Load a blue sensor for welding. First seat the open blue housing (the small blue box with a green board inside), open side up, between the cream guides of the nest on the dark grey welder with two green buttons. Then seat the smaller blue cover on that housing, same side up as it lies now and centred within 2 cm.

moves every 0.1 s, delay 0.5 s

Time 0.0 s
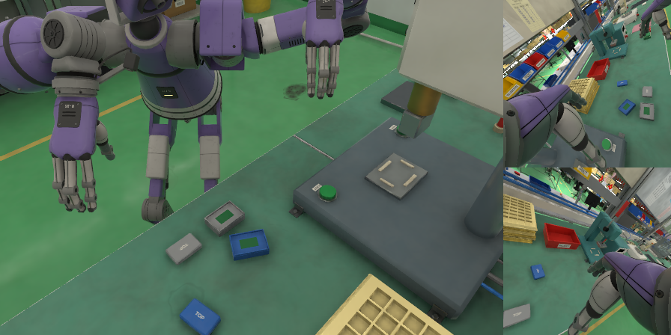C544 R430613357500600500497500400096t515488623i521606624m504606625r487607622e365592407 L524595408500600500503500600096t515512623i521394624m504394625r487393622e554595481

hold
Lm500502500
Li498500500m500519499r500511501
Li496500500m500544485r500542494
L500500500i495500500m502555462r502564467
Lm502542456r503552448
Li498500500m502518468r503524455
Lr501503476
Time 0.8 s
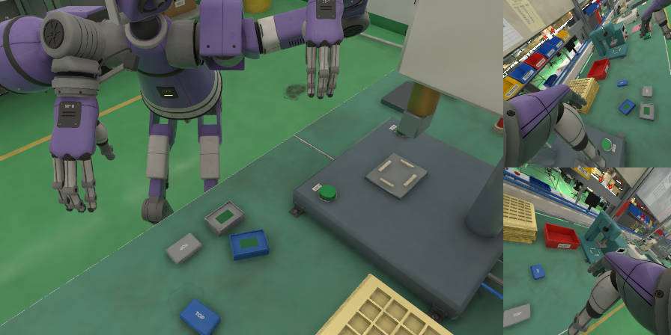C544 R430613357500600500497500400096t515488623i521606624m504606625r487607622e365592407 L524595408500600500503500600096t515512623i521394624m504399625r487395622e554595481

Lm500501494r500500492
Li500501500m500500496r500500496
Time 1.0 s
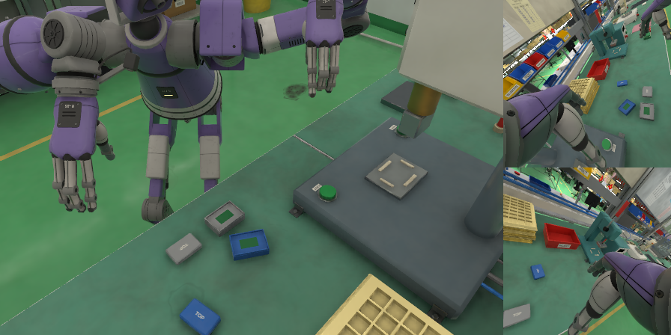C544 R430613357500600500497500400096t515488623i521606624m504606625r487607622e365592407 L524595408500600500503500600081t515512623i517394624m504438610r488436614e554595481

L499505498500500501500t500494501i500506501r500500498
L497512495500499502500t500489501i500509501e503513493
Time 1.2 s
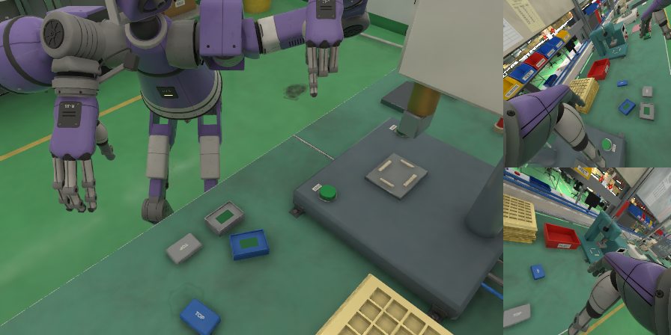C544 R431613357500600500497500400096t515488623i521606624m504606625r487607622e365592407 L524595408500600500503500600071t515512623i516396624m506456582r490461575e554595481

L493522490500498504500t500492501i500509501e503514498
L490530486499498507500t500494500i500507500e500504513
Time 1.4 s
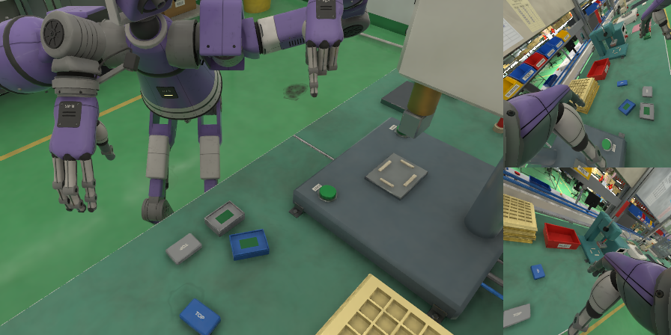C544 R431613357500600500497500400096t515488623i521606624m504606625r487607622e365592407 L524595408500600500503500600072t515512623i516395624m506456578r490460568e554595481

L489537484499497510500t500497501i500504501e498497523
L489543481499495513500t500487501i500512501m500500498r500499498
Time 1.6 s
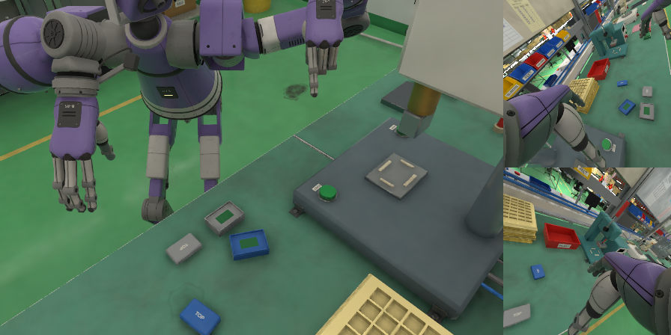C544 R430613357500600500497500400096t515488623i521606624m504606625r487607622e365592407 L523596408500600500503500600069t515511623i516397624m506456575r490460566e555596480

L488547479499494515500t500498500i500502500m500501500r500499500
L487548478498494516500t500492500i500509500m500500498r500500499
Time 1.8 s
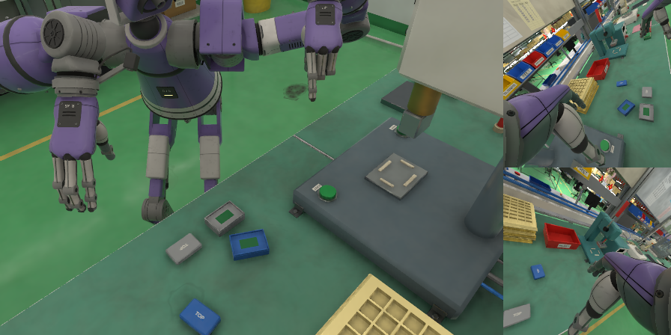C544 R431613357500600500497500400096t515488623i521606624m504606625r487607622e365592407 L522600406497600500502500600058t515503624i516404625m506456575r490460566e555599479

L486548479498493517500t500504499i500494499m500500501r500501501
L487547479498493517500
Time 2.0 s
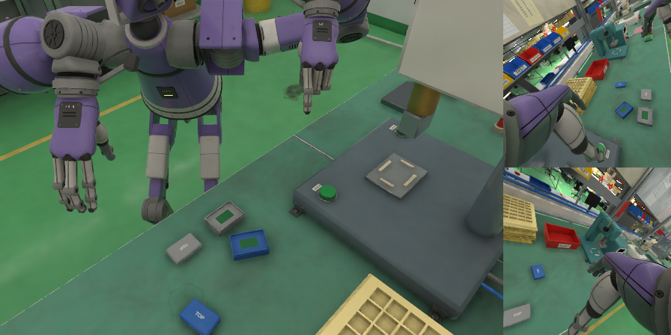C544 R431613357500600500497500400096t515488623i521606624m504606625r487607622e365592407 L520607403491600499500501600055t515501624i516407625m506456575r490460566e555599483

L487547478498494516500r500500501
L486548477498494515500
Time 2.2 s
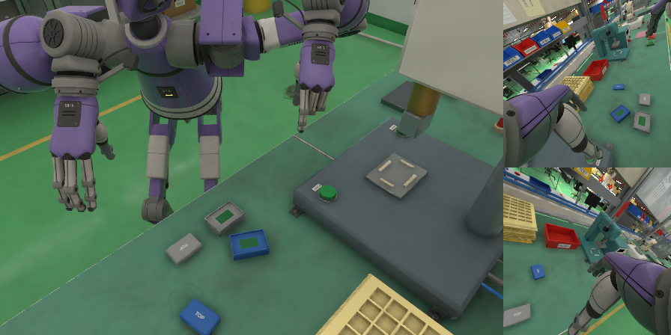C544 R431613357500600500497500400096t515488623i521606624m504606625r487607622e365592407 L517617398480598499496501600045t515494625i516414626m506456574r490459565e555598486

L485548478498494514500i499499500
L486544479498495512500
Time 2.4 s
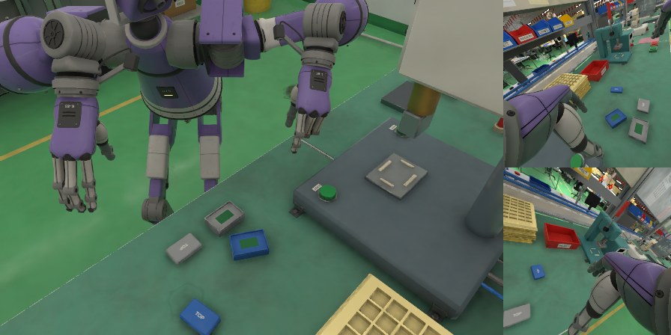C544 R431613357500600500497500400096t515488623i521606624m504606625r487607622e365592407 L513627394469595496491501600044t515494625i516414626m506456573r490460565e554598488

L487540481498496509500
L489532483499498505500
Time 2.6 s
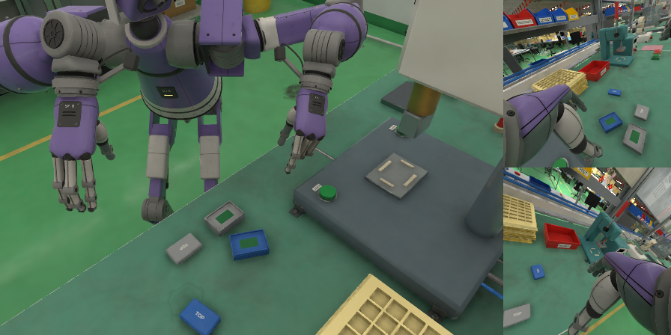C544 R431613357500600500497500400096t515488623i521606624m504606625r487607622e365592407 L510636389458591494487501599050t515498624i516408625m506456574r490460566e555599486

L490525487
L494517491500499501500
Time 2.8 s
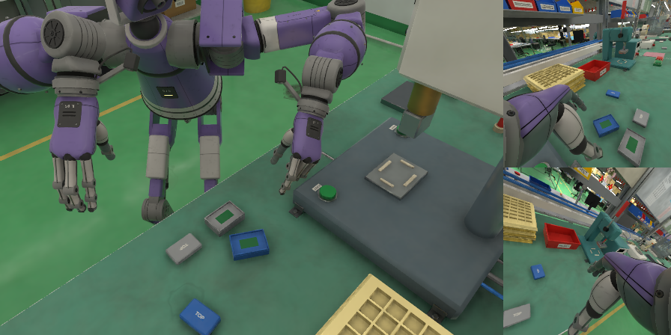C544 R431613357500600500497500400096t515488623i521606624m504606625r487607622e365592407 L507645384450586491483500599051t515498624i515408625m506456575r490460566e556601483

L496510495
L498504497
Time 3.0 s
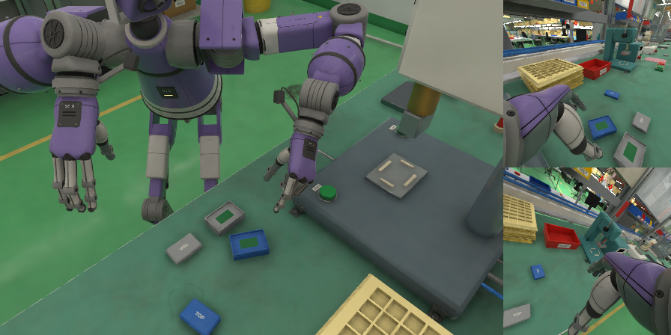C544 R431613357500600500497500400096t515488623i521606624m504606625r487607622e365592407 L504654380444582489480500598052t515498624i515407625m506456575r490460566e556604478

L500501499
hold
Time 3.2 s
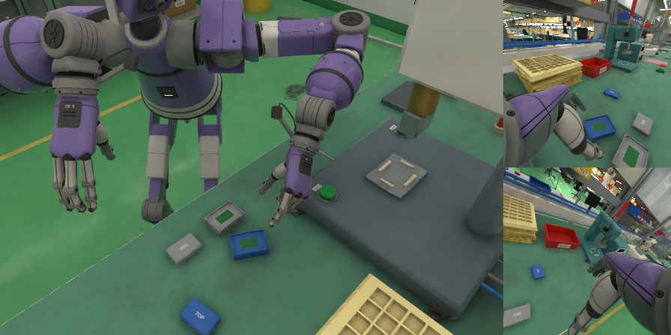C544 R431613357500600500497500400096t515488623i521606624m504606625r487607622e365592407 L502659377443581488480500598052t515498624i515407625m506456575r490460566e556608474

hold
hold
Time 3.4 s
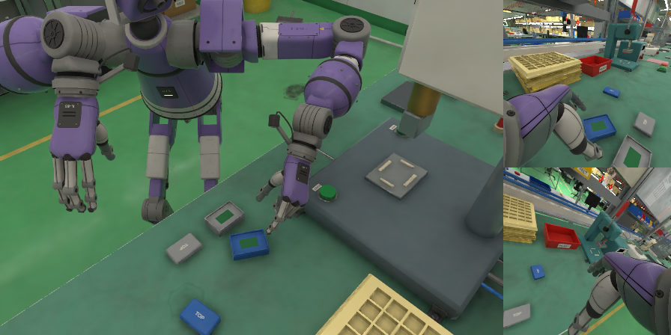C544 R431613357500600500497500400096t515488623i521606624m504606625r487607622e365592407 L501661376442581488479500598052t515498624i515407625m506456575r490460566e556609472

L497507494t500495500i501505500
L493514488t500489501i501511501m500500499r500500499
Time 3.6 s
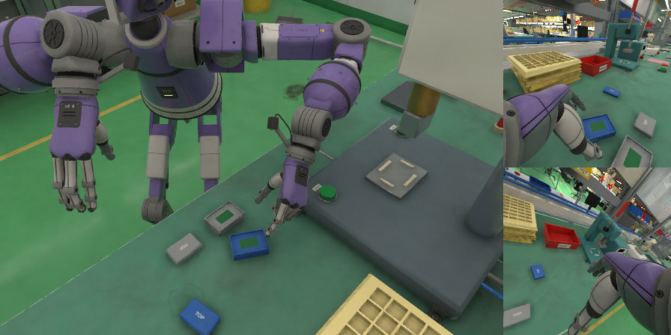C544 R431613357500600500497500400096t515488623i521606624m504606625r487607622e365592407 L501662376442581488479500598052t515498624i515407625m506456575r490460566e556610472

L490520484500500499500t500498500i500502500m500501500r500500499
L489521485t500494500i500507500m500500499
L489520489t500503500i500498500m500500501r500500501
L489518493i500499500r500500501
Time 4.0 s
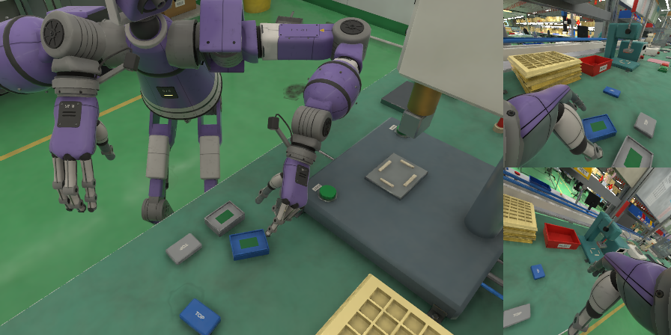C544 R431613357500600500497500400096t515488623i521606624m504606625r487607622e365592407 L501662376442581488479500598051t515498624i515407625m506456575r490460566e556610471

L491514496t500503500
L493510498
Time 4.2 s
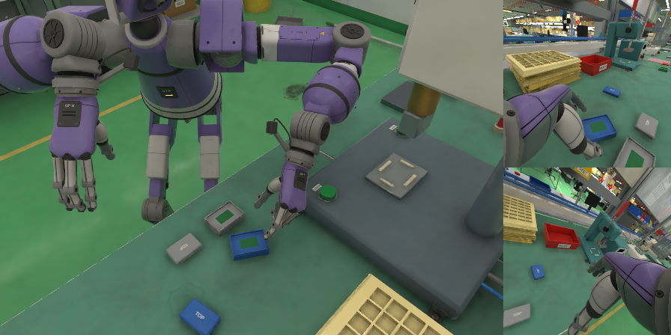C544 R431613357500600500497500400096t515488623i521606624m504606625r487607622e365592407 L499665373442581488479500598042t515492625i515414626m506456574r490460566e556614467

L496506499m500500499
hold
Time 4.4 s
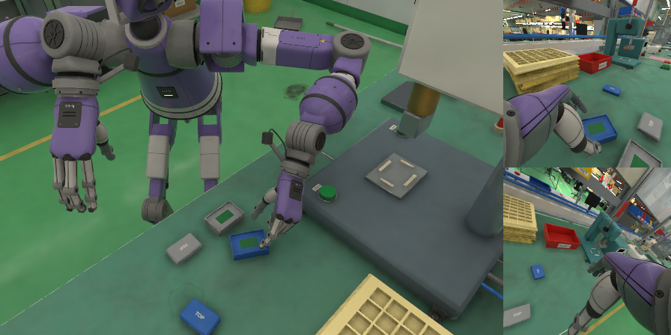C544 R431613357500600500497500400096t515488623i521606624m504606625r487607622e365592407 L497670370443581488480500598040t515491625i515416626m506457574r490460565e555618464

hold
hold
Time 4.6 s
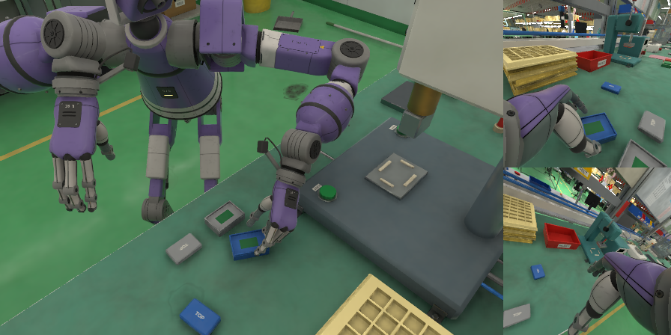C544 R431613357500600500497500400096t515488623i521606624m504606625r487607622e365592407 L494673369443581488479500598043t515493625i515414626m506456575r490460566e555621462

Lt500496500i500504500
hold
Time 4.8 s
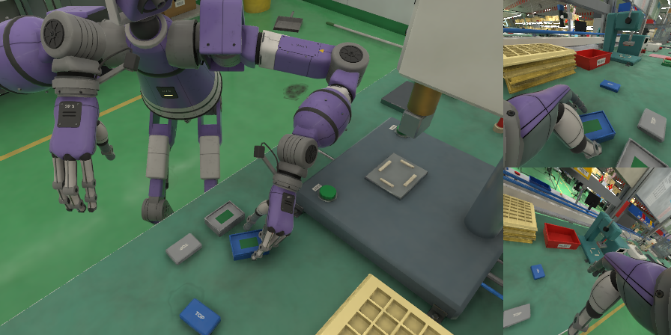C544 R431613357500600500497500400096t515488623i521606624m504606625r487607622e365592407 L493675368443581488479500598044t515494625i515413626m506456575r490460566e554622461

Li500504500
Lt500497500i500504500
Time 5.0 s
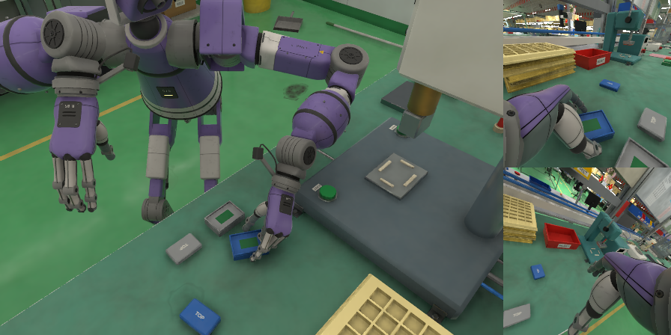C544 R431613357500600500497500400096t515488623i521606624m504606625r487607622e365592407 L493676368443581488479500598044t515494625i515413626m506456574r490460566e554622461

Lt500497500i500505500
Lt500497500
Lt500497500i500505500
Li500504500r500500499
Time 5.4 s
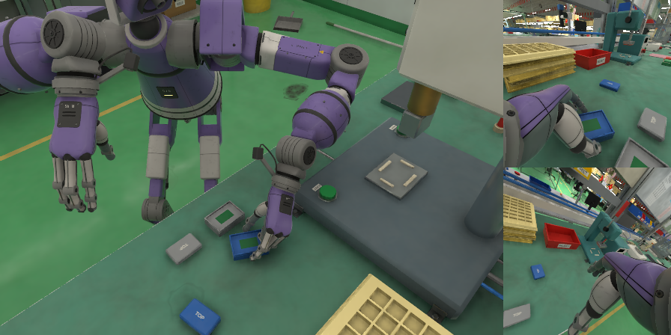C544 R431613357500600500497500400096t515488623i521606624m504606625r487607622e365592407 L493676368443581488479500598039t515491625i515417626m506456574r490460566e554622461

Lt500491499i500509499m500500498r500500497
Lt501485498i502515498m500500497
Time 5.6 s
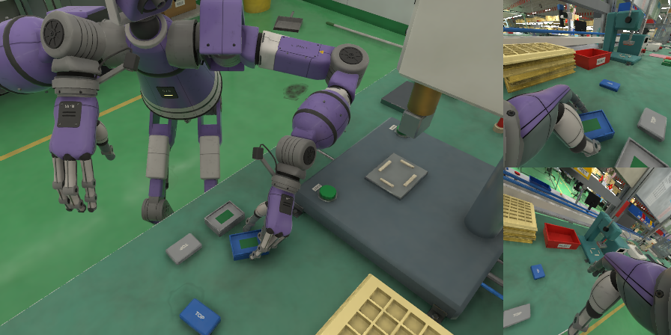C544 R431613357500600500497500400096t515488623i521606624m504606625r487607622e365592407 L493676368443581488479500598036t515489625i515420626m506456574r490460566e554622461

L501495501t501484498m500500497r500500497
L503487503t501483498i502517497m500500497r500500497
L506477505m500500497r500500497
L510469508m500500497r500500497
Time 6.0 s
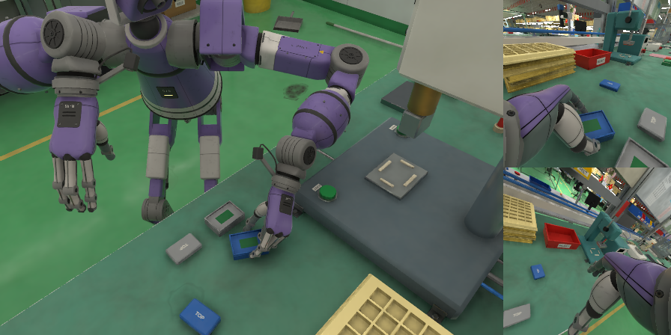C544 R431613357500600500497500400096t515488623i521606624m504606625r487607622e365592407 L493676368443581488479500598035t515488625i515421626m506456574r490460565e554622461

L515468511t501483498m500500497r500500497
L519471514500499500500
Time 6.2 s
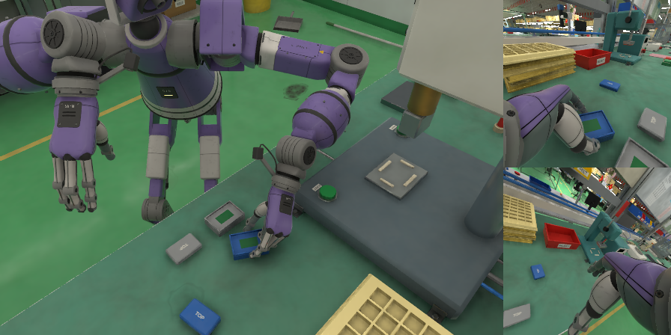C544 R431613357500600500497500400096t515488623i521606624m504606625r487607622e365592407 L493675368443581488479500598033t515487624i516421626m506456571r490460563e554621461

L523474518500497500500m500500497r500499497
L527479522500495501500e501473536
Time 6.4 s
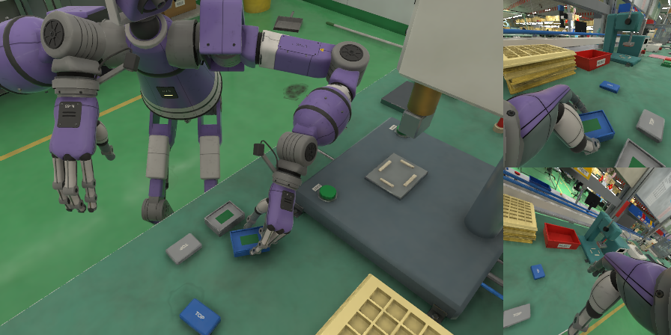C544 R431613357500600500497500400096t515488623i521606624m504606625r487607622e365592407 L494671369443581488479500598033t515487624i516422625m506456570r490460561e555619463

L531485525500493501500m501500497
L535489527500492500500m500499498r500499499
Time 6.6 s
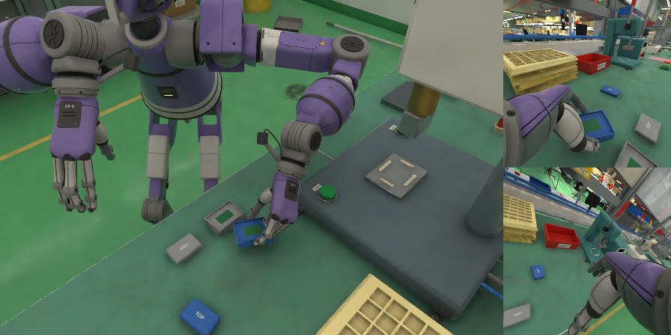C544 R431613357500600500497500400096t515488623i521606624m504606625r487607622e365592407 L497664371443581488479500598033t515487624i516422625m506456568r490460559e556615467

L538495531500490500500
L542498534500488500500
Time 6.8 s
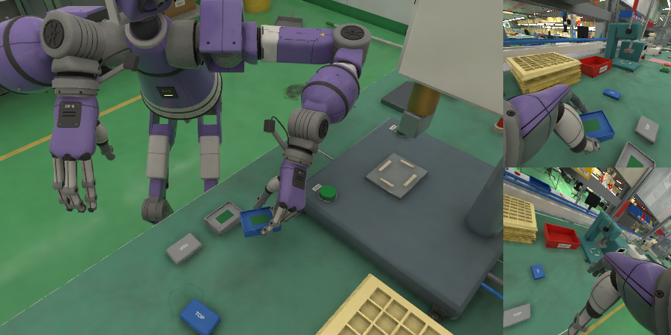C544 R431613357500600500497500400096t515488623i521606624m504606625r487607622e365592407 L502658375444581486477500597033t515487624i516422625m506456566r490459558e556609473

L544500536500487500500
L545501536500487500500e483485542
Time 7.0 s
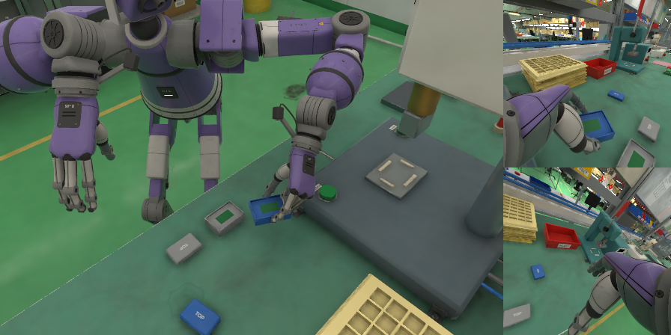C544 R431613357500600500497500400096t515488623i521606624m504606625r487607622e365592407 L508655380444581483472500596033t515487624i516422625m506456565r490459557e556603480

L545501536501487501500
L544501535501487501500
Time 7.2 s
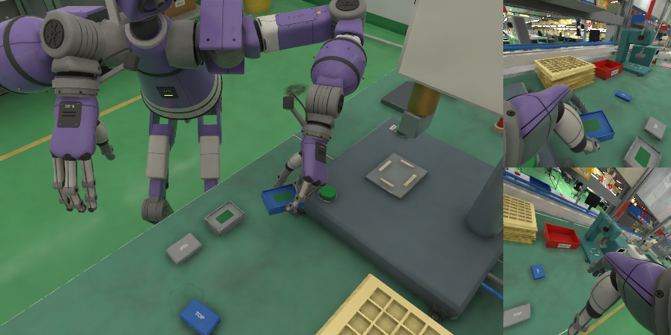C544 R431613357500600500497500400096t515488623i521606624m504606625r487607622e365592407 L516654386445581479466501594034t515487624i516422625m506455563r490458556e554597489

L546501536501487500500
L545501537500489500500
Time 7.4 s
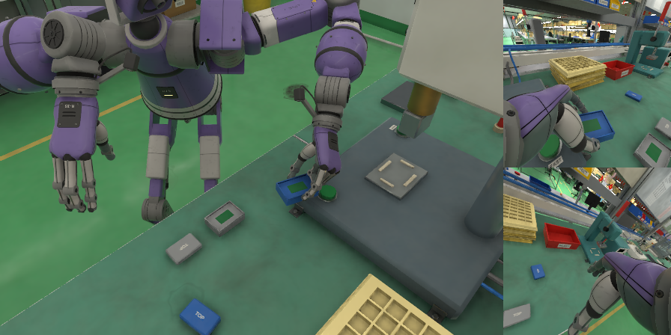C544 R431613357500600500497500400096t515488623i521606624m504606625r487607622e365592407 L525653393447581474457501590034t515487624i515422625m506455563r490458556e551591498

L543501535500491500500
L541501533500493500500
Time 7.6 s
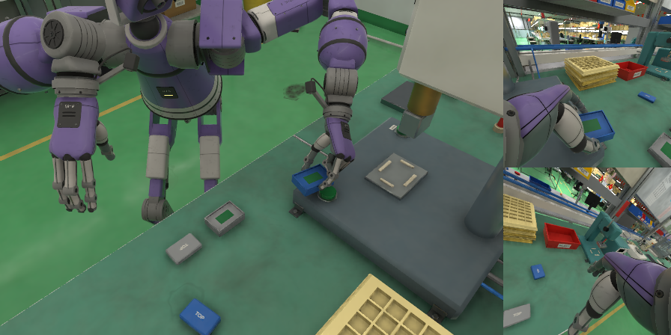C544 R431613357500600500497500400096t515488623i521606624m504606625r487607622e365592407 L534654400449581469449500586034t515487624i515422625m506455563r490458556e547590506

L537501529501495500500
L531500524
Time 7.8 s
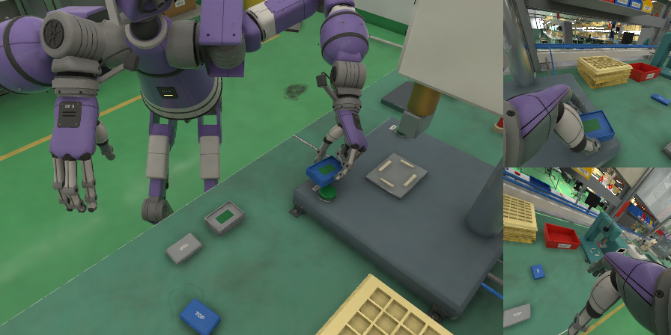C544 R431613357500600500497500400096t515488623i521606624m504606625r487607622e365592407 L544654408452581465441500581034t515487624i515422625m506455563r490458556e544590514

L524500518
L517500513
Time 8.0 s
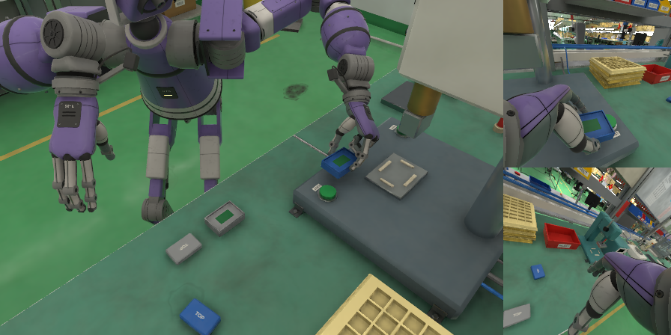C544 R431613357500600500497500400096t515488623i521606624m504606625r487607622e365592407 L553654415455580461435500576034t515487624i515422625m506455563r490458556e540595521

L509500507
hold
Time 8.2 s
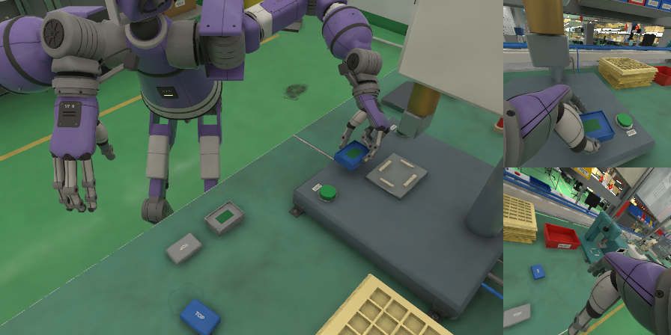C544 R431613357500600500497500400096t515488623i521606624m504606625r487607622e365592407 L561654421456580460433500574034t515487624i515422625m506455563r490458556e538599526

hold
L500500500
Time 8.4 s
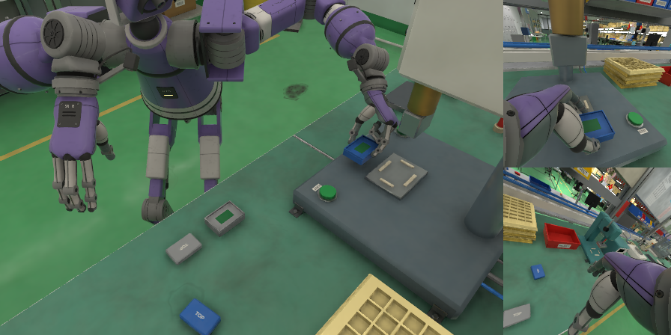C544 R431613357500600500497500400096t515488623i521606624m504606625r487607622e365592407 L566654425456580460432500573034t515487624i515422625m506455563r490458556e537603528

hold
hold
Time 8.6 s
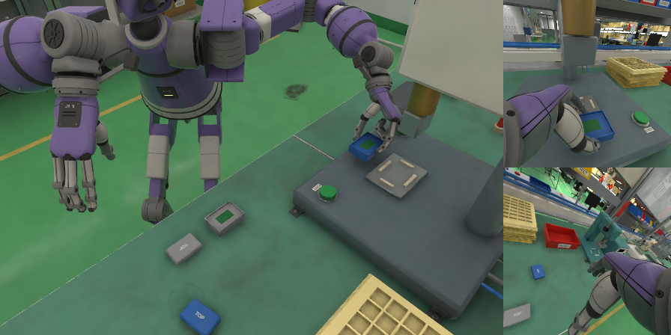C544 R431613357500600500497500400096t515488623i521606624m504606625r487607622e365592407 L568654427456581460432500574034t515487624i515422625m506455563r490458556e537604528

hold
hold
L506501493
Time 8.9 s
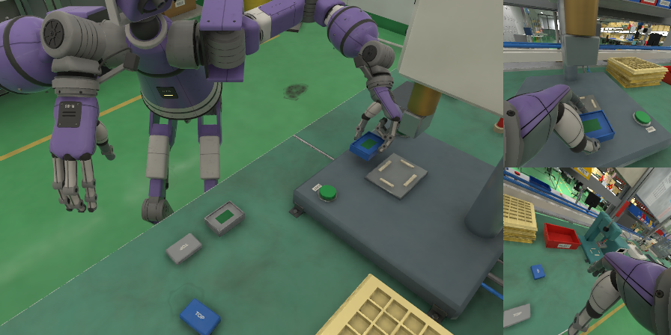C544 R431613357500600500497500400096t515488623i521606624m504606625r487607622e365592407 L568654427456581460432500574034t515487624i515422625m506455563r490458556e537604528

L513502486500499499500
L521503478
L525503474
L524503474500499499500
L520503478
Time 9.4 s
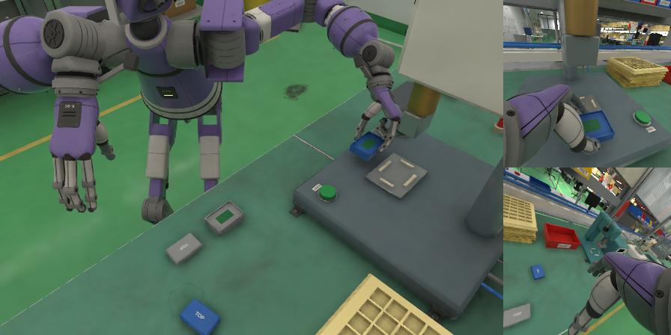C544 R430613357500600500497500400096t515488623i521606624m504606625r487607622e365592407 L569654426456581460432500574034t515487624i515422625m506455563r490458556e538605528

L515503485
L510504490
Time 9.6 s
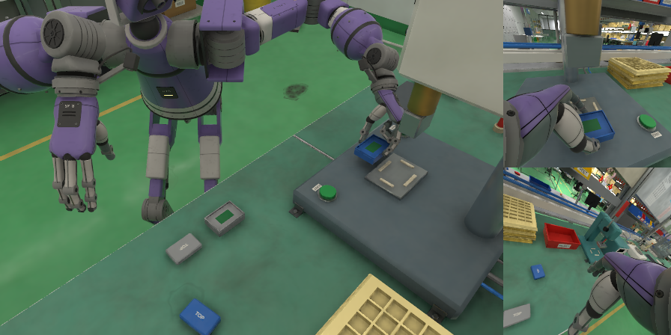C544 R431613357500600500497500400096t515488623i521606624m504606625r487607622e365592407 L573655422457581460432500573034t515487624i515422625m506455563r490458556e541605523

L507506493
L505507495
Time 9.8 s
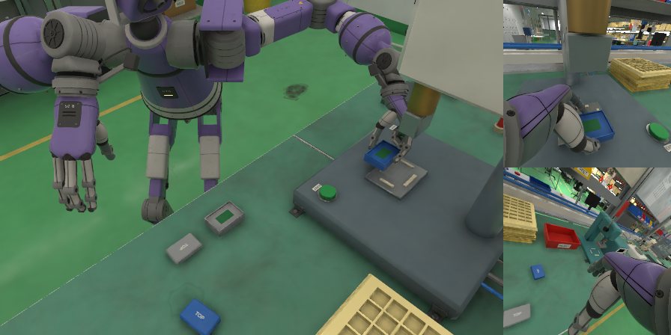C544 R431613357500600500497500400096t515488623i521606624m504606625r487607622e365592407 L579656417457581460432500573034t515487624i515422625m506455563r490458556e545606517

L503508497
L501508499
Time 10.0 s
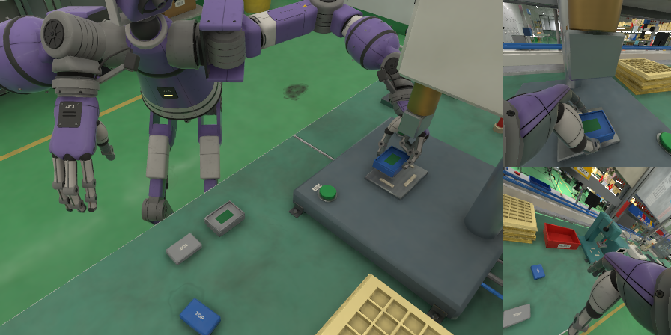C544 R431613357500600500497500400096t515488623i521606624m504606625r487607622e365592407 L582656413458581460431500573034t515487624i515422625m506455563r490458556e547607513

L500506500
hold
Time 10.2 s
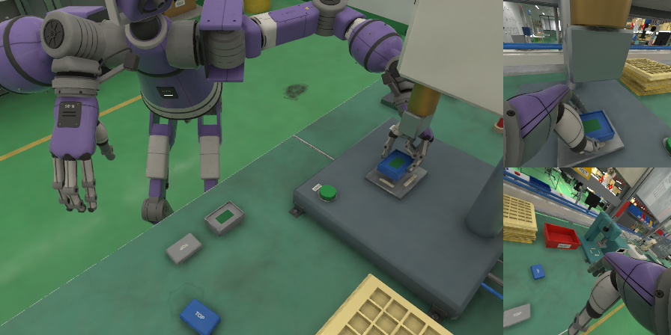C544 R431613357500600500497500400096t515488623i521606624m504606625r487607622e365592407 L583658412458581460431500573034t515487624i515422625m506455563r490458556e548608511

hold
hold
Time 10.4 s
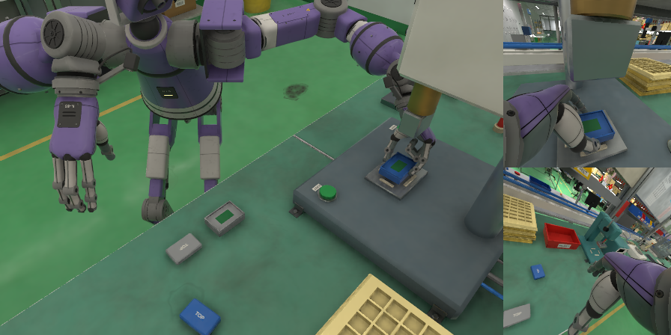C544 R431613357500600500497500400096t515488623i521606624m504606625r487607622e365592407 L584659411458581460431500573034t515487624i515422625m506455563r490458556e549609510

L500500500t501491499i500508499
L500499500t499500500i500501500
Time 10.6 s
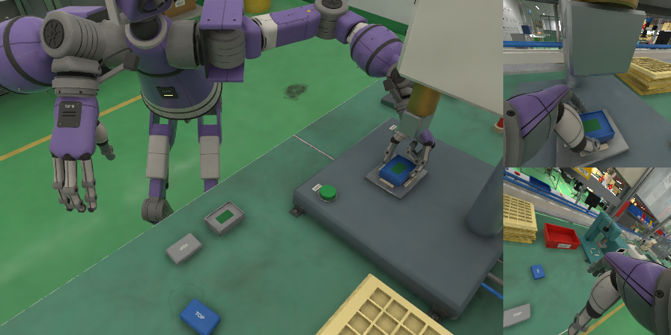C544 R431613357500600500497500400096t515488623i521606624m504606625r487607622e365592407 L584661411458581460431501572034t515487624i515422625m506455563r490458556e549609510

Lt500501500i500499500
Lt500502500i500499500
Lt500502500i500498500
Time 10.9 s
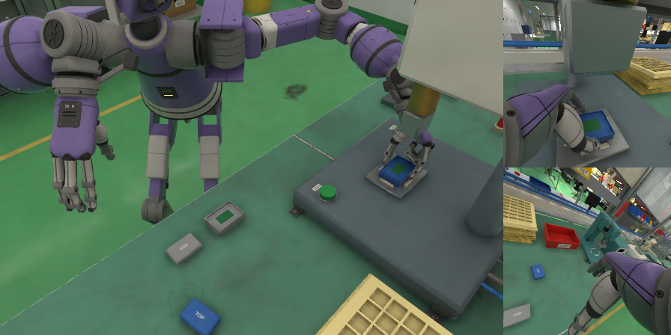C544 R431613357500600500497500400096t515488623i521606624m504606625r487607622e365592407 L584661411458581460431501572034t515487624i515422625m506455563r490458556e549609510

L501499501t500502500i500497500
L502493502t500506500i500492500m500501504r500501504
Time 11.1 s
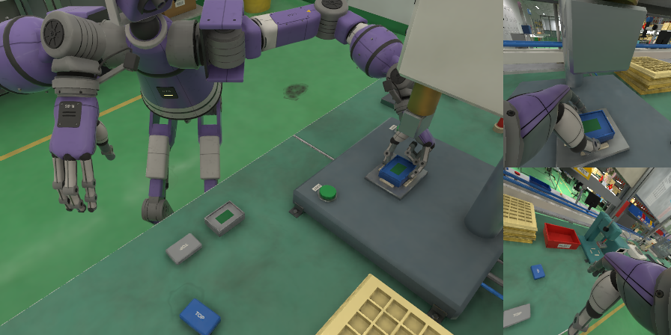C544 R431613357500600500497500400096t515488623i521606624m504606625r487607622e365592407 L584661411458581460431501572035t515488624i515421625m506455563r490458556e549609510

L503487504t500505500m500501507r500501505
L498486509t500503500m500502507r500501505
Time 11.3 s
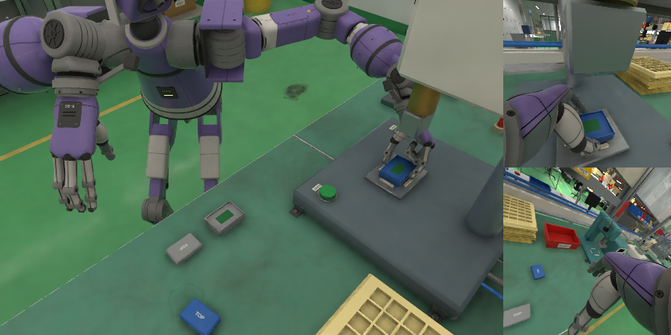C544 R431613357500600500497500400096t515488623i521606624m504606625r487607622e365592407 L584660411458581460431501572037t515489624i515420625m506455563r490458556e549609510

L491489514m500500506r500501506
L481491522m500500504
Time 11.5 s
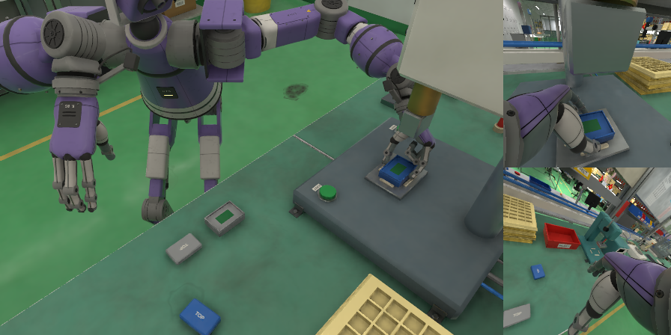C544 R431613357500600500497500400096t515488623i521606624m504606625r487607622e365592407 L584660411458581460431501572039t515491624i515419625m506455563r490458556e549609510

L473494526m500499503r500500504
L467495523
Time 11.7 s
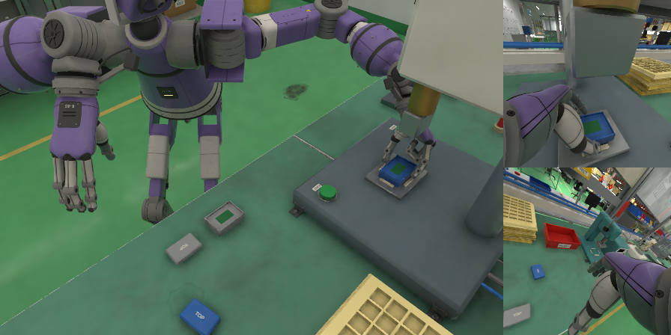C544 R431613357500600500497500400096t515488623i521606624m504606625r487607622e365592407 L585658412458581460431501572045t515494625i515413625m506456567r490459559e549608511

L464496515r500500501
L462497501
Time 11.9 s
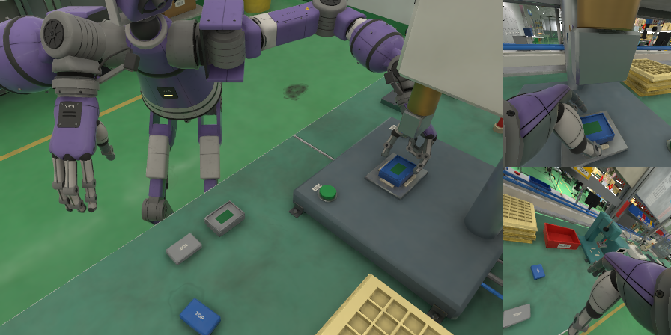C544 R431613357500600500497500400096t515488623i521606624m504606625r487607622e365592407 L583655414458581460431501572045t515495624i515412625m506457571r490459562e547607514

L459497488501500501500
L457498475
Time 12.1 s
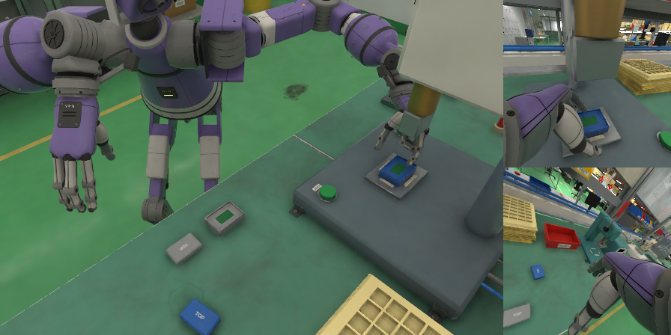C544 R431613357500600500497500400096t515488623i521606624m504606625r487607622e365592407 L578654420459582460431501572046t515495624i515412625m506457573r490460565e543605520

L458499467e508458469
L462500466e509460462
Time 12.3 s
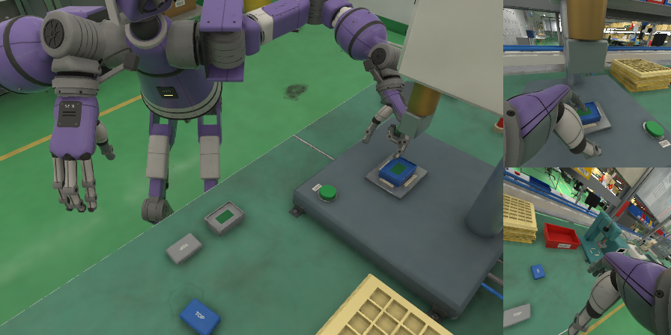C544 R431613357500600500497500400096t515488623i521606624m504606625r487607622e365592407 L571653423459582459431501572046t515495624i515412625m506456574r490460566e539602525

L467500469e510479468
L468500469499502500500e515507478
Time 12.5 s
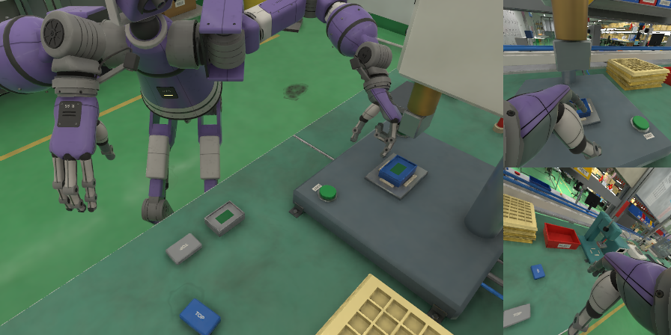C544 R431613357500600500497500400096t515488623i521606624m504606625r487607622e365592407 L562652421459582460431500572046t515495624i515412625m506456574r490460566e538596525

L467499465499504498500
L466500461499508496500
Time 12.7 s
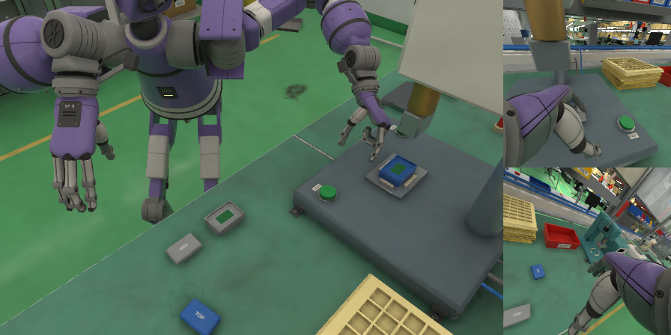C544 R431613357500600500497500400096t515488623i521606624m504606625r487607622e365592407 L553652415459582460431500572046t515495624i515412625m506456574r490460566e539587519

L468500463500512494500
L471501466500515493500
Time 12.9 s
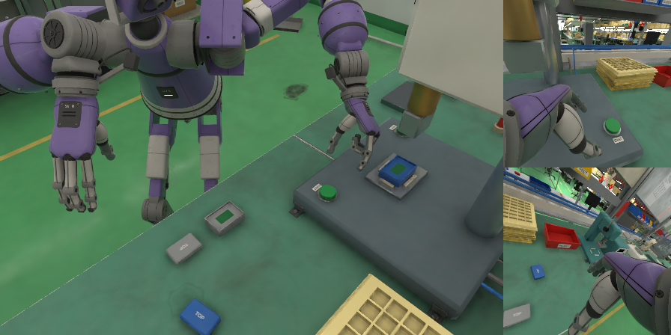C544 R431613357500600500497500400096t515488623i521606624m504606625r487607622e365592407 L546652408458582461431499572046t515495624i515412625m506456574r490460566e541581512

L474501470500516492500
L476502471500517491500
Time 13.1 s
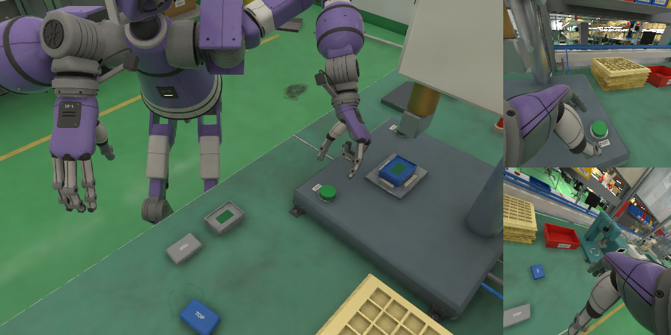C544 R430613357500600500497500400096t515488623i521606624m504606625r487607622e365592407 L539652401458582462433501574046t515495624i515412625m506456574r490460566e545587508

L478502473501517491500
L479502475501517492500
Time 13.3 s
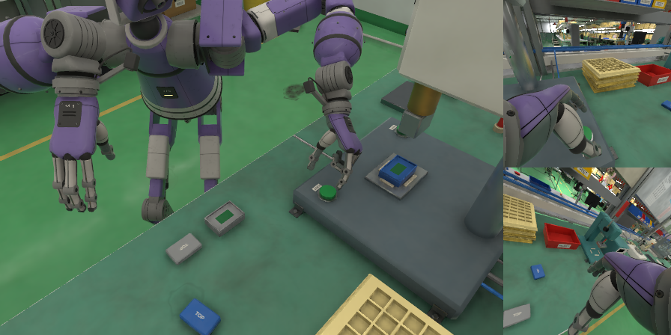C544 R431613357500600500497500400096t515488623i521606624m504606625r487607622e365592407 L533652393458584465440503580046t515495624i515412625m506456574r490460566e550591501

L481502476500517492500
L481502476500516492500
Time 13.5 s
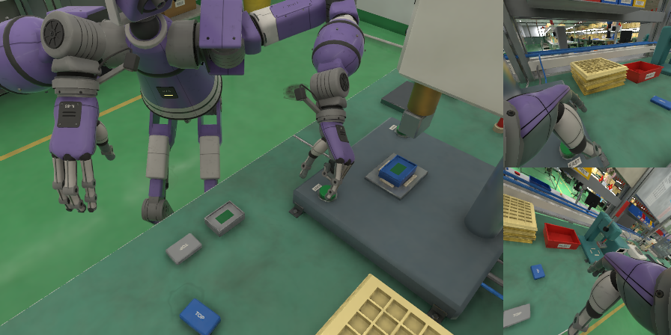C544 R431613357500600500497500400096t515488623i521606624m504606625r487607622e365592407 L527653387459586470449506586046t515495624i515412625m506456574r490460566e553594493

L481502476500516492500
L481503476500517492500
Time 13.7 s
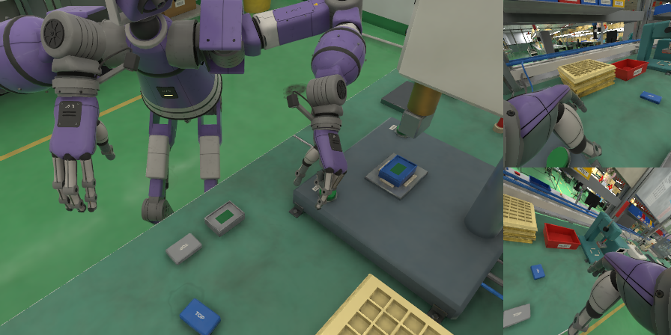C544 R431613357500600500497500400096t515488623i521606624m504606625r487607622e365592407 L522653382462589476461508592046t515495624i515412625m506456574r490460566e555598486

L482503476500517492500
L482503476501517491500
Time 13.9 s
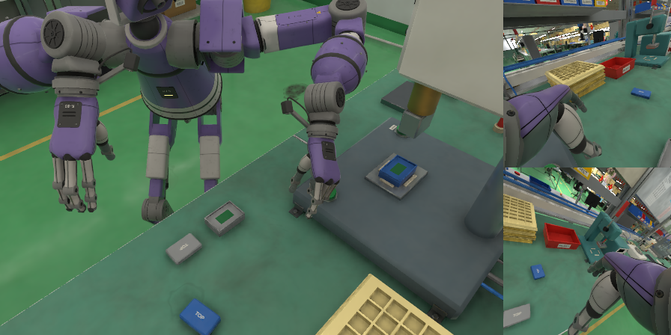C544 R431613357500600500497500400096t515488623i521606624m504606625r487607622e365592407 L518654377464591481473510596046t515495624i515412625m506456574r490460566e556602480

L482503476500516491500
L481503476500516492500
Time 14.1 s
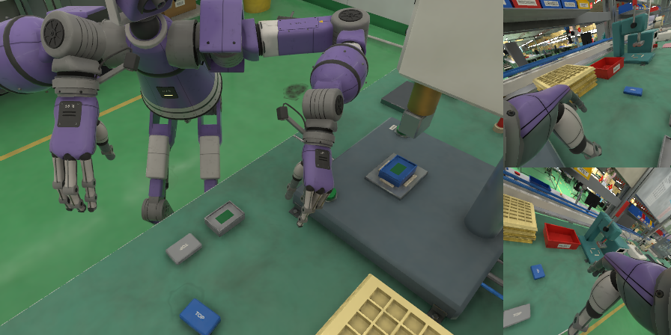C544 R431613357500600500497500400096t515488623i521606624m504606625r487607622e365592407 L515654372467593485485511598046t515495624i515412625m506456574r490460566e556608473

L480503475500517492500e484518460
L479504475501517492500
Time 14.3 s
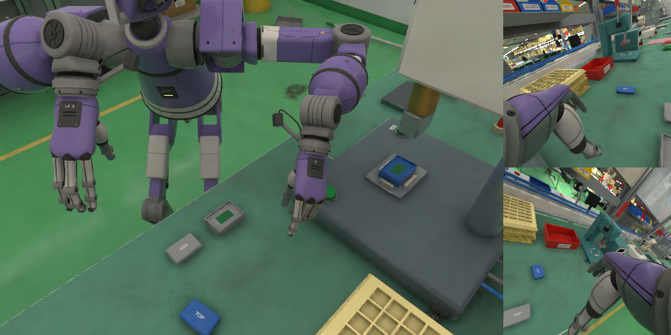C544 R431613357500600500497500400096t515488623i521606624m504606625r487607622e365592407 L511655367471595489498511599046t515495624i515412625m506456574r490460566e556614465

L478504473500517491500
L478505472500516491500
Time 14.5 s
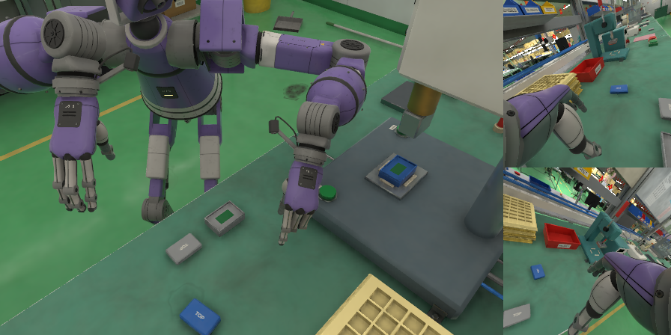C544 R431613357500600500497500400096t515488623i521606624m504606625r487607622e365592407 L508656362476597493511510599046t515495624i515412625m506456574r490460566e554620457

L476505468500516491500
L474506466500516492500
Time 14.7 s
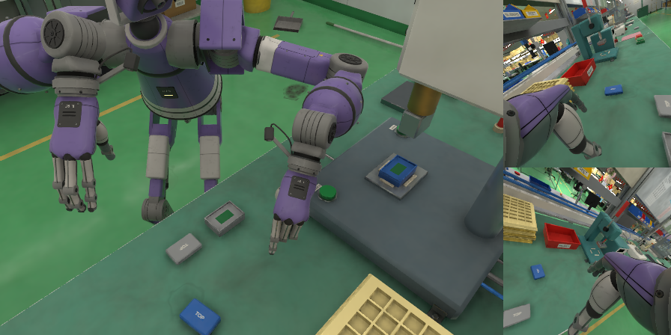C544 R431613357500600500497500400096t515488623i521606624m504606625r487607622e365592407 L504657357481598496523509597046t515495624i515412625m506456574r490460566e550624449

L472506464500513494500
L472506464500509495500
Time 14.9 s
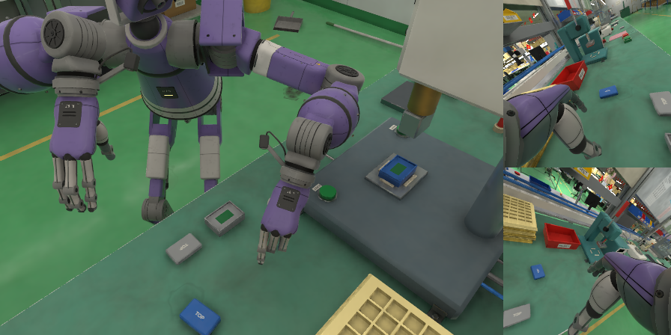C544 R431613357500600500497500400096t515488623i521606624m504606625r487607622e365592407 L499657352486599498535506593046t515495624i515412625m506456574r490460566e546627441

L475505468
L481504474499501499500
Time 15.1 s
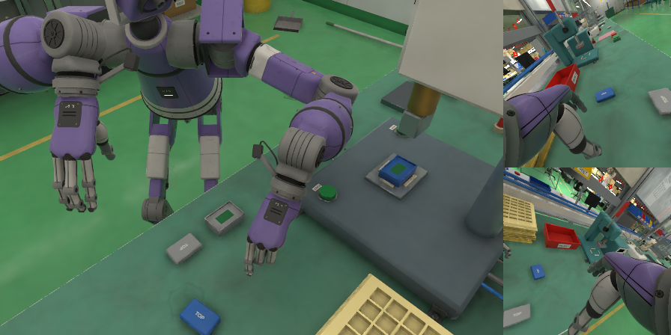C544 R431613357500600500497500400096t515488623i521606624m504606625r487607622e365592407 L495659345493600500547503588046t515495624i515412625m506456574r490460566e540629432

L487503482
L492502489
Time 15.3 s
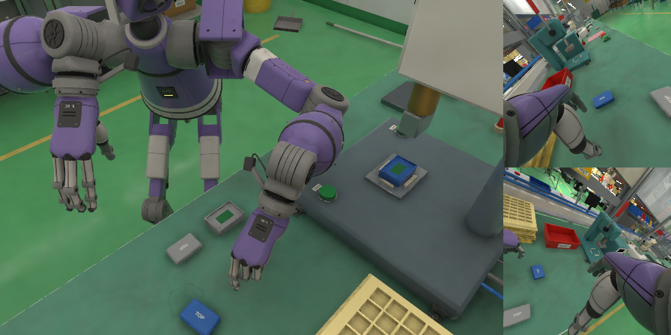C544 R431613357500600500497500400096t515488623i521606624m504606625r487607622e365592407 L489660338497600501556501583046t515495624i515412625m506456574r490460566e532630423

L496501495
L499500498
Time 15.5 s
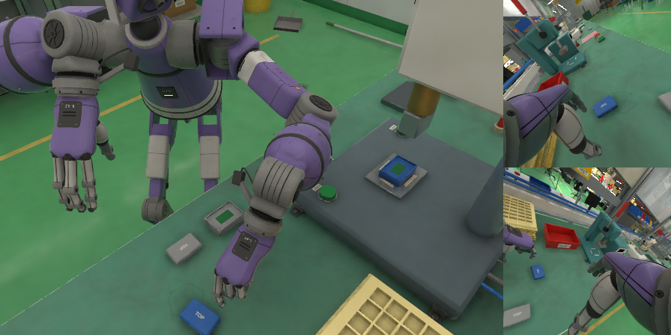C544 R431613357500600500497500400096t515488623i521606624m504606625r487607622e365592407 L484661331500600502559499581046t515495624i515412625m506456574r490460566e524629416

hold
hold
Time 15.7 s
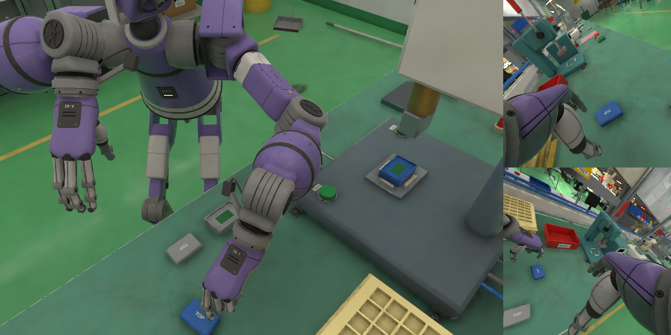C544 R431613357500600500497500400096t515488623i521606624m504606625r487607622e365592407 L481662327500600501559499581046t515495624i515412625m506456574r490460566e520629413

hold
L494505501t500497500i500504500
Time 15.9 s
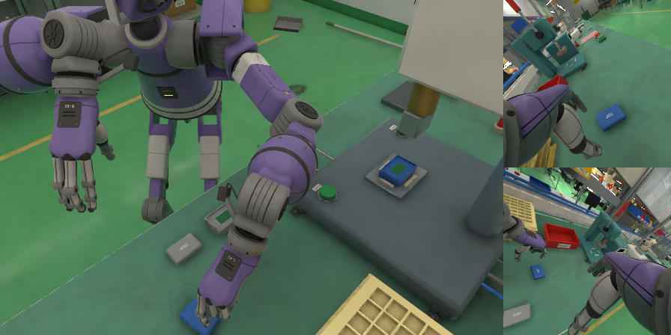C544 R430613357500600500497500400096t515488623i521606624m504606625r487607622e365592407 L480662326500600501559499581046t515495624i515412625m506456574r490460566e518629412

L487509502t500496500i500505500
L481514502t500496500i500505500e496505499
L480515502499501500500t500496500i500503500e496505499
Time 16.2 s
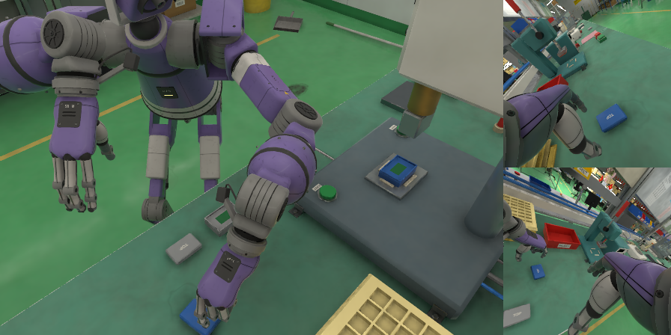C544 R431613357500600500497500400096t515488623i521606624m504606625r487607622e365592407 L480662326500600501559500581046t515495624i515412625m506456574r490460566e518629412

L482516502t500498500i500503500
L485516502t500493500i500508500m500500498r500500498
L491515501t500501500i500501500m500500501r499500500
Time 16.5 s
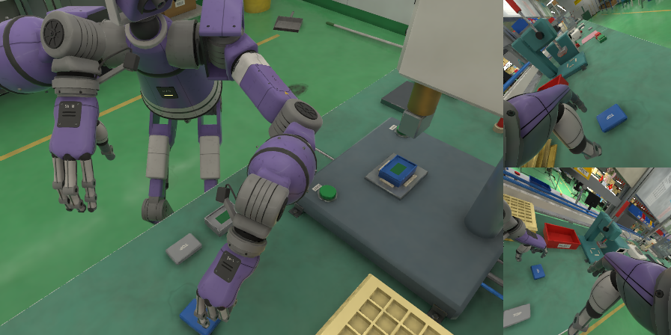C544 R431613357500600500497500400096t515488623i521606624m504606625r487607622e365592407 L478663326500600501559500581044t515494624i515414625m506456574r490460566e518630412

L495515501t501500500i500498500m500500501r500500501
L498513501t500502500r500500501
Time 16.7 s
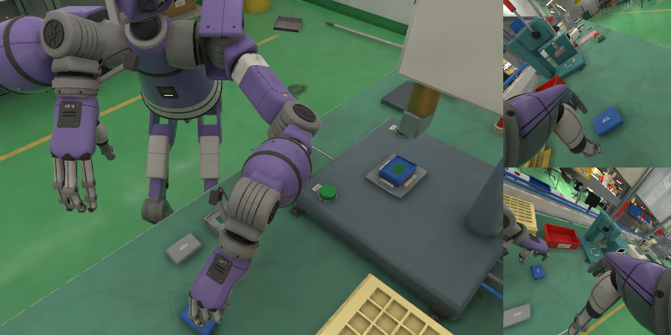C544 R431613357500600500497500400096t515488623i521606624m504606625r487607622e365592407 L474666326500600501559500581040t515491624i515417625m506456574r490460566e517631412

L500510500
L500506500
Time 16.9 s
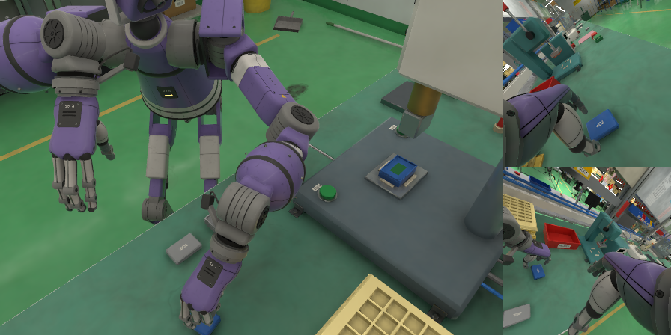C544 R431613357500600500497500400096t515488623i521606624m504606625r487607622e365592407 L471669327500600500560500580037t515490624i515418625m506456574r490460566e516633411

L500503500
hold
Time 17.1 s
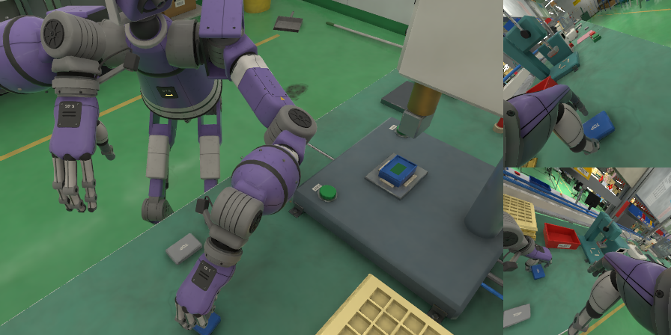C544 R431613357500600500497500400096t515488623i521606624m504606625r487607622e365592407 L469672327500600500560500580034t515488625i515421625m506456574r490460565e515634412

hold
Lt500494500i500505500
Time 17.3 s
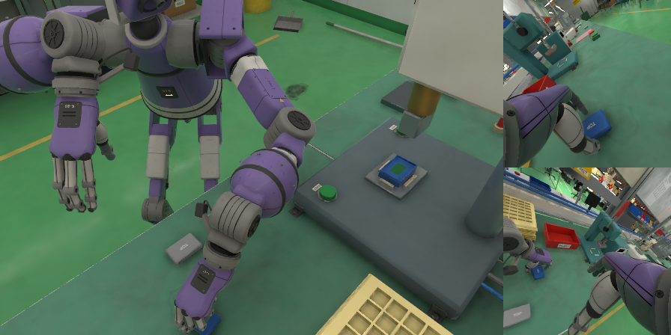C544 R431613357500600500497500400096t515488623i521606624m504606625r487607622e365592407 L469675327500600500560500580037t515489625i515418625m506456574r490460566e515635412

hold
Li500505500
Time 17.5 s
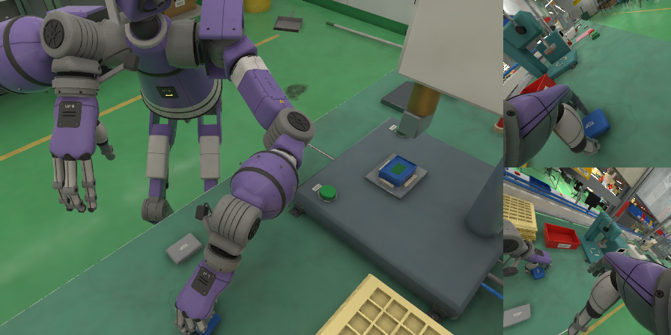C544 R431613357500600500497500400096t515488623i521606624m504606625r487607622e365592407 L469676327500600500560500580037t515489625i515418625m506456574r490460566e515636412

Lt500496500i500505500
Lt500496500i500505500
Lt500501500i500502500
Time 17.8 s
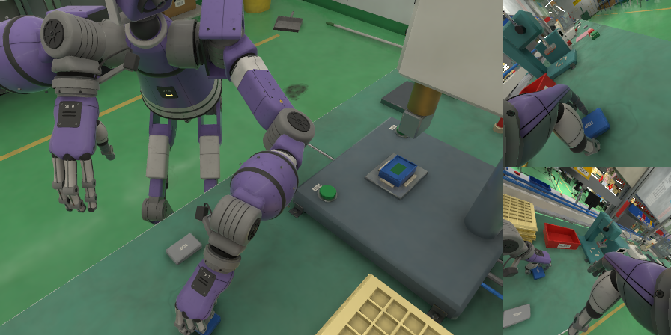C544 R431613357500600500497500400096t515488623i521606624m504606625r487607622e365592407 L469676327500600500560500580035t515488625i515419625m506456574r490460566e515636412

Lt500496499i500505499m500500499r500500499
Lt501490498i501510498m500500497r500500497
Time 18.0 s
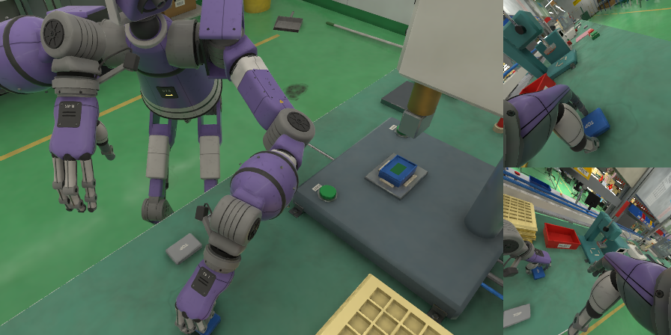C544 R431613357500600500497500400096t515488623i521606624m504606625r487607622e365592407 L469676327500600500560500580029t515484625i515422625m506456574r490460566e515636412

Lt501484497i501514497
Lm500500497r500500497
L500497500500498500500t501485498i502514498m500500497r500500497
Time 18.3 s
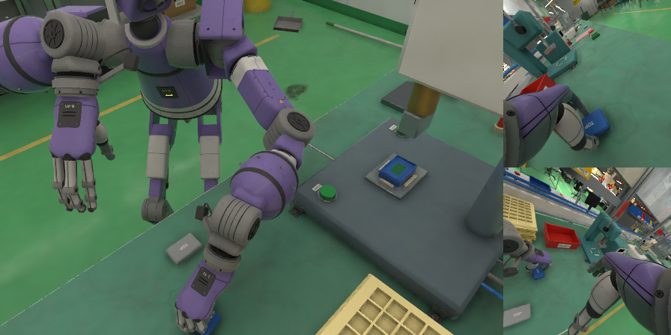C544 R431613357500600500497500400096t515488623i521606624m504606625r487607622e365592407 L469676327500600500560500580028t515483625i515424626m506456574r490460566e515636412

L500491500500495500500m500500497
L500488500500491500500m500500497r500500497
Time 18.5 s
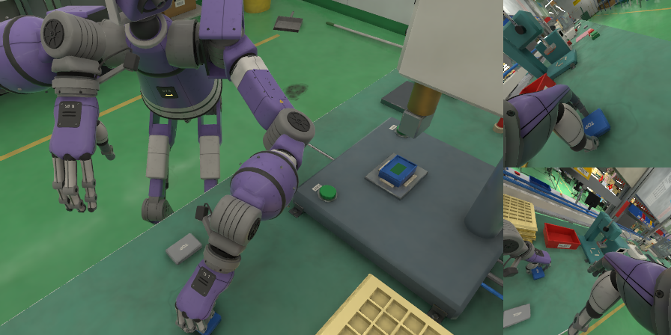C544 R431613357500600500497500400096t515488623i521606624m504606625r487607622e365592407 L469676327500600500560500580027t515483624i515426625m506456573r490460565e515636412

L500489500500487500500
L500491500500483500500i501515497m500500497r500499497
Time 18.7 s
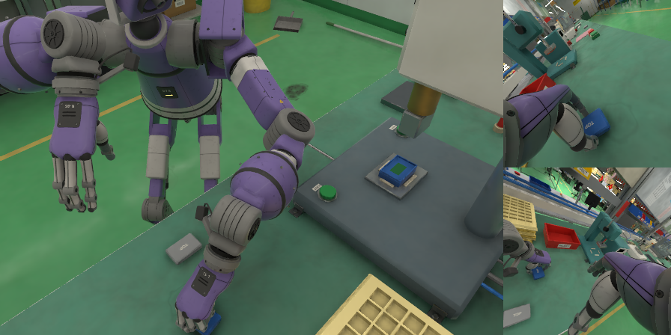C544 R431613357500600500497500400096t515488623i521606624m504606625r487607622e365592407 L469676327500600500560500580026t515482624i515426625m506456571r490460563e515636412

L500492500500482500500
L500495500500482500500m500500497r500499498
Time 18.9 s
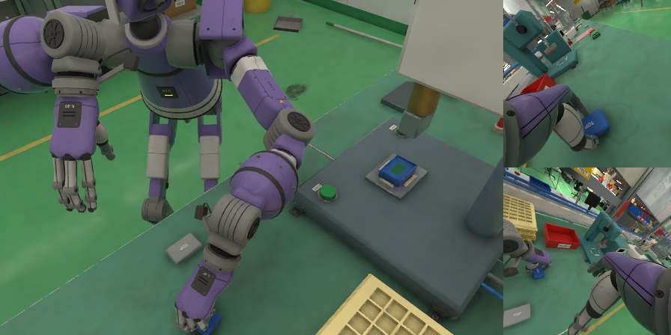C544 R431613357500600500497500400096t515488623i521606624m504606625r487607622e365592407 L469675327500600500557500582026t515481624i516426625m506456569r490460561e515635412

L500499499500482500500
L499503500500482500500m500499498r500499498
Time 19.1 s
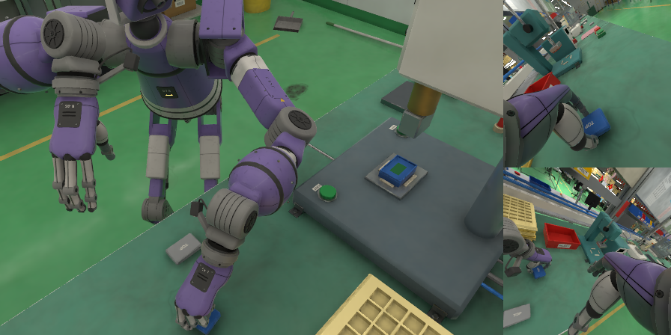C544 R431613357500600500497500400096t515488623i521606624m504606625r487607622e365592407 L469672327500600500550500587025t515481624i516426626m506456568r490460560e516634412

L500506500500482500500e497500498
L500508500500482500500
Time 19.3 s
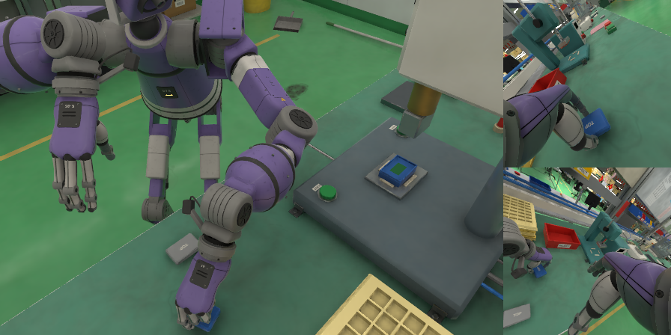C544 R431613357500600500497500400096t515488623i521606624m504606625r487607622e365592407 L469671327500600500538500593026t515481624i515426626m506456566r490459558e516634412

L500509500500482499500
L499510500500486499500
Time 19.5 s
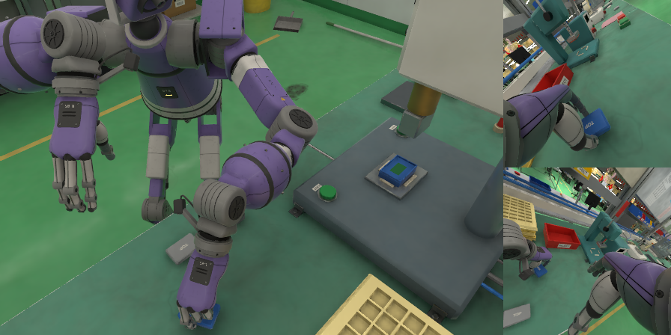C544 R431613357500600500497500400096t515488623i521606624m504606625r487607622e365592407 L469670327500600500526500597026t515481624i515426625m506456564r490458557e516634412

L499510500500493500500
L501507500
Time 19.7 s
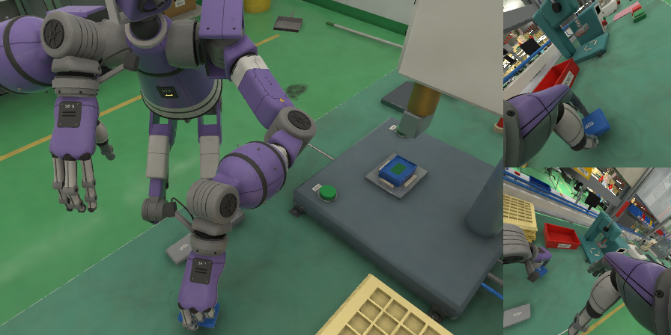C544 R431613357500600500497500400096t515488623i521606624m504606625r487607622e365592407 L469671327500600500513500599026t515481624i515426625m506455564r490458556e515634412

hold
L500501500
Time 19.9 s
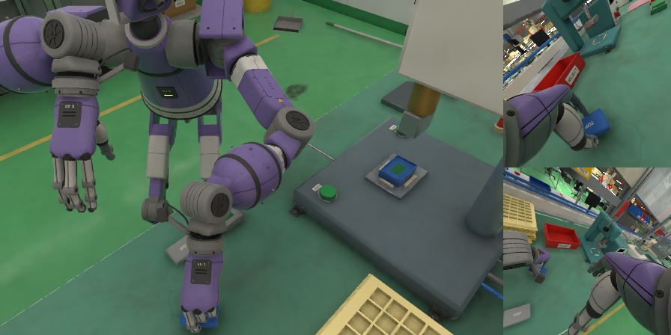C544 R431613357500600500497500400096t515488623i521606624m504606625r487607622e365592407 L469673327500600500500500600026t515481624i515426625m506455563r490458556e514635411

hold
hold
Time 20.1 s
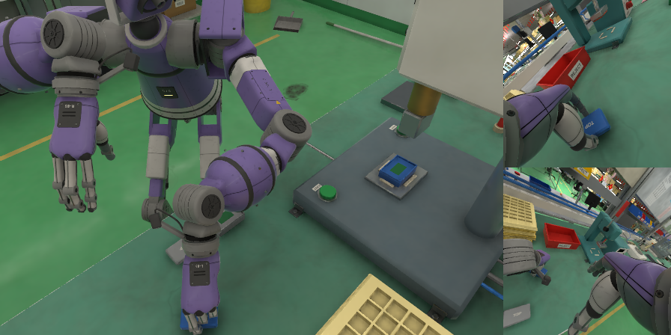C544 R430613357500600500497500400096t515488623i521606624m504606625r487607622e365592407 L469675327500600500493500600026t515481624i515426625m506455563r490458556e513636411

Lt501493499i501507499
L500499500t500499500i500500501
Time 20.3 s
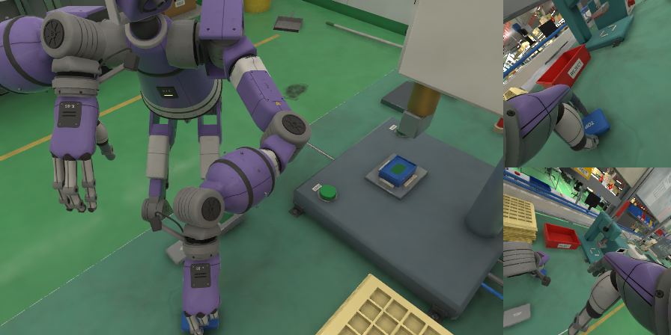C544 R431613357500600500497500400096t515488623i521606624m504606625r487607622e365592407 L469676327500600500493500600026t515481624i515426625m506455563r490458556e513637411

Lt500501500i500499500
L500499500500500501500t500502500i500499500
L502500500500500507500t500502500i500499499
L503501501500500513500t500503500i500498500
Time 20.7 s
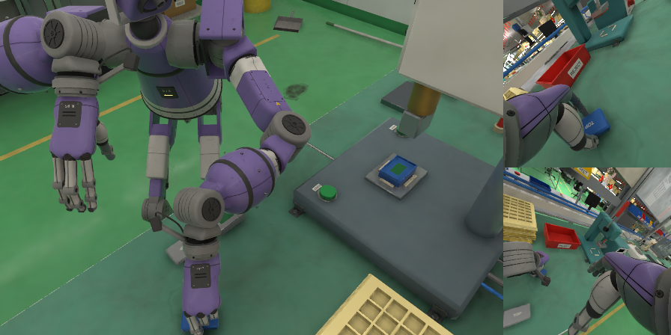C544 R431613357500600500497500400096t515488623i521606624m504606625r487607622e365592407 L469676327500600500494500600026t515482624i515426625m506455563r490458556e513637411

L504501501499500517500t500506500i500494500m500501504r500501504
L503501500499500518500t500505500m500501507r500501505
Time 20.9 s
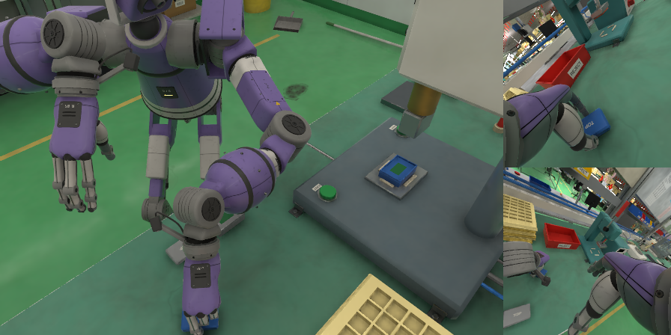C544 R431613357500600500497500400096t515488623i521606624m504606625r487607622e365592407 L469676327500600500494500600028t515482625i515424626m506455563r490458556e513636411

L503501500499500518500t500503500m500502508r500501505
L503501500499500517500m500500506r500501506
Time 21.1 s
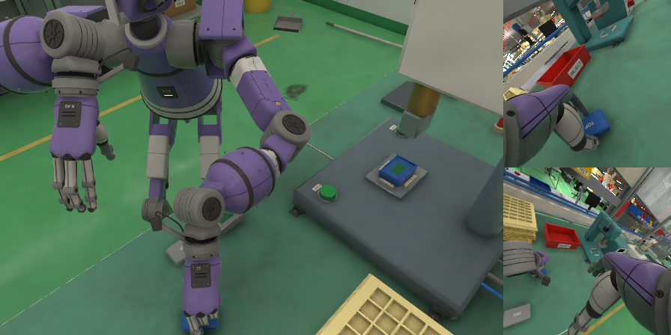C544 R430613357500600500497500400096t515488623i521606624m504606625r487607622e365592407 L469676327496600500494500600030t515484625i515423626m506455563r490458556e514637412

L504502500498500518500m500500504r500501505
L503502500498500518500
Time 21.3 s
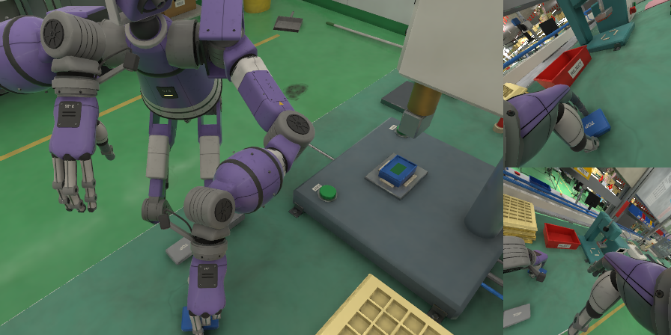C544 R431613357500600500497500400096t515488623i521606624m504606625r487607622e365592407 L469676327485599500494499600033t515486625i515421626m506455564r490458556e517639414

L503502501499500517500r500500502
L502502500499500516500m500500501e507506509
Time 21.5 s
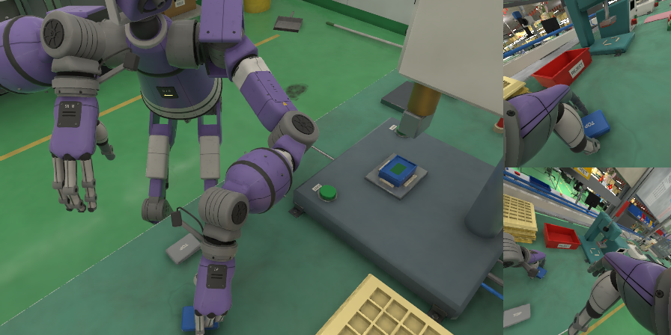C544 R431613357500600500497500400096t515488623i521606624m504606625r487607622e365592407 L469676327472596499494499600037t515489625i515418626m506457570r490459560e519640416

L502501500499500511500
hold
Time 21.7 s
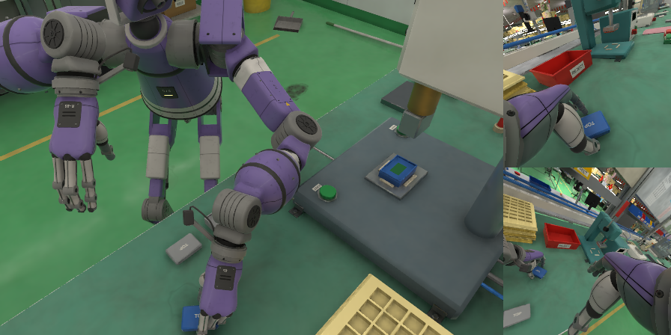C544 R431613357500600500497500400096t515488623i521606624m504606625r487607622e365592407 L469676327460592498494500600037t515489625i515418626m506456573r490460564e521643419

hold
hold
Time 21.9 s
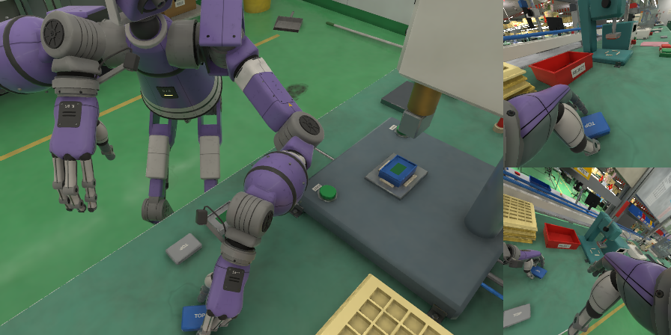C544 R431613357500600500497500400096t515488623i521606624m504606625r487607622e365592407 L469676327449586497494500600037t515489625i515418626m506457574r490460565e523645421

hold
Lt500496500i500504500
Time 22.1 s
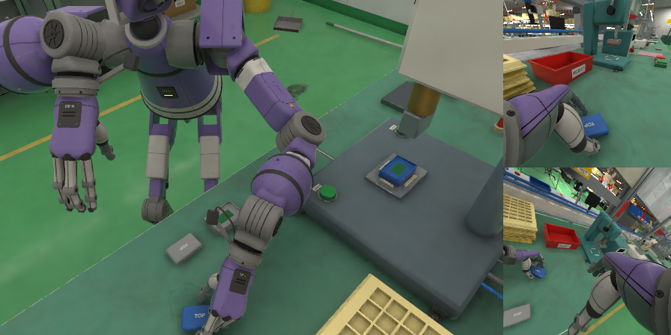C544 R431613357500600500497500400096t515488623i521606624m504606625r487607622e365592407 L470677327442581496494500600037t515489625i515418626m506457574r490460566e524645423

hold
Lt500496500i500505500
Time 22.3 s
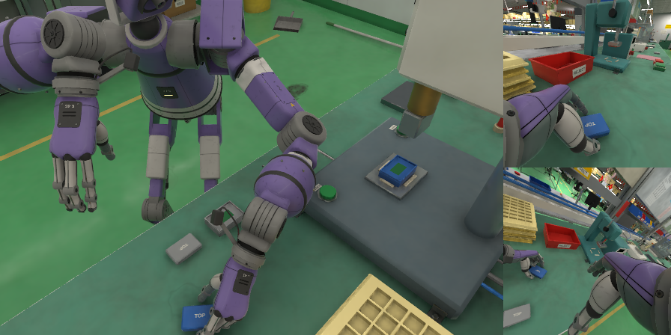C544 R431613357500600500497500400096t515488623i521606624m504606625r487607622e365592407 L470676327441581496494500600037t515489625i515418626m506457574r490460566e524646423

Lt500496500i500505500
Lt500496500i500505500
Lt500496500i500505500
Lt500500499i500502500
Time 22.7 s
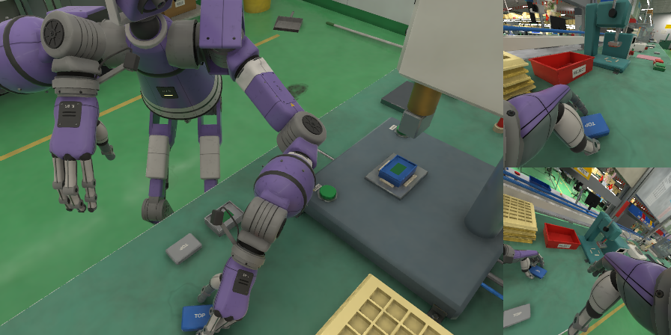C544 R431613357500600500497500400096t515488623i521606624m504606625r487607622e365592407 L470676327441581496494500600033t515487625i515420626m506457574r490460566e524646423

Lt500494499i500507499m500500499r500500499
Lt501489498i501512497m500500497r500500497
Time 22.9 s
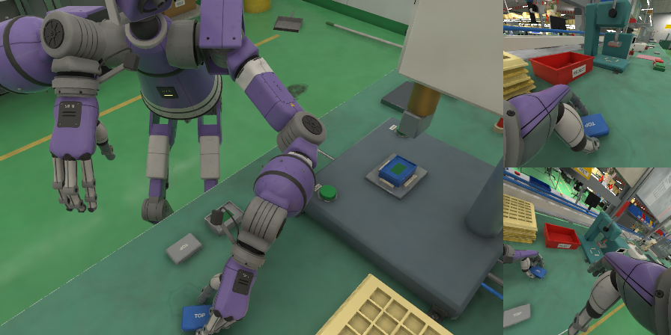C544 R431613357500600500497500400096t515488623i521606624m504606625r487607622e365592407 L470676327441581496494500600030t515485625i515423626m506457574r490460566e524646423

Lt501485498i501515497
L502495501m500500497r500500497
L504487504t501484497m500500497r500500497
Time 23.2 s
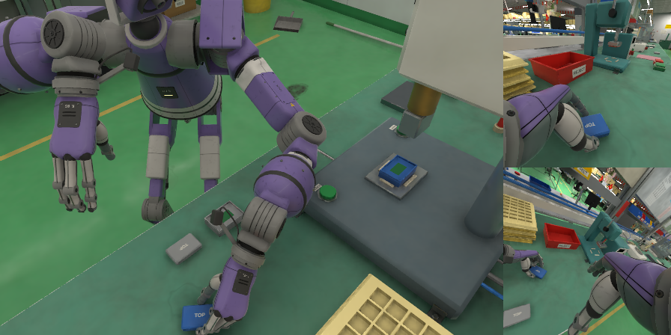C544 R431613357500600500497500400096t515488623i521606624m504606625r487607622e365592407 L470676327441581496494500600028t515483625i515425626m506457574r490460566e524646423

L508478508m500500497
L512470513i502514497m500500497r500500497
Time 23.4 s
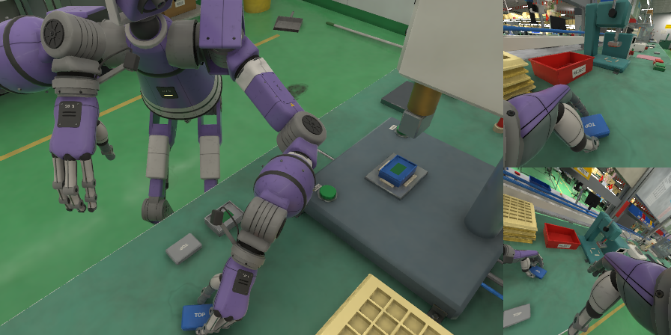C544 R431613357500600500497500400096t515488623i521606624m504606625r487607622e365592407 L470676327441581496494500600027t515483624i515426626m506457574r490460565e524646423

L516467518
L521469523501500500500t500486498i502515497m500500497r500499497
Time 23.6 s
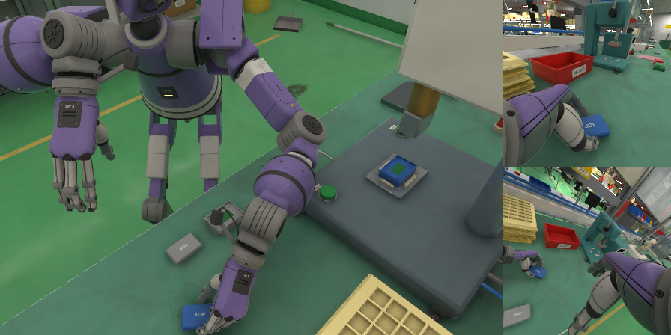C544 R431613357500600500497500400096t515488623i521606624m504606625r487607622e365592407 L470676327441581496494500600026t515483624i515427625m506457572r490460563e524645423

L526474528501498500500
L531478533500496500500m500500497r500499498
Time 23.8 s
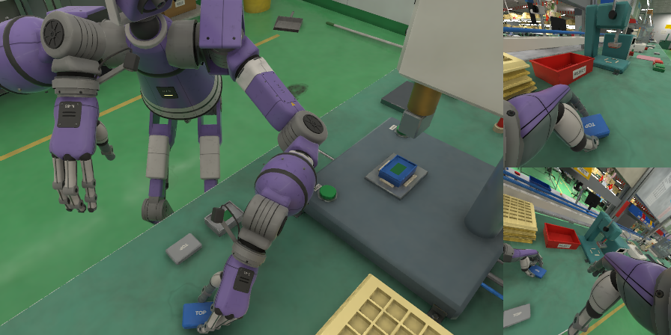C544 R431613357500600500497500400096t515488623i521606624m504606625r487607622e365592407 L471673328441581496494500600026t515482624i515427625m506456570r490460561e526644424

L534482537500494500500
L537486541501493500500m500499498r500499499
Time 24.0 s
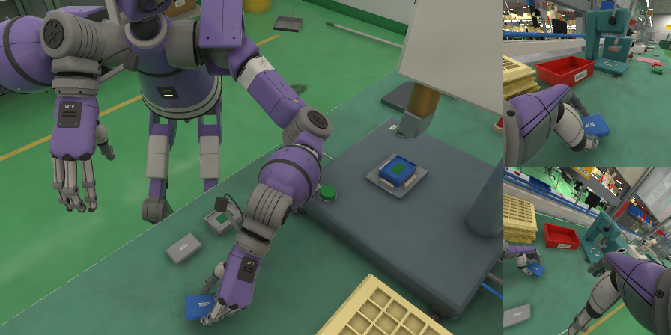C544 R431613357500600500497500400096t515488623i521606624m504606625r487607622e365592407 L473666331441581496494500600026t515482624i515426625m506456568r490460560e531641426

L539490543501491500500
L539494543501490500500
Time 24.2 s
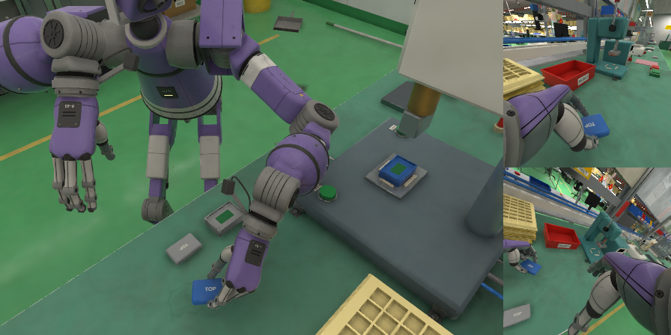C544 R431613357500600500497500400096t515488623i521606624m504606625r487607622e365592407 L478660336441581496493500600026t515482624i515427625m506456566r490459558e536639431

L539497543500490500500
L539498543500489500500
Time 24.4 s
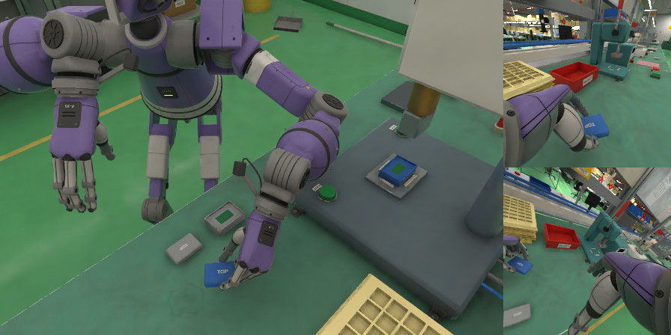C544 R431613357500600500497500400096t515488623i521606624m504606625r487607622e365592407 L484656343442581493489501599026t515482624i515427625m506456565r490458557e543635439

L539499543501488501500e504429555
L539500544501488501500
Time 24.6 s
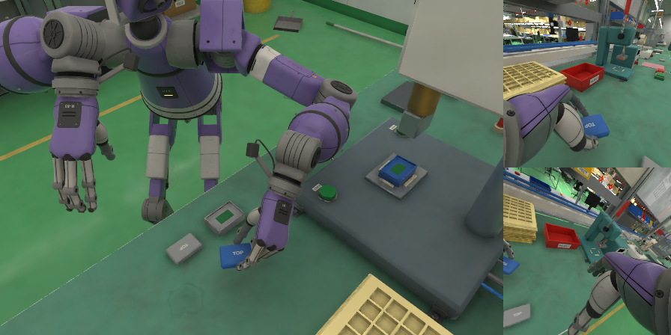C544 R431613357500600500497500400096t515488623i521606624m504606625r487607622e365592407 L492653352442581490484500599026t515482624i515427625m506456564r490458557e550630450

L539500544500488500500
L539500544501488500500
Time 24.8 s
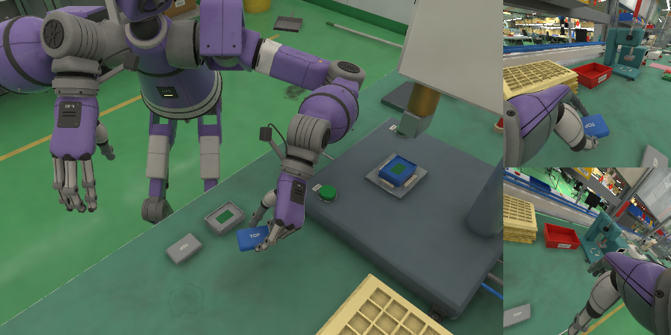C544 R431613357500600500497500400096t515488623i521606624m504606625r487607622e365592407 L500652360443581486476500597026t514482624i515427625m506455563r490458556e555619462

L539500543501488500500
L538500541500488500500e480471537
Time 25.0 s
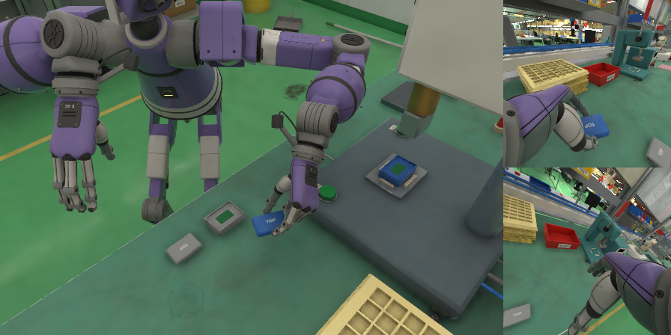C544 R431613357500600500497500400096t515488623i521606624m504606625r487607622e365592407 L508652369445581481468501595026t514482624i515427625m506455563r490458556e556604474

L540501542500488499500t502485498m500499499r500499499e481484539
L540501541501490499500e485500542
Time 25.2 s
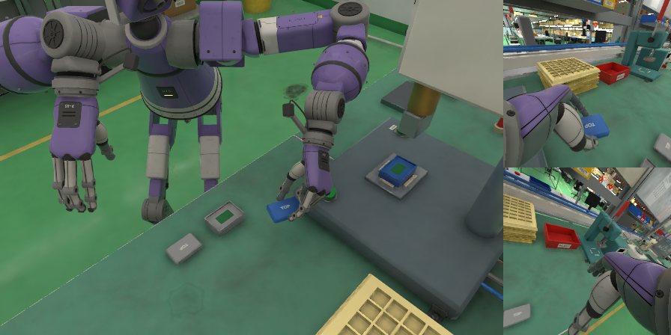C544 R431613357500600500497500400096t515488623i521606624m504606625r487607622e365592407 L517652378446581476460500591026t514482624i515427625m506455563r490458556e553592484

L541501541501491500500e487517548
L542500541501492500500e488529550
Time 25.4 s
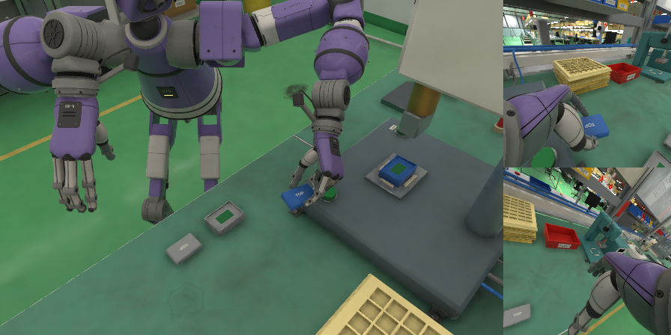C544 R431613357500600500497500400096t515488623i521606624m504606625r487607622e365592407 L525652387448581472452500588026t514482624i515427625m506455563r490458556e549583492

L541500540501493500500e487535546
L539500536501496500500e488535536
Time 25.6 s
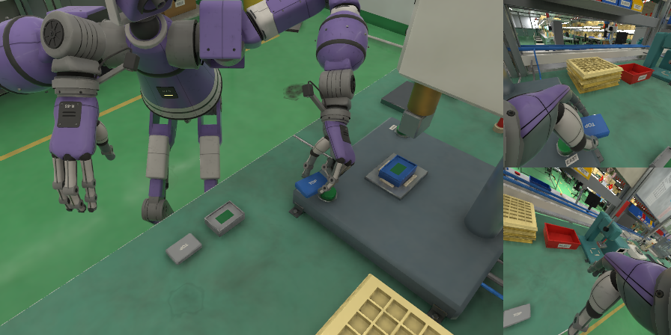C544 R431613357500600500497500400096t515488623i521606624m504606625r487607622e365592407 L533652396451581467444500583026t514482624i515427625m506455563r490458556e545579500

L535501532
L530501526
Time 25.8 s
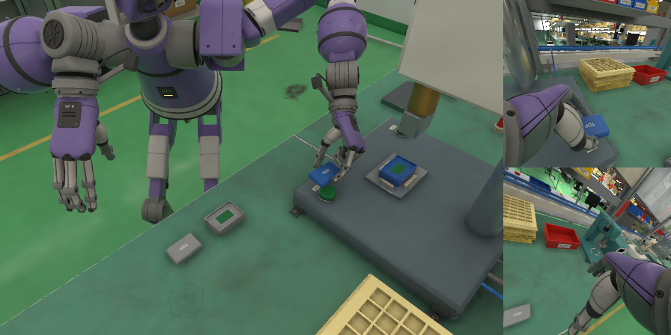C544 R430613357500600500497500400096t515488623i521606624m504606625r487607622e365592407 L541652404454581463438500578027t515482624i515427625m506455563r490457556e542582510

L523501520
L515500513
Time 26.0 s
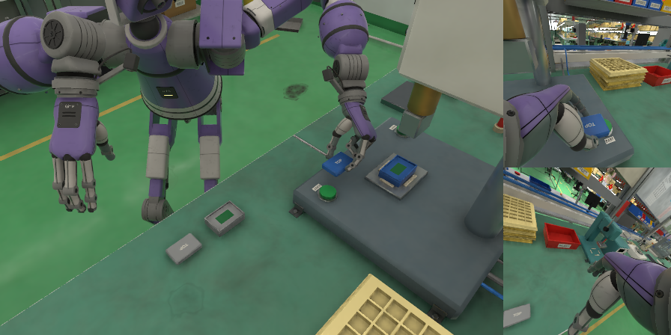C544 R431613357500600500497500400096t515488623i521606624m504606625r487607622e365592407 L550652412456581461433500575027t515482624i515427625m506454562r490457555e540589520

L509500508500499500500
L504500504
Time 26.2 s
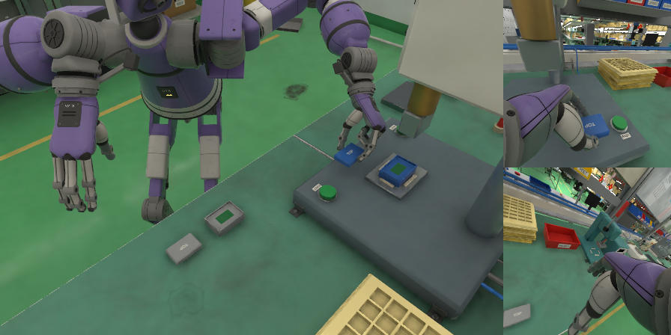C544 R430613357500600500497500400096t515488623i521606624m504606625r487607622e365592407 L558652420457581460431500573027t515482624i515427625m506454562r490457555e537596526

hold
hold
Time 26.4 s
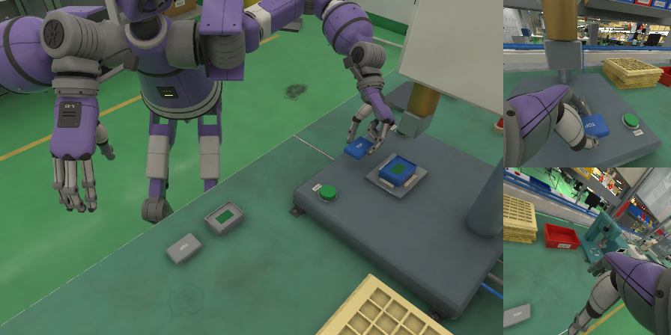C544 R431613357500600500497500400096t515488623i521606624m504606625r487607622e365592407 L564652425457581460432500573027t515482624i515427625m506454562r490457555e536601528

hold
hold
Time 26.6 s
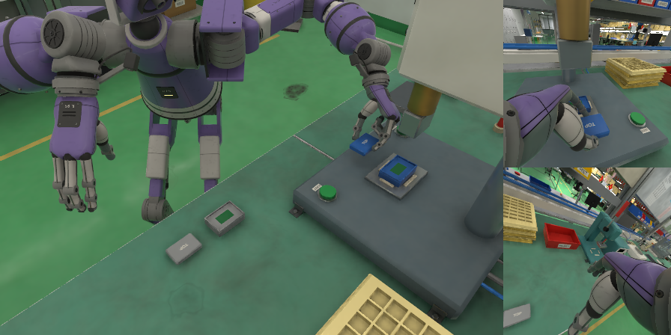C544 R431613357500600500497500400096t515488623i521606624m504606625r487607622e365592407 L567652427457581460432500573027t515482624i515427625m506454562r490457555e536602529

hold
hold
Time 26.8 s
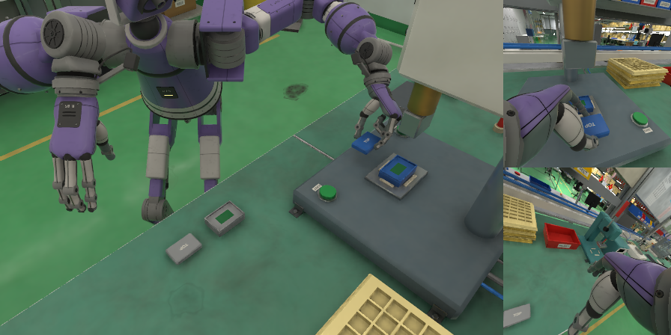C544 R431613357500600500497500400096t515488623i521606624m504606625r487607622e365592407 L567652428457581460431500572027t515482624i515427625m506454562r490457555e536602529

L507500493
L515500485500501500500
L523501477
L526502473500501500500
L525503473500501499500
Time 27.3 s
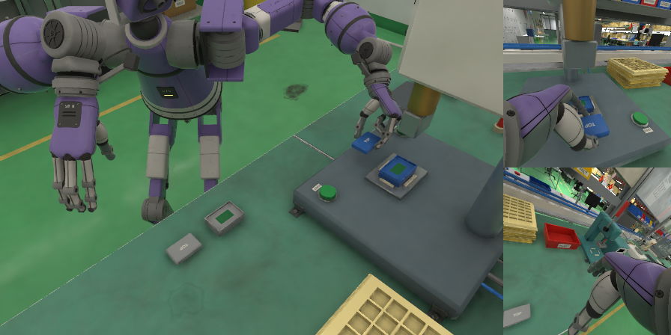C544 R431613357500600500497500400096t515488623i521606624m504606625r487607622e365592407 L567652428457581460431500572027t515482624i515427625m506454562r490457555e536602529

L522503477500501499500
L516502484
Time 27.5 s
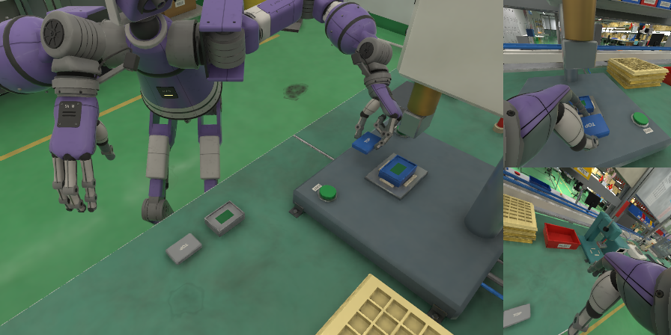C544 R430613357500600500497500400096t515488623i521606624m504606625r487607622e365592407 L569652426457581460431500573027t515482624i515427625m506454562r490457555e538603526

L511503489
L508505492
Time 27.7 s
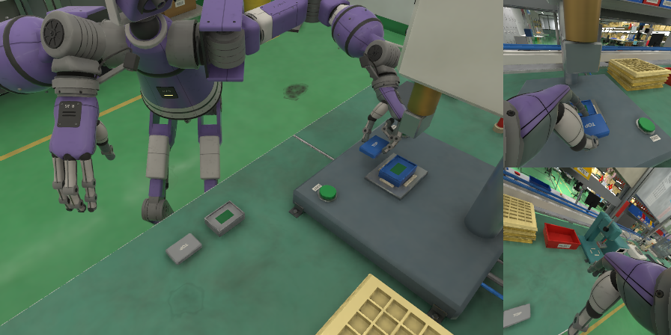C544 R431613357500600500497500400096t515488623i521606624m504606625r487607622e365592407 L574653421457581460432500573027t515482624i515427625m506454562r490457555e543605521

L506507494
L504508497
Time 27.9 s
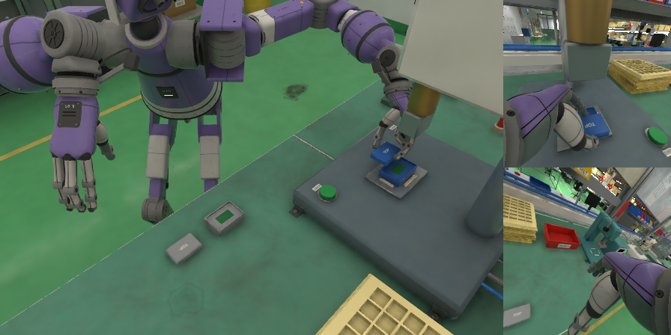C544 R431613357500600500497500400096t515488623i521606624m504606625r487607622e365592407 L579653415457581461433500574027t515482624i515427625m506454562r490457555e547606515

L501509499
hold
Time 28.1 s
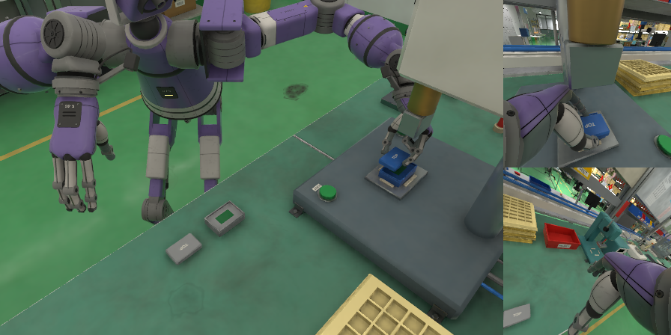C544 R431613357500600500497500400096t515488623i521606624m504606625r487607622e365592407 L582654412456581461433500574027t515482624i515427625m506454562r490457555e548607512

L500502500
hold
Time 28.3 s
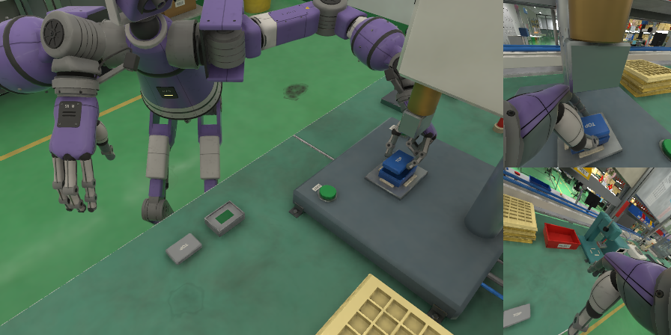C544 R431613357500600500497500400096t515488623i521606624m504606625r487607622e365592407 L584655411457581461433500574027t515482624i515427625m506454562r490457555e549608510

hold
L500500500t500493499i501507499
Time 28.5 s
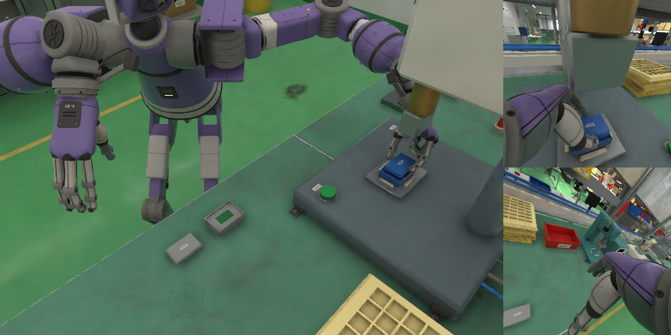C544 R431613357500600500497500400096t515488623i521606624m504606625r487607622e365592407 L584657410457581461433500574027t515482624i515427625m506454562r490457555e549608510

Lt499500500i500501500
Lt500501500i500499500
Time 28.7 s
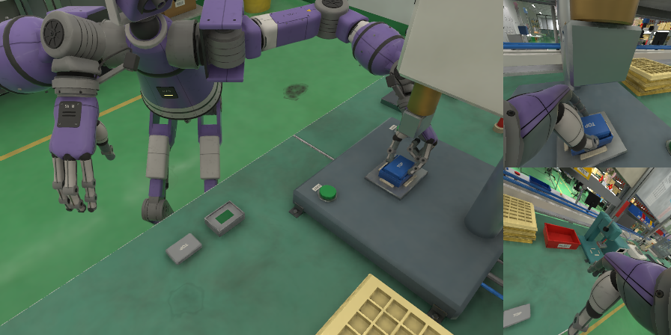C544 R431613357500600500497500400096t515488623i521606624m504606625r487607622e365592407 L584657410457581461433500574027t515482624i515427625m506454562r490457555e549609510

Lt500502500i500498500
L500500500t500502500i500498500
L500499500t500503500i500498500
L502493502t500508500i500492500m500501504r500502504
L502488505i500491500m500501506r500503506
L497488511t500505500r500502507
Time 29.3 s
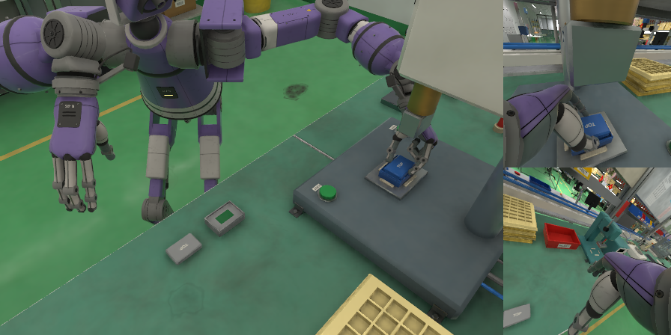C544 R431613357500600500497500400096t515488623i521606624m504606625r487607622e365592407 L584657410457581461433500574030t515484625i515424626m506454562r490457555e549608510

L490491517m500500506r500501506
L482494522m500500505r500500504
L477497524m500501505r500500503
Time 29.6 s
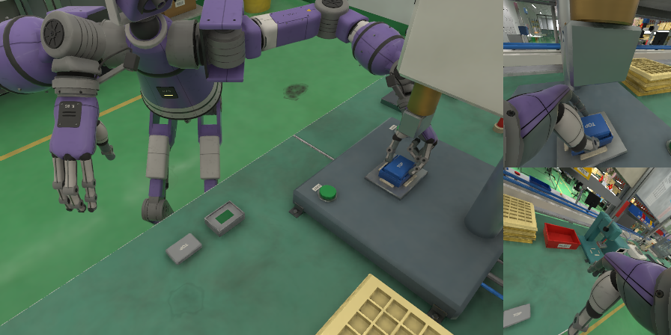C544 R431613357500600500497500400096t515488623i521606624m504606625r487607622e365592407 L584657410457581461433500574032t515486625i515423626m506454562r490457556e549608510

L474498521
L474499515t500499500
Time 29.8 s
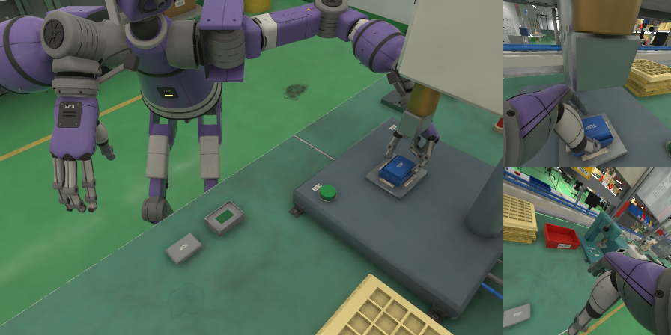C544 R431613357500600500497500400096t515488623i521606624m504606625r487607622e365592407 L585654412457581461433500574040t515491625i515416626m506456567r490459560e548607512

L473499507
L472498499
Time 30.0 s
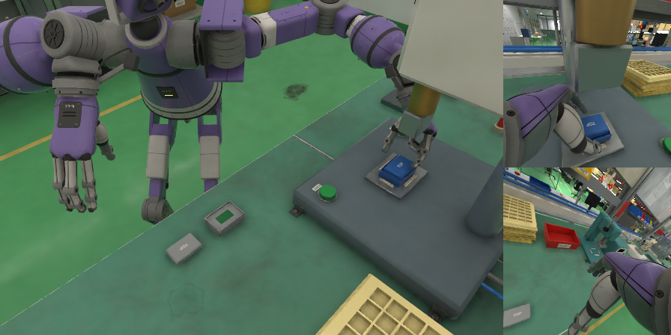C544 R431613357500600500497500400096t515488623i521606624m504606625r487607622e365592407 L582653416457581461433500574042t515492625i515415626m506456570r490460564e546606517

L469498490
L466498483
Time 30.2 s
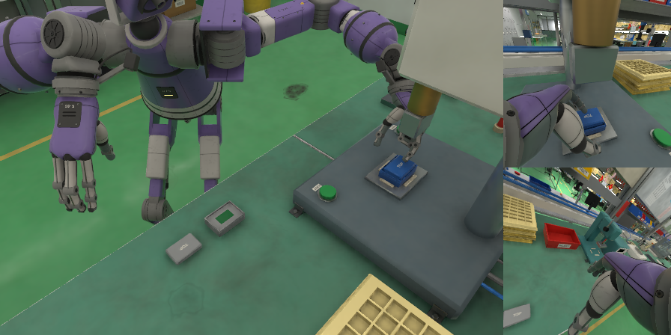C544 R431613357500600500497500400096t515488623i521606624m504606625r487607622e365592407 L577652421457581461433500574042t515492625i515415626m506456573r490459565e542604522

L462497477
L460497474
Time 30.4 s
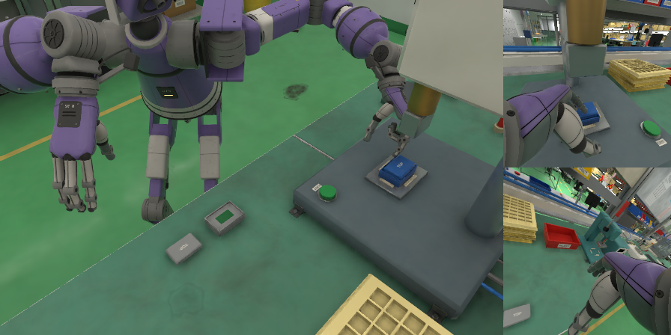C544 R431613357500600500497500400096t515488623i521606624m504606625r487607622e365592407 L571652423457581461433500574041t515492625i515415626m506457574r490459566e539603525

L463498476
L470498480
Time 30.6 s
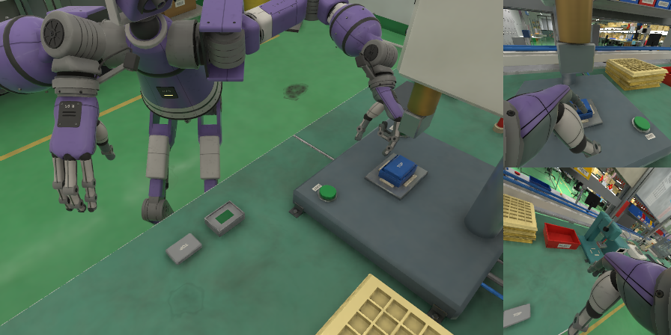C544 R431613357500600500497500400096t515488623i521606624m504606625r487607622e365592407 L565651423457581461433500574041t515492625i515415626m506457574r490459566e538599526

L479498486
L485499491
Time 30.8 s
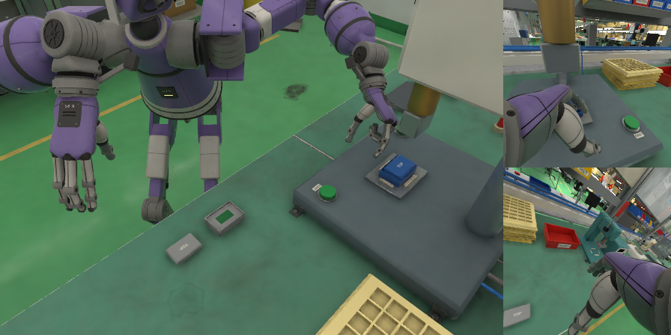C544 R431613357500600500497500400096t515488623i521606624m504606625r487607622e365592407 L558651419457581461433500574041t515492625i515415626m506457574r490459566e538593523

L491500495
hold
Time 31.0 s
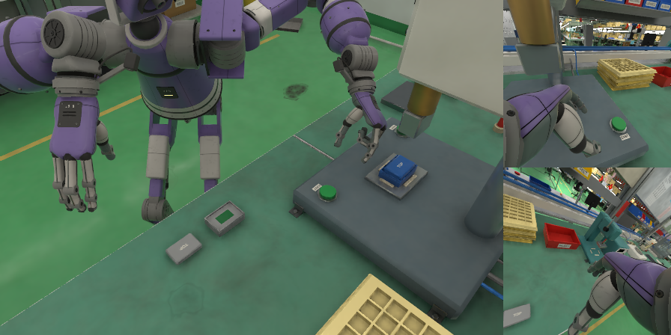C544 R431613357500600500497500400096t515488623i521606624m504606625r487607622e365592407 L550650413457581461433500574041t515492625i515415626m506457574r490459566e539583517

hold
hold
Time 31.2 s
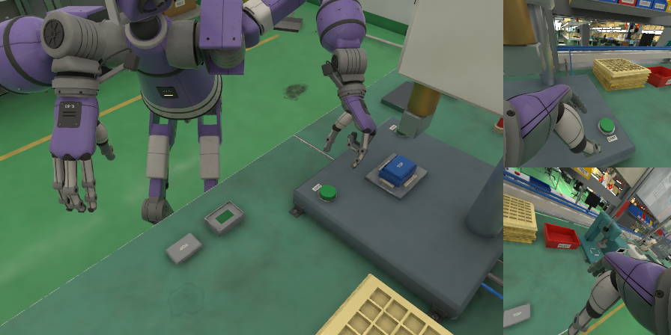C544 R431613357500600500497500400096t515488623i521606624m504606625r487607622e365592407 L544650409457581461433500574041t515492625i515415626m506457574r490459566e538574509

hold
hold
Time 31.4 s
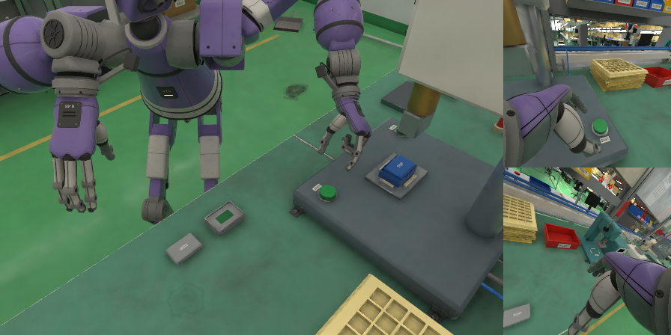C544 R431613357500600500497500400096t515488623i521606624m504606625r487607622e365592407 L542650408457581461433500574041t515492625i515415626m506457574r490459566e536566502

hold
hold
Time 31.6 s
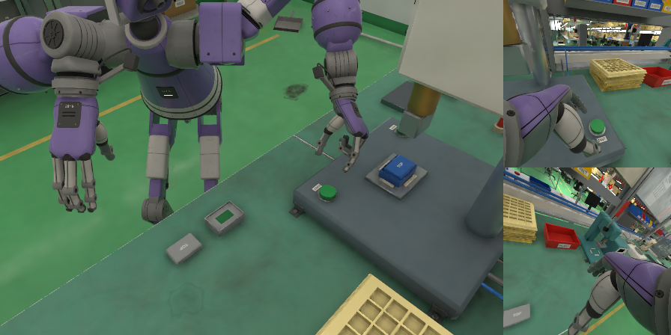C544 R430613357500600500497500400096t515488623i521606624m504606625r487607622e365592407 L541650408457581461433500574041t515492625i515415626m506457574r490459566e535565501

hold
hold
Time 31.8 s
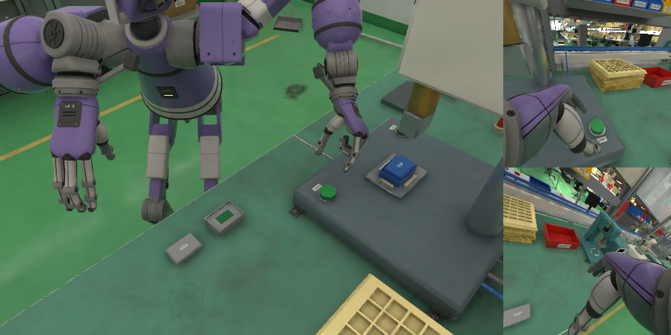C544 R431613357500600500497500400096t515488623i521606624m504606625r487607622e365592407 L541650408457581461433500574041t515492625i515415626m506457574r490459566e535565501

hold
hold
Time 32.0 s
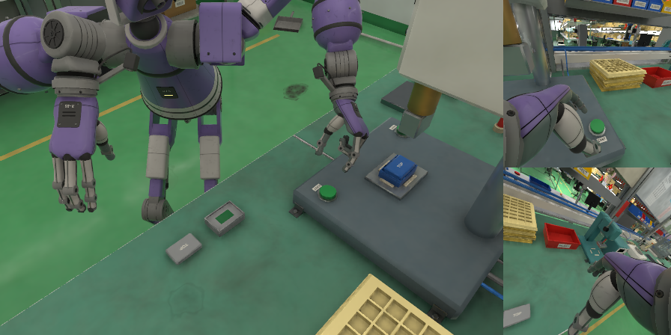C544 R430613357500600500497500400096t515488623i521606624m504606625r487607622e365592407 L541650408457581461433500574041t515492625i515415626m506457574r490459566e535565501

hold
hold
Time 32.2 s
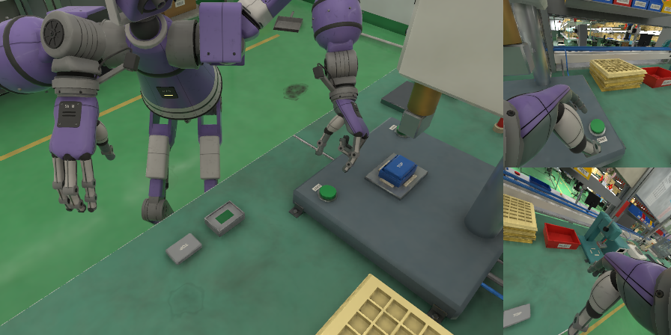C544 R431613357500600500497500400096t515488623i521606624m504606625r487607622e365592407 L541650408457581461433500574041t515492625i515415626m506457574r490459566e535565501

hold
hold
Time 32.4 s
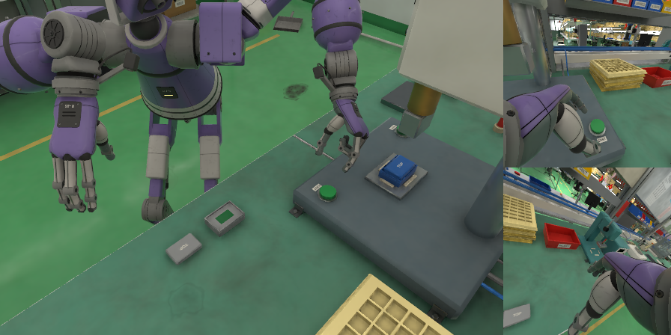C544 R430613357500600500497500400096t515488623i521606624m504606625r487607622e365592407 L541650408457581461433500574041t515492625i515415626m506457574r490459566e535565501

hold
hold
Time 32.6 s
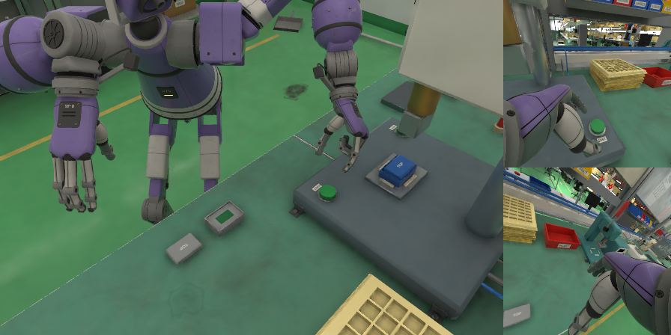C544 R431613357500600500497500400096t515488623i521606624m504606625r487607622e365592407 L541650408457581461433500574041t515492625i515415626m506457574r490459566e535565501

done
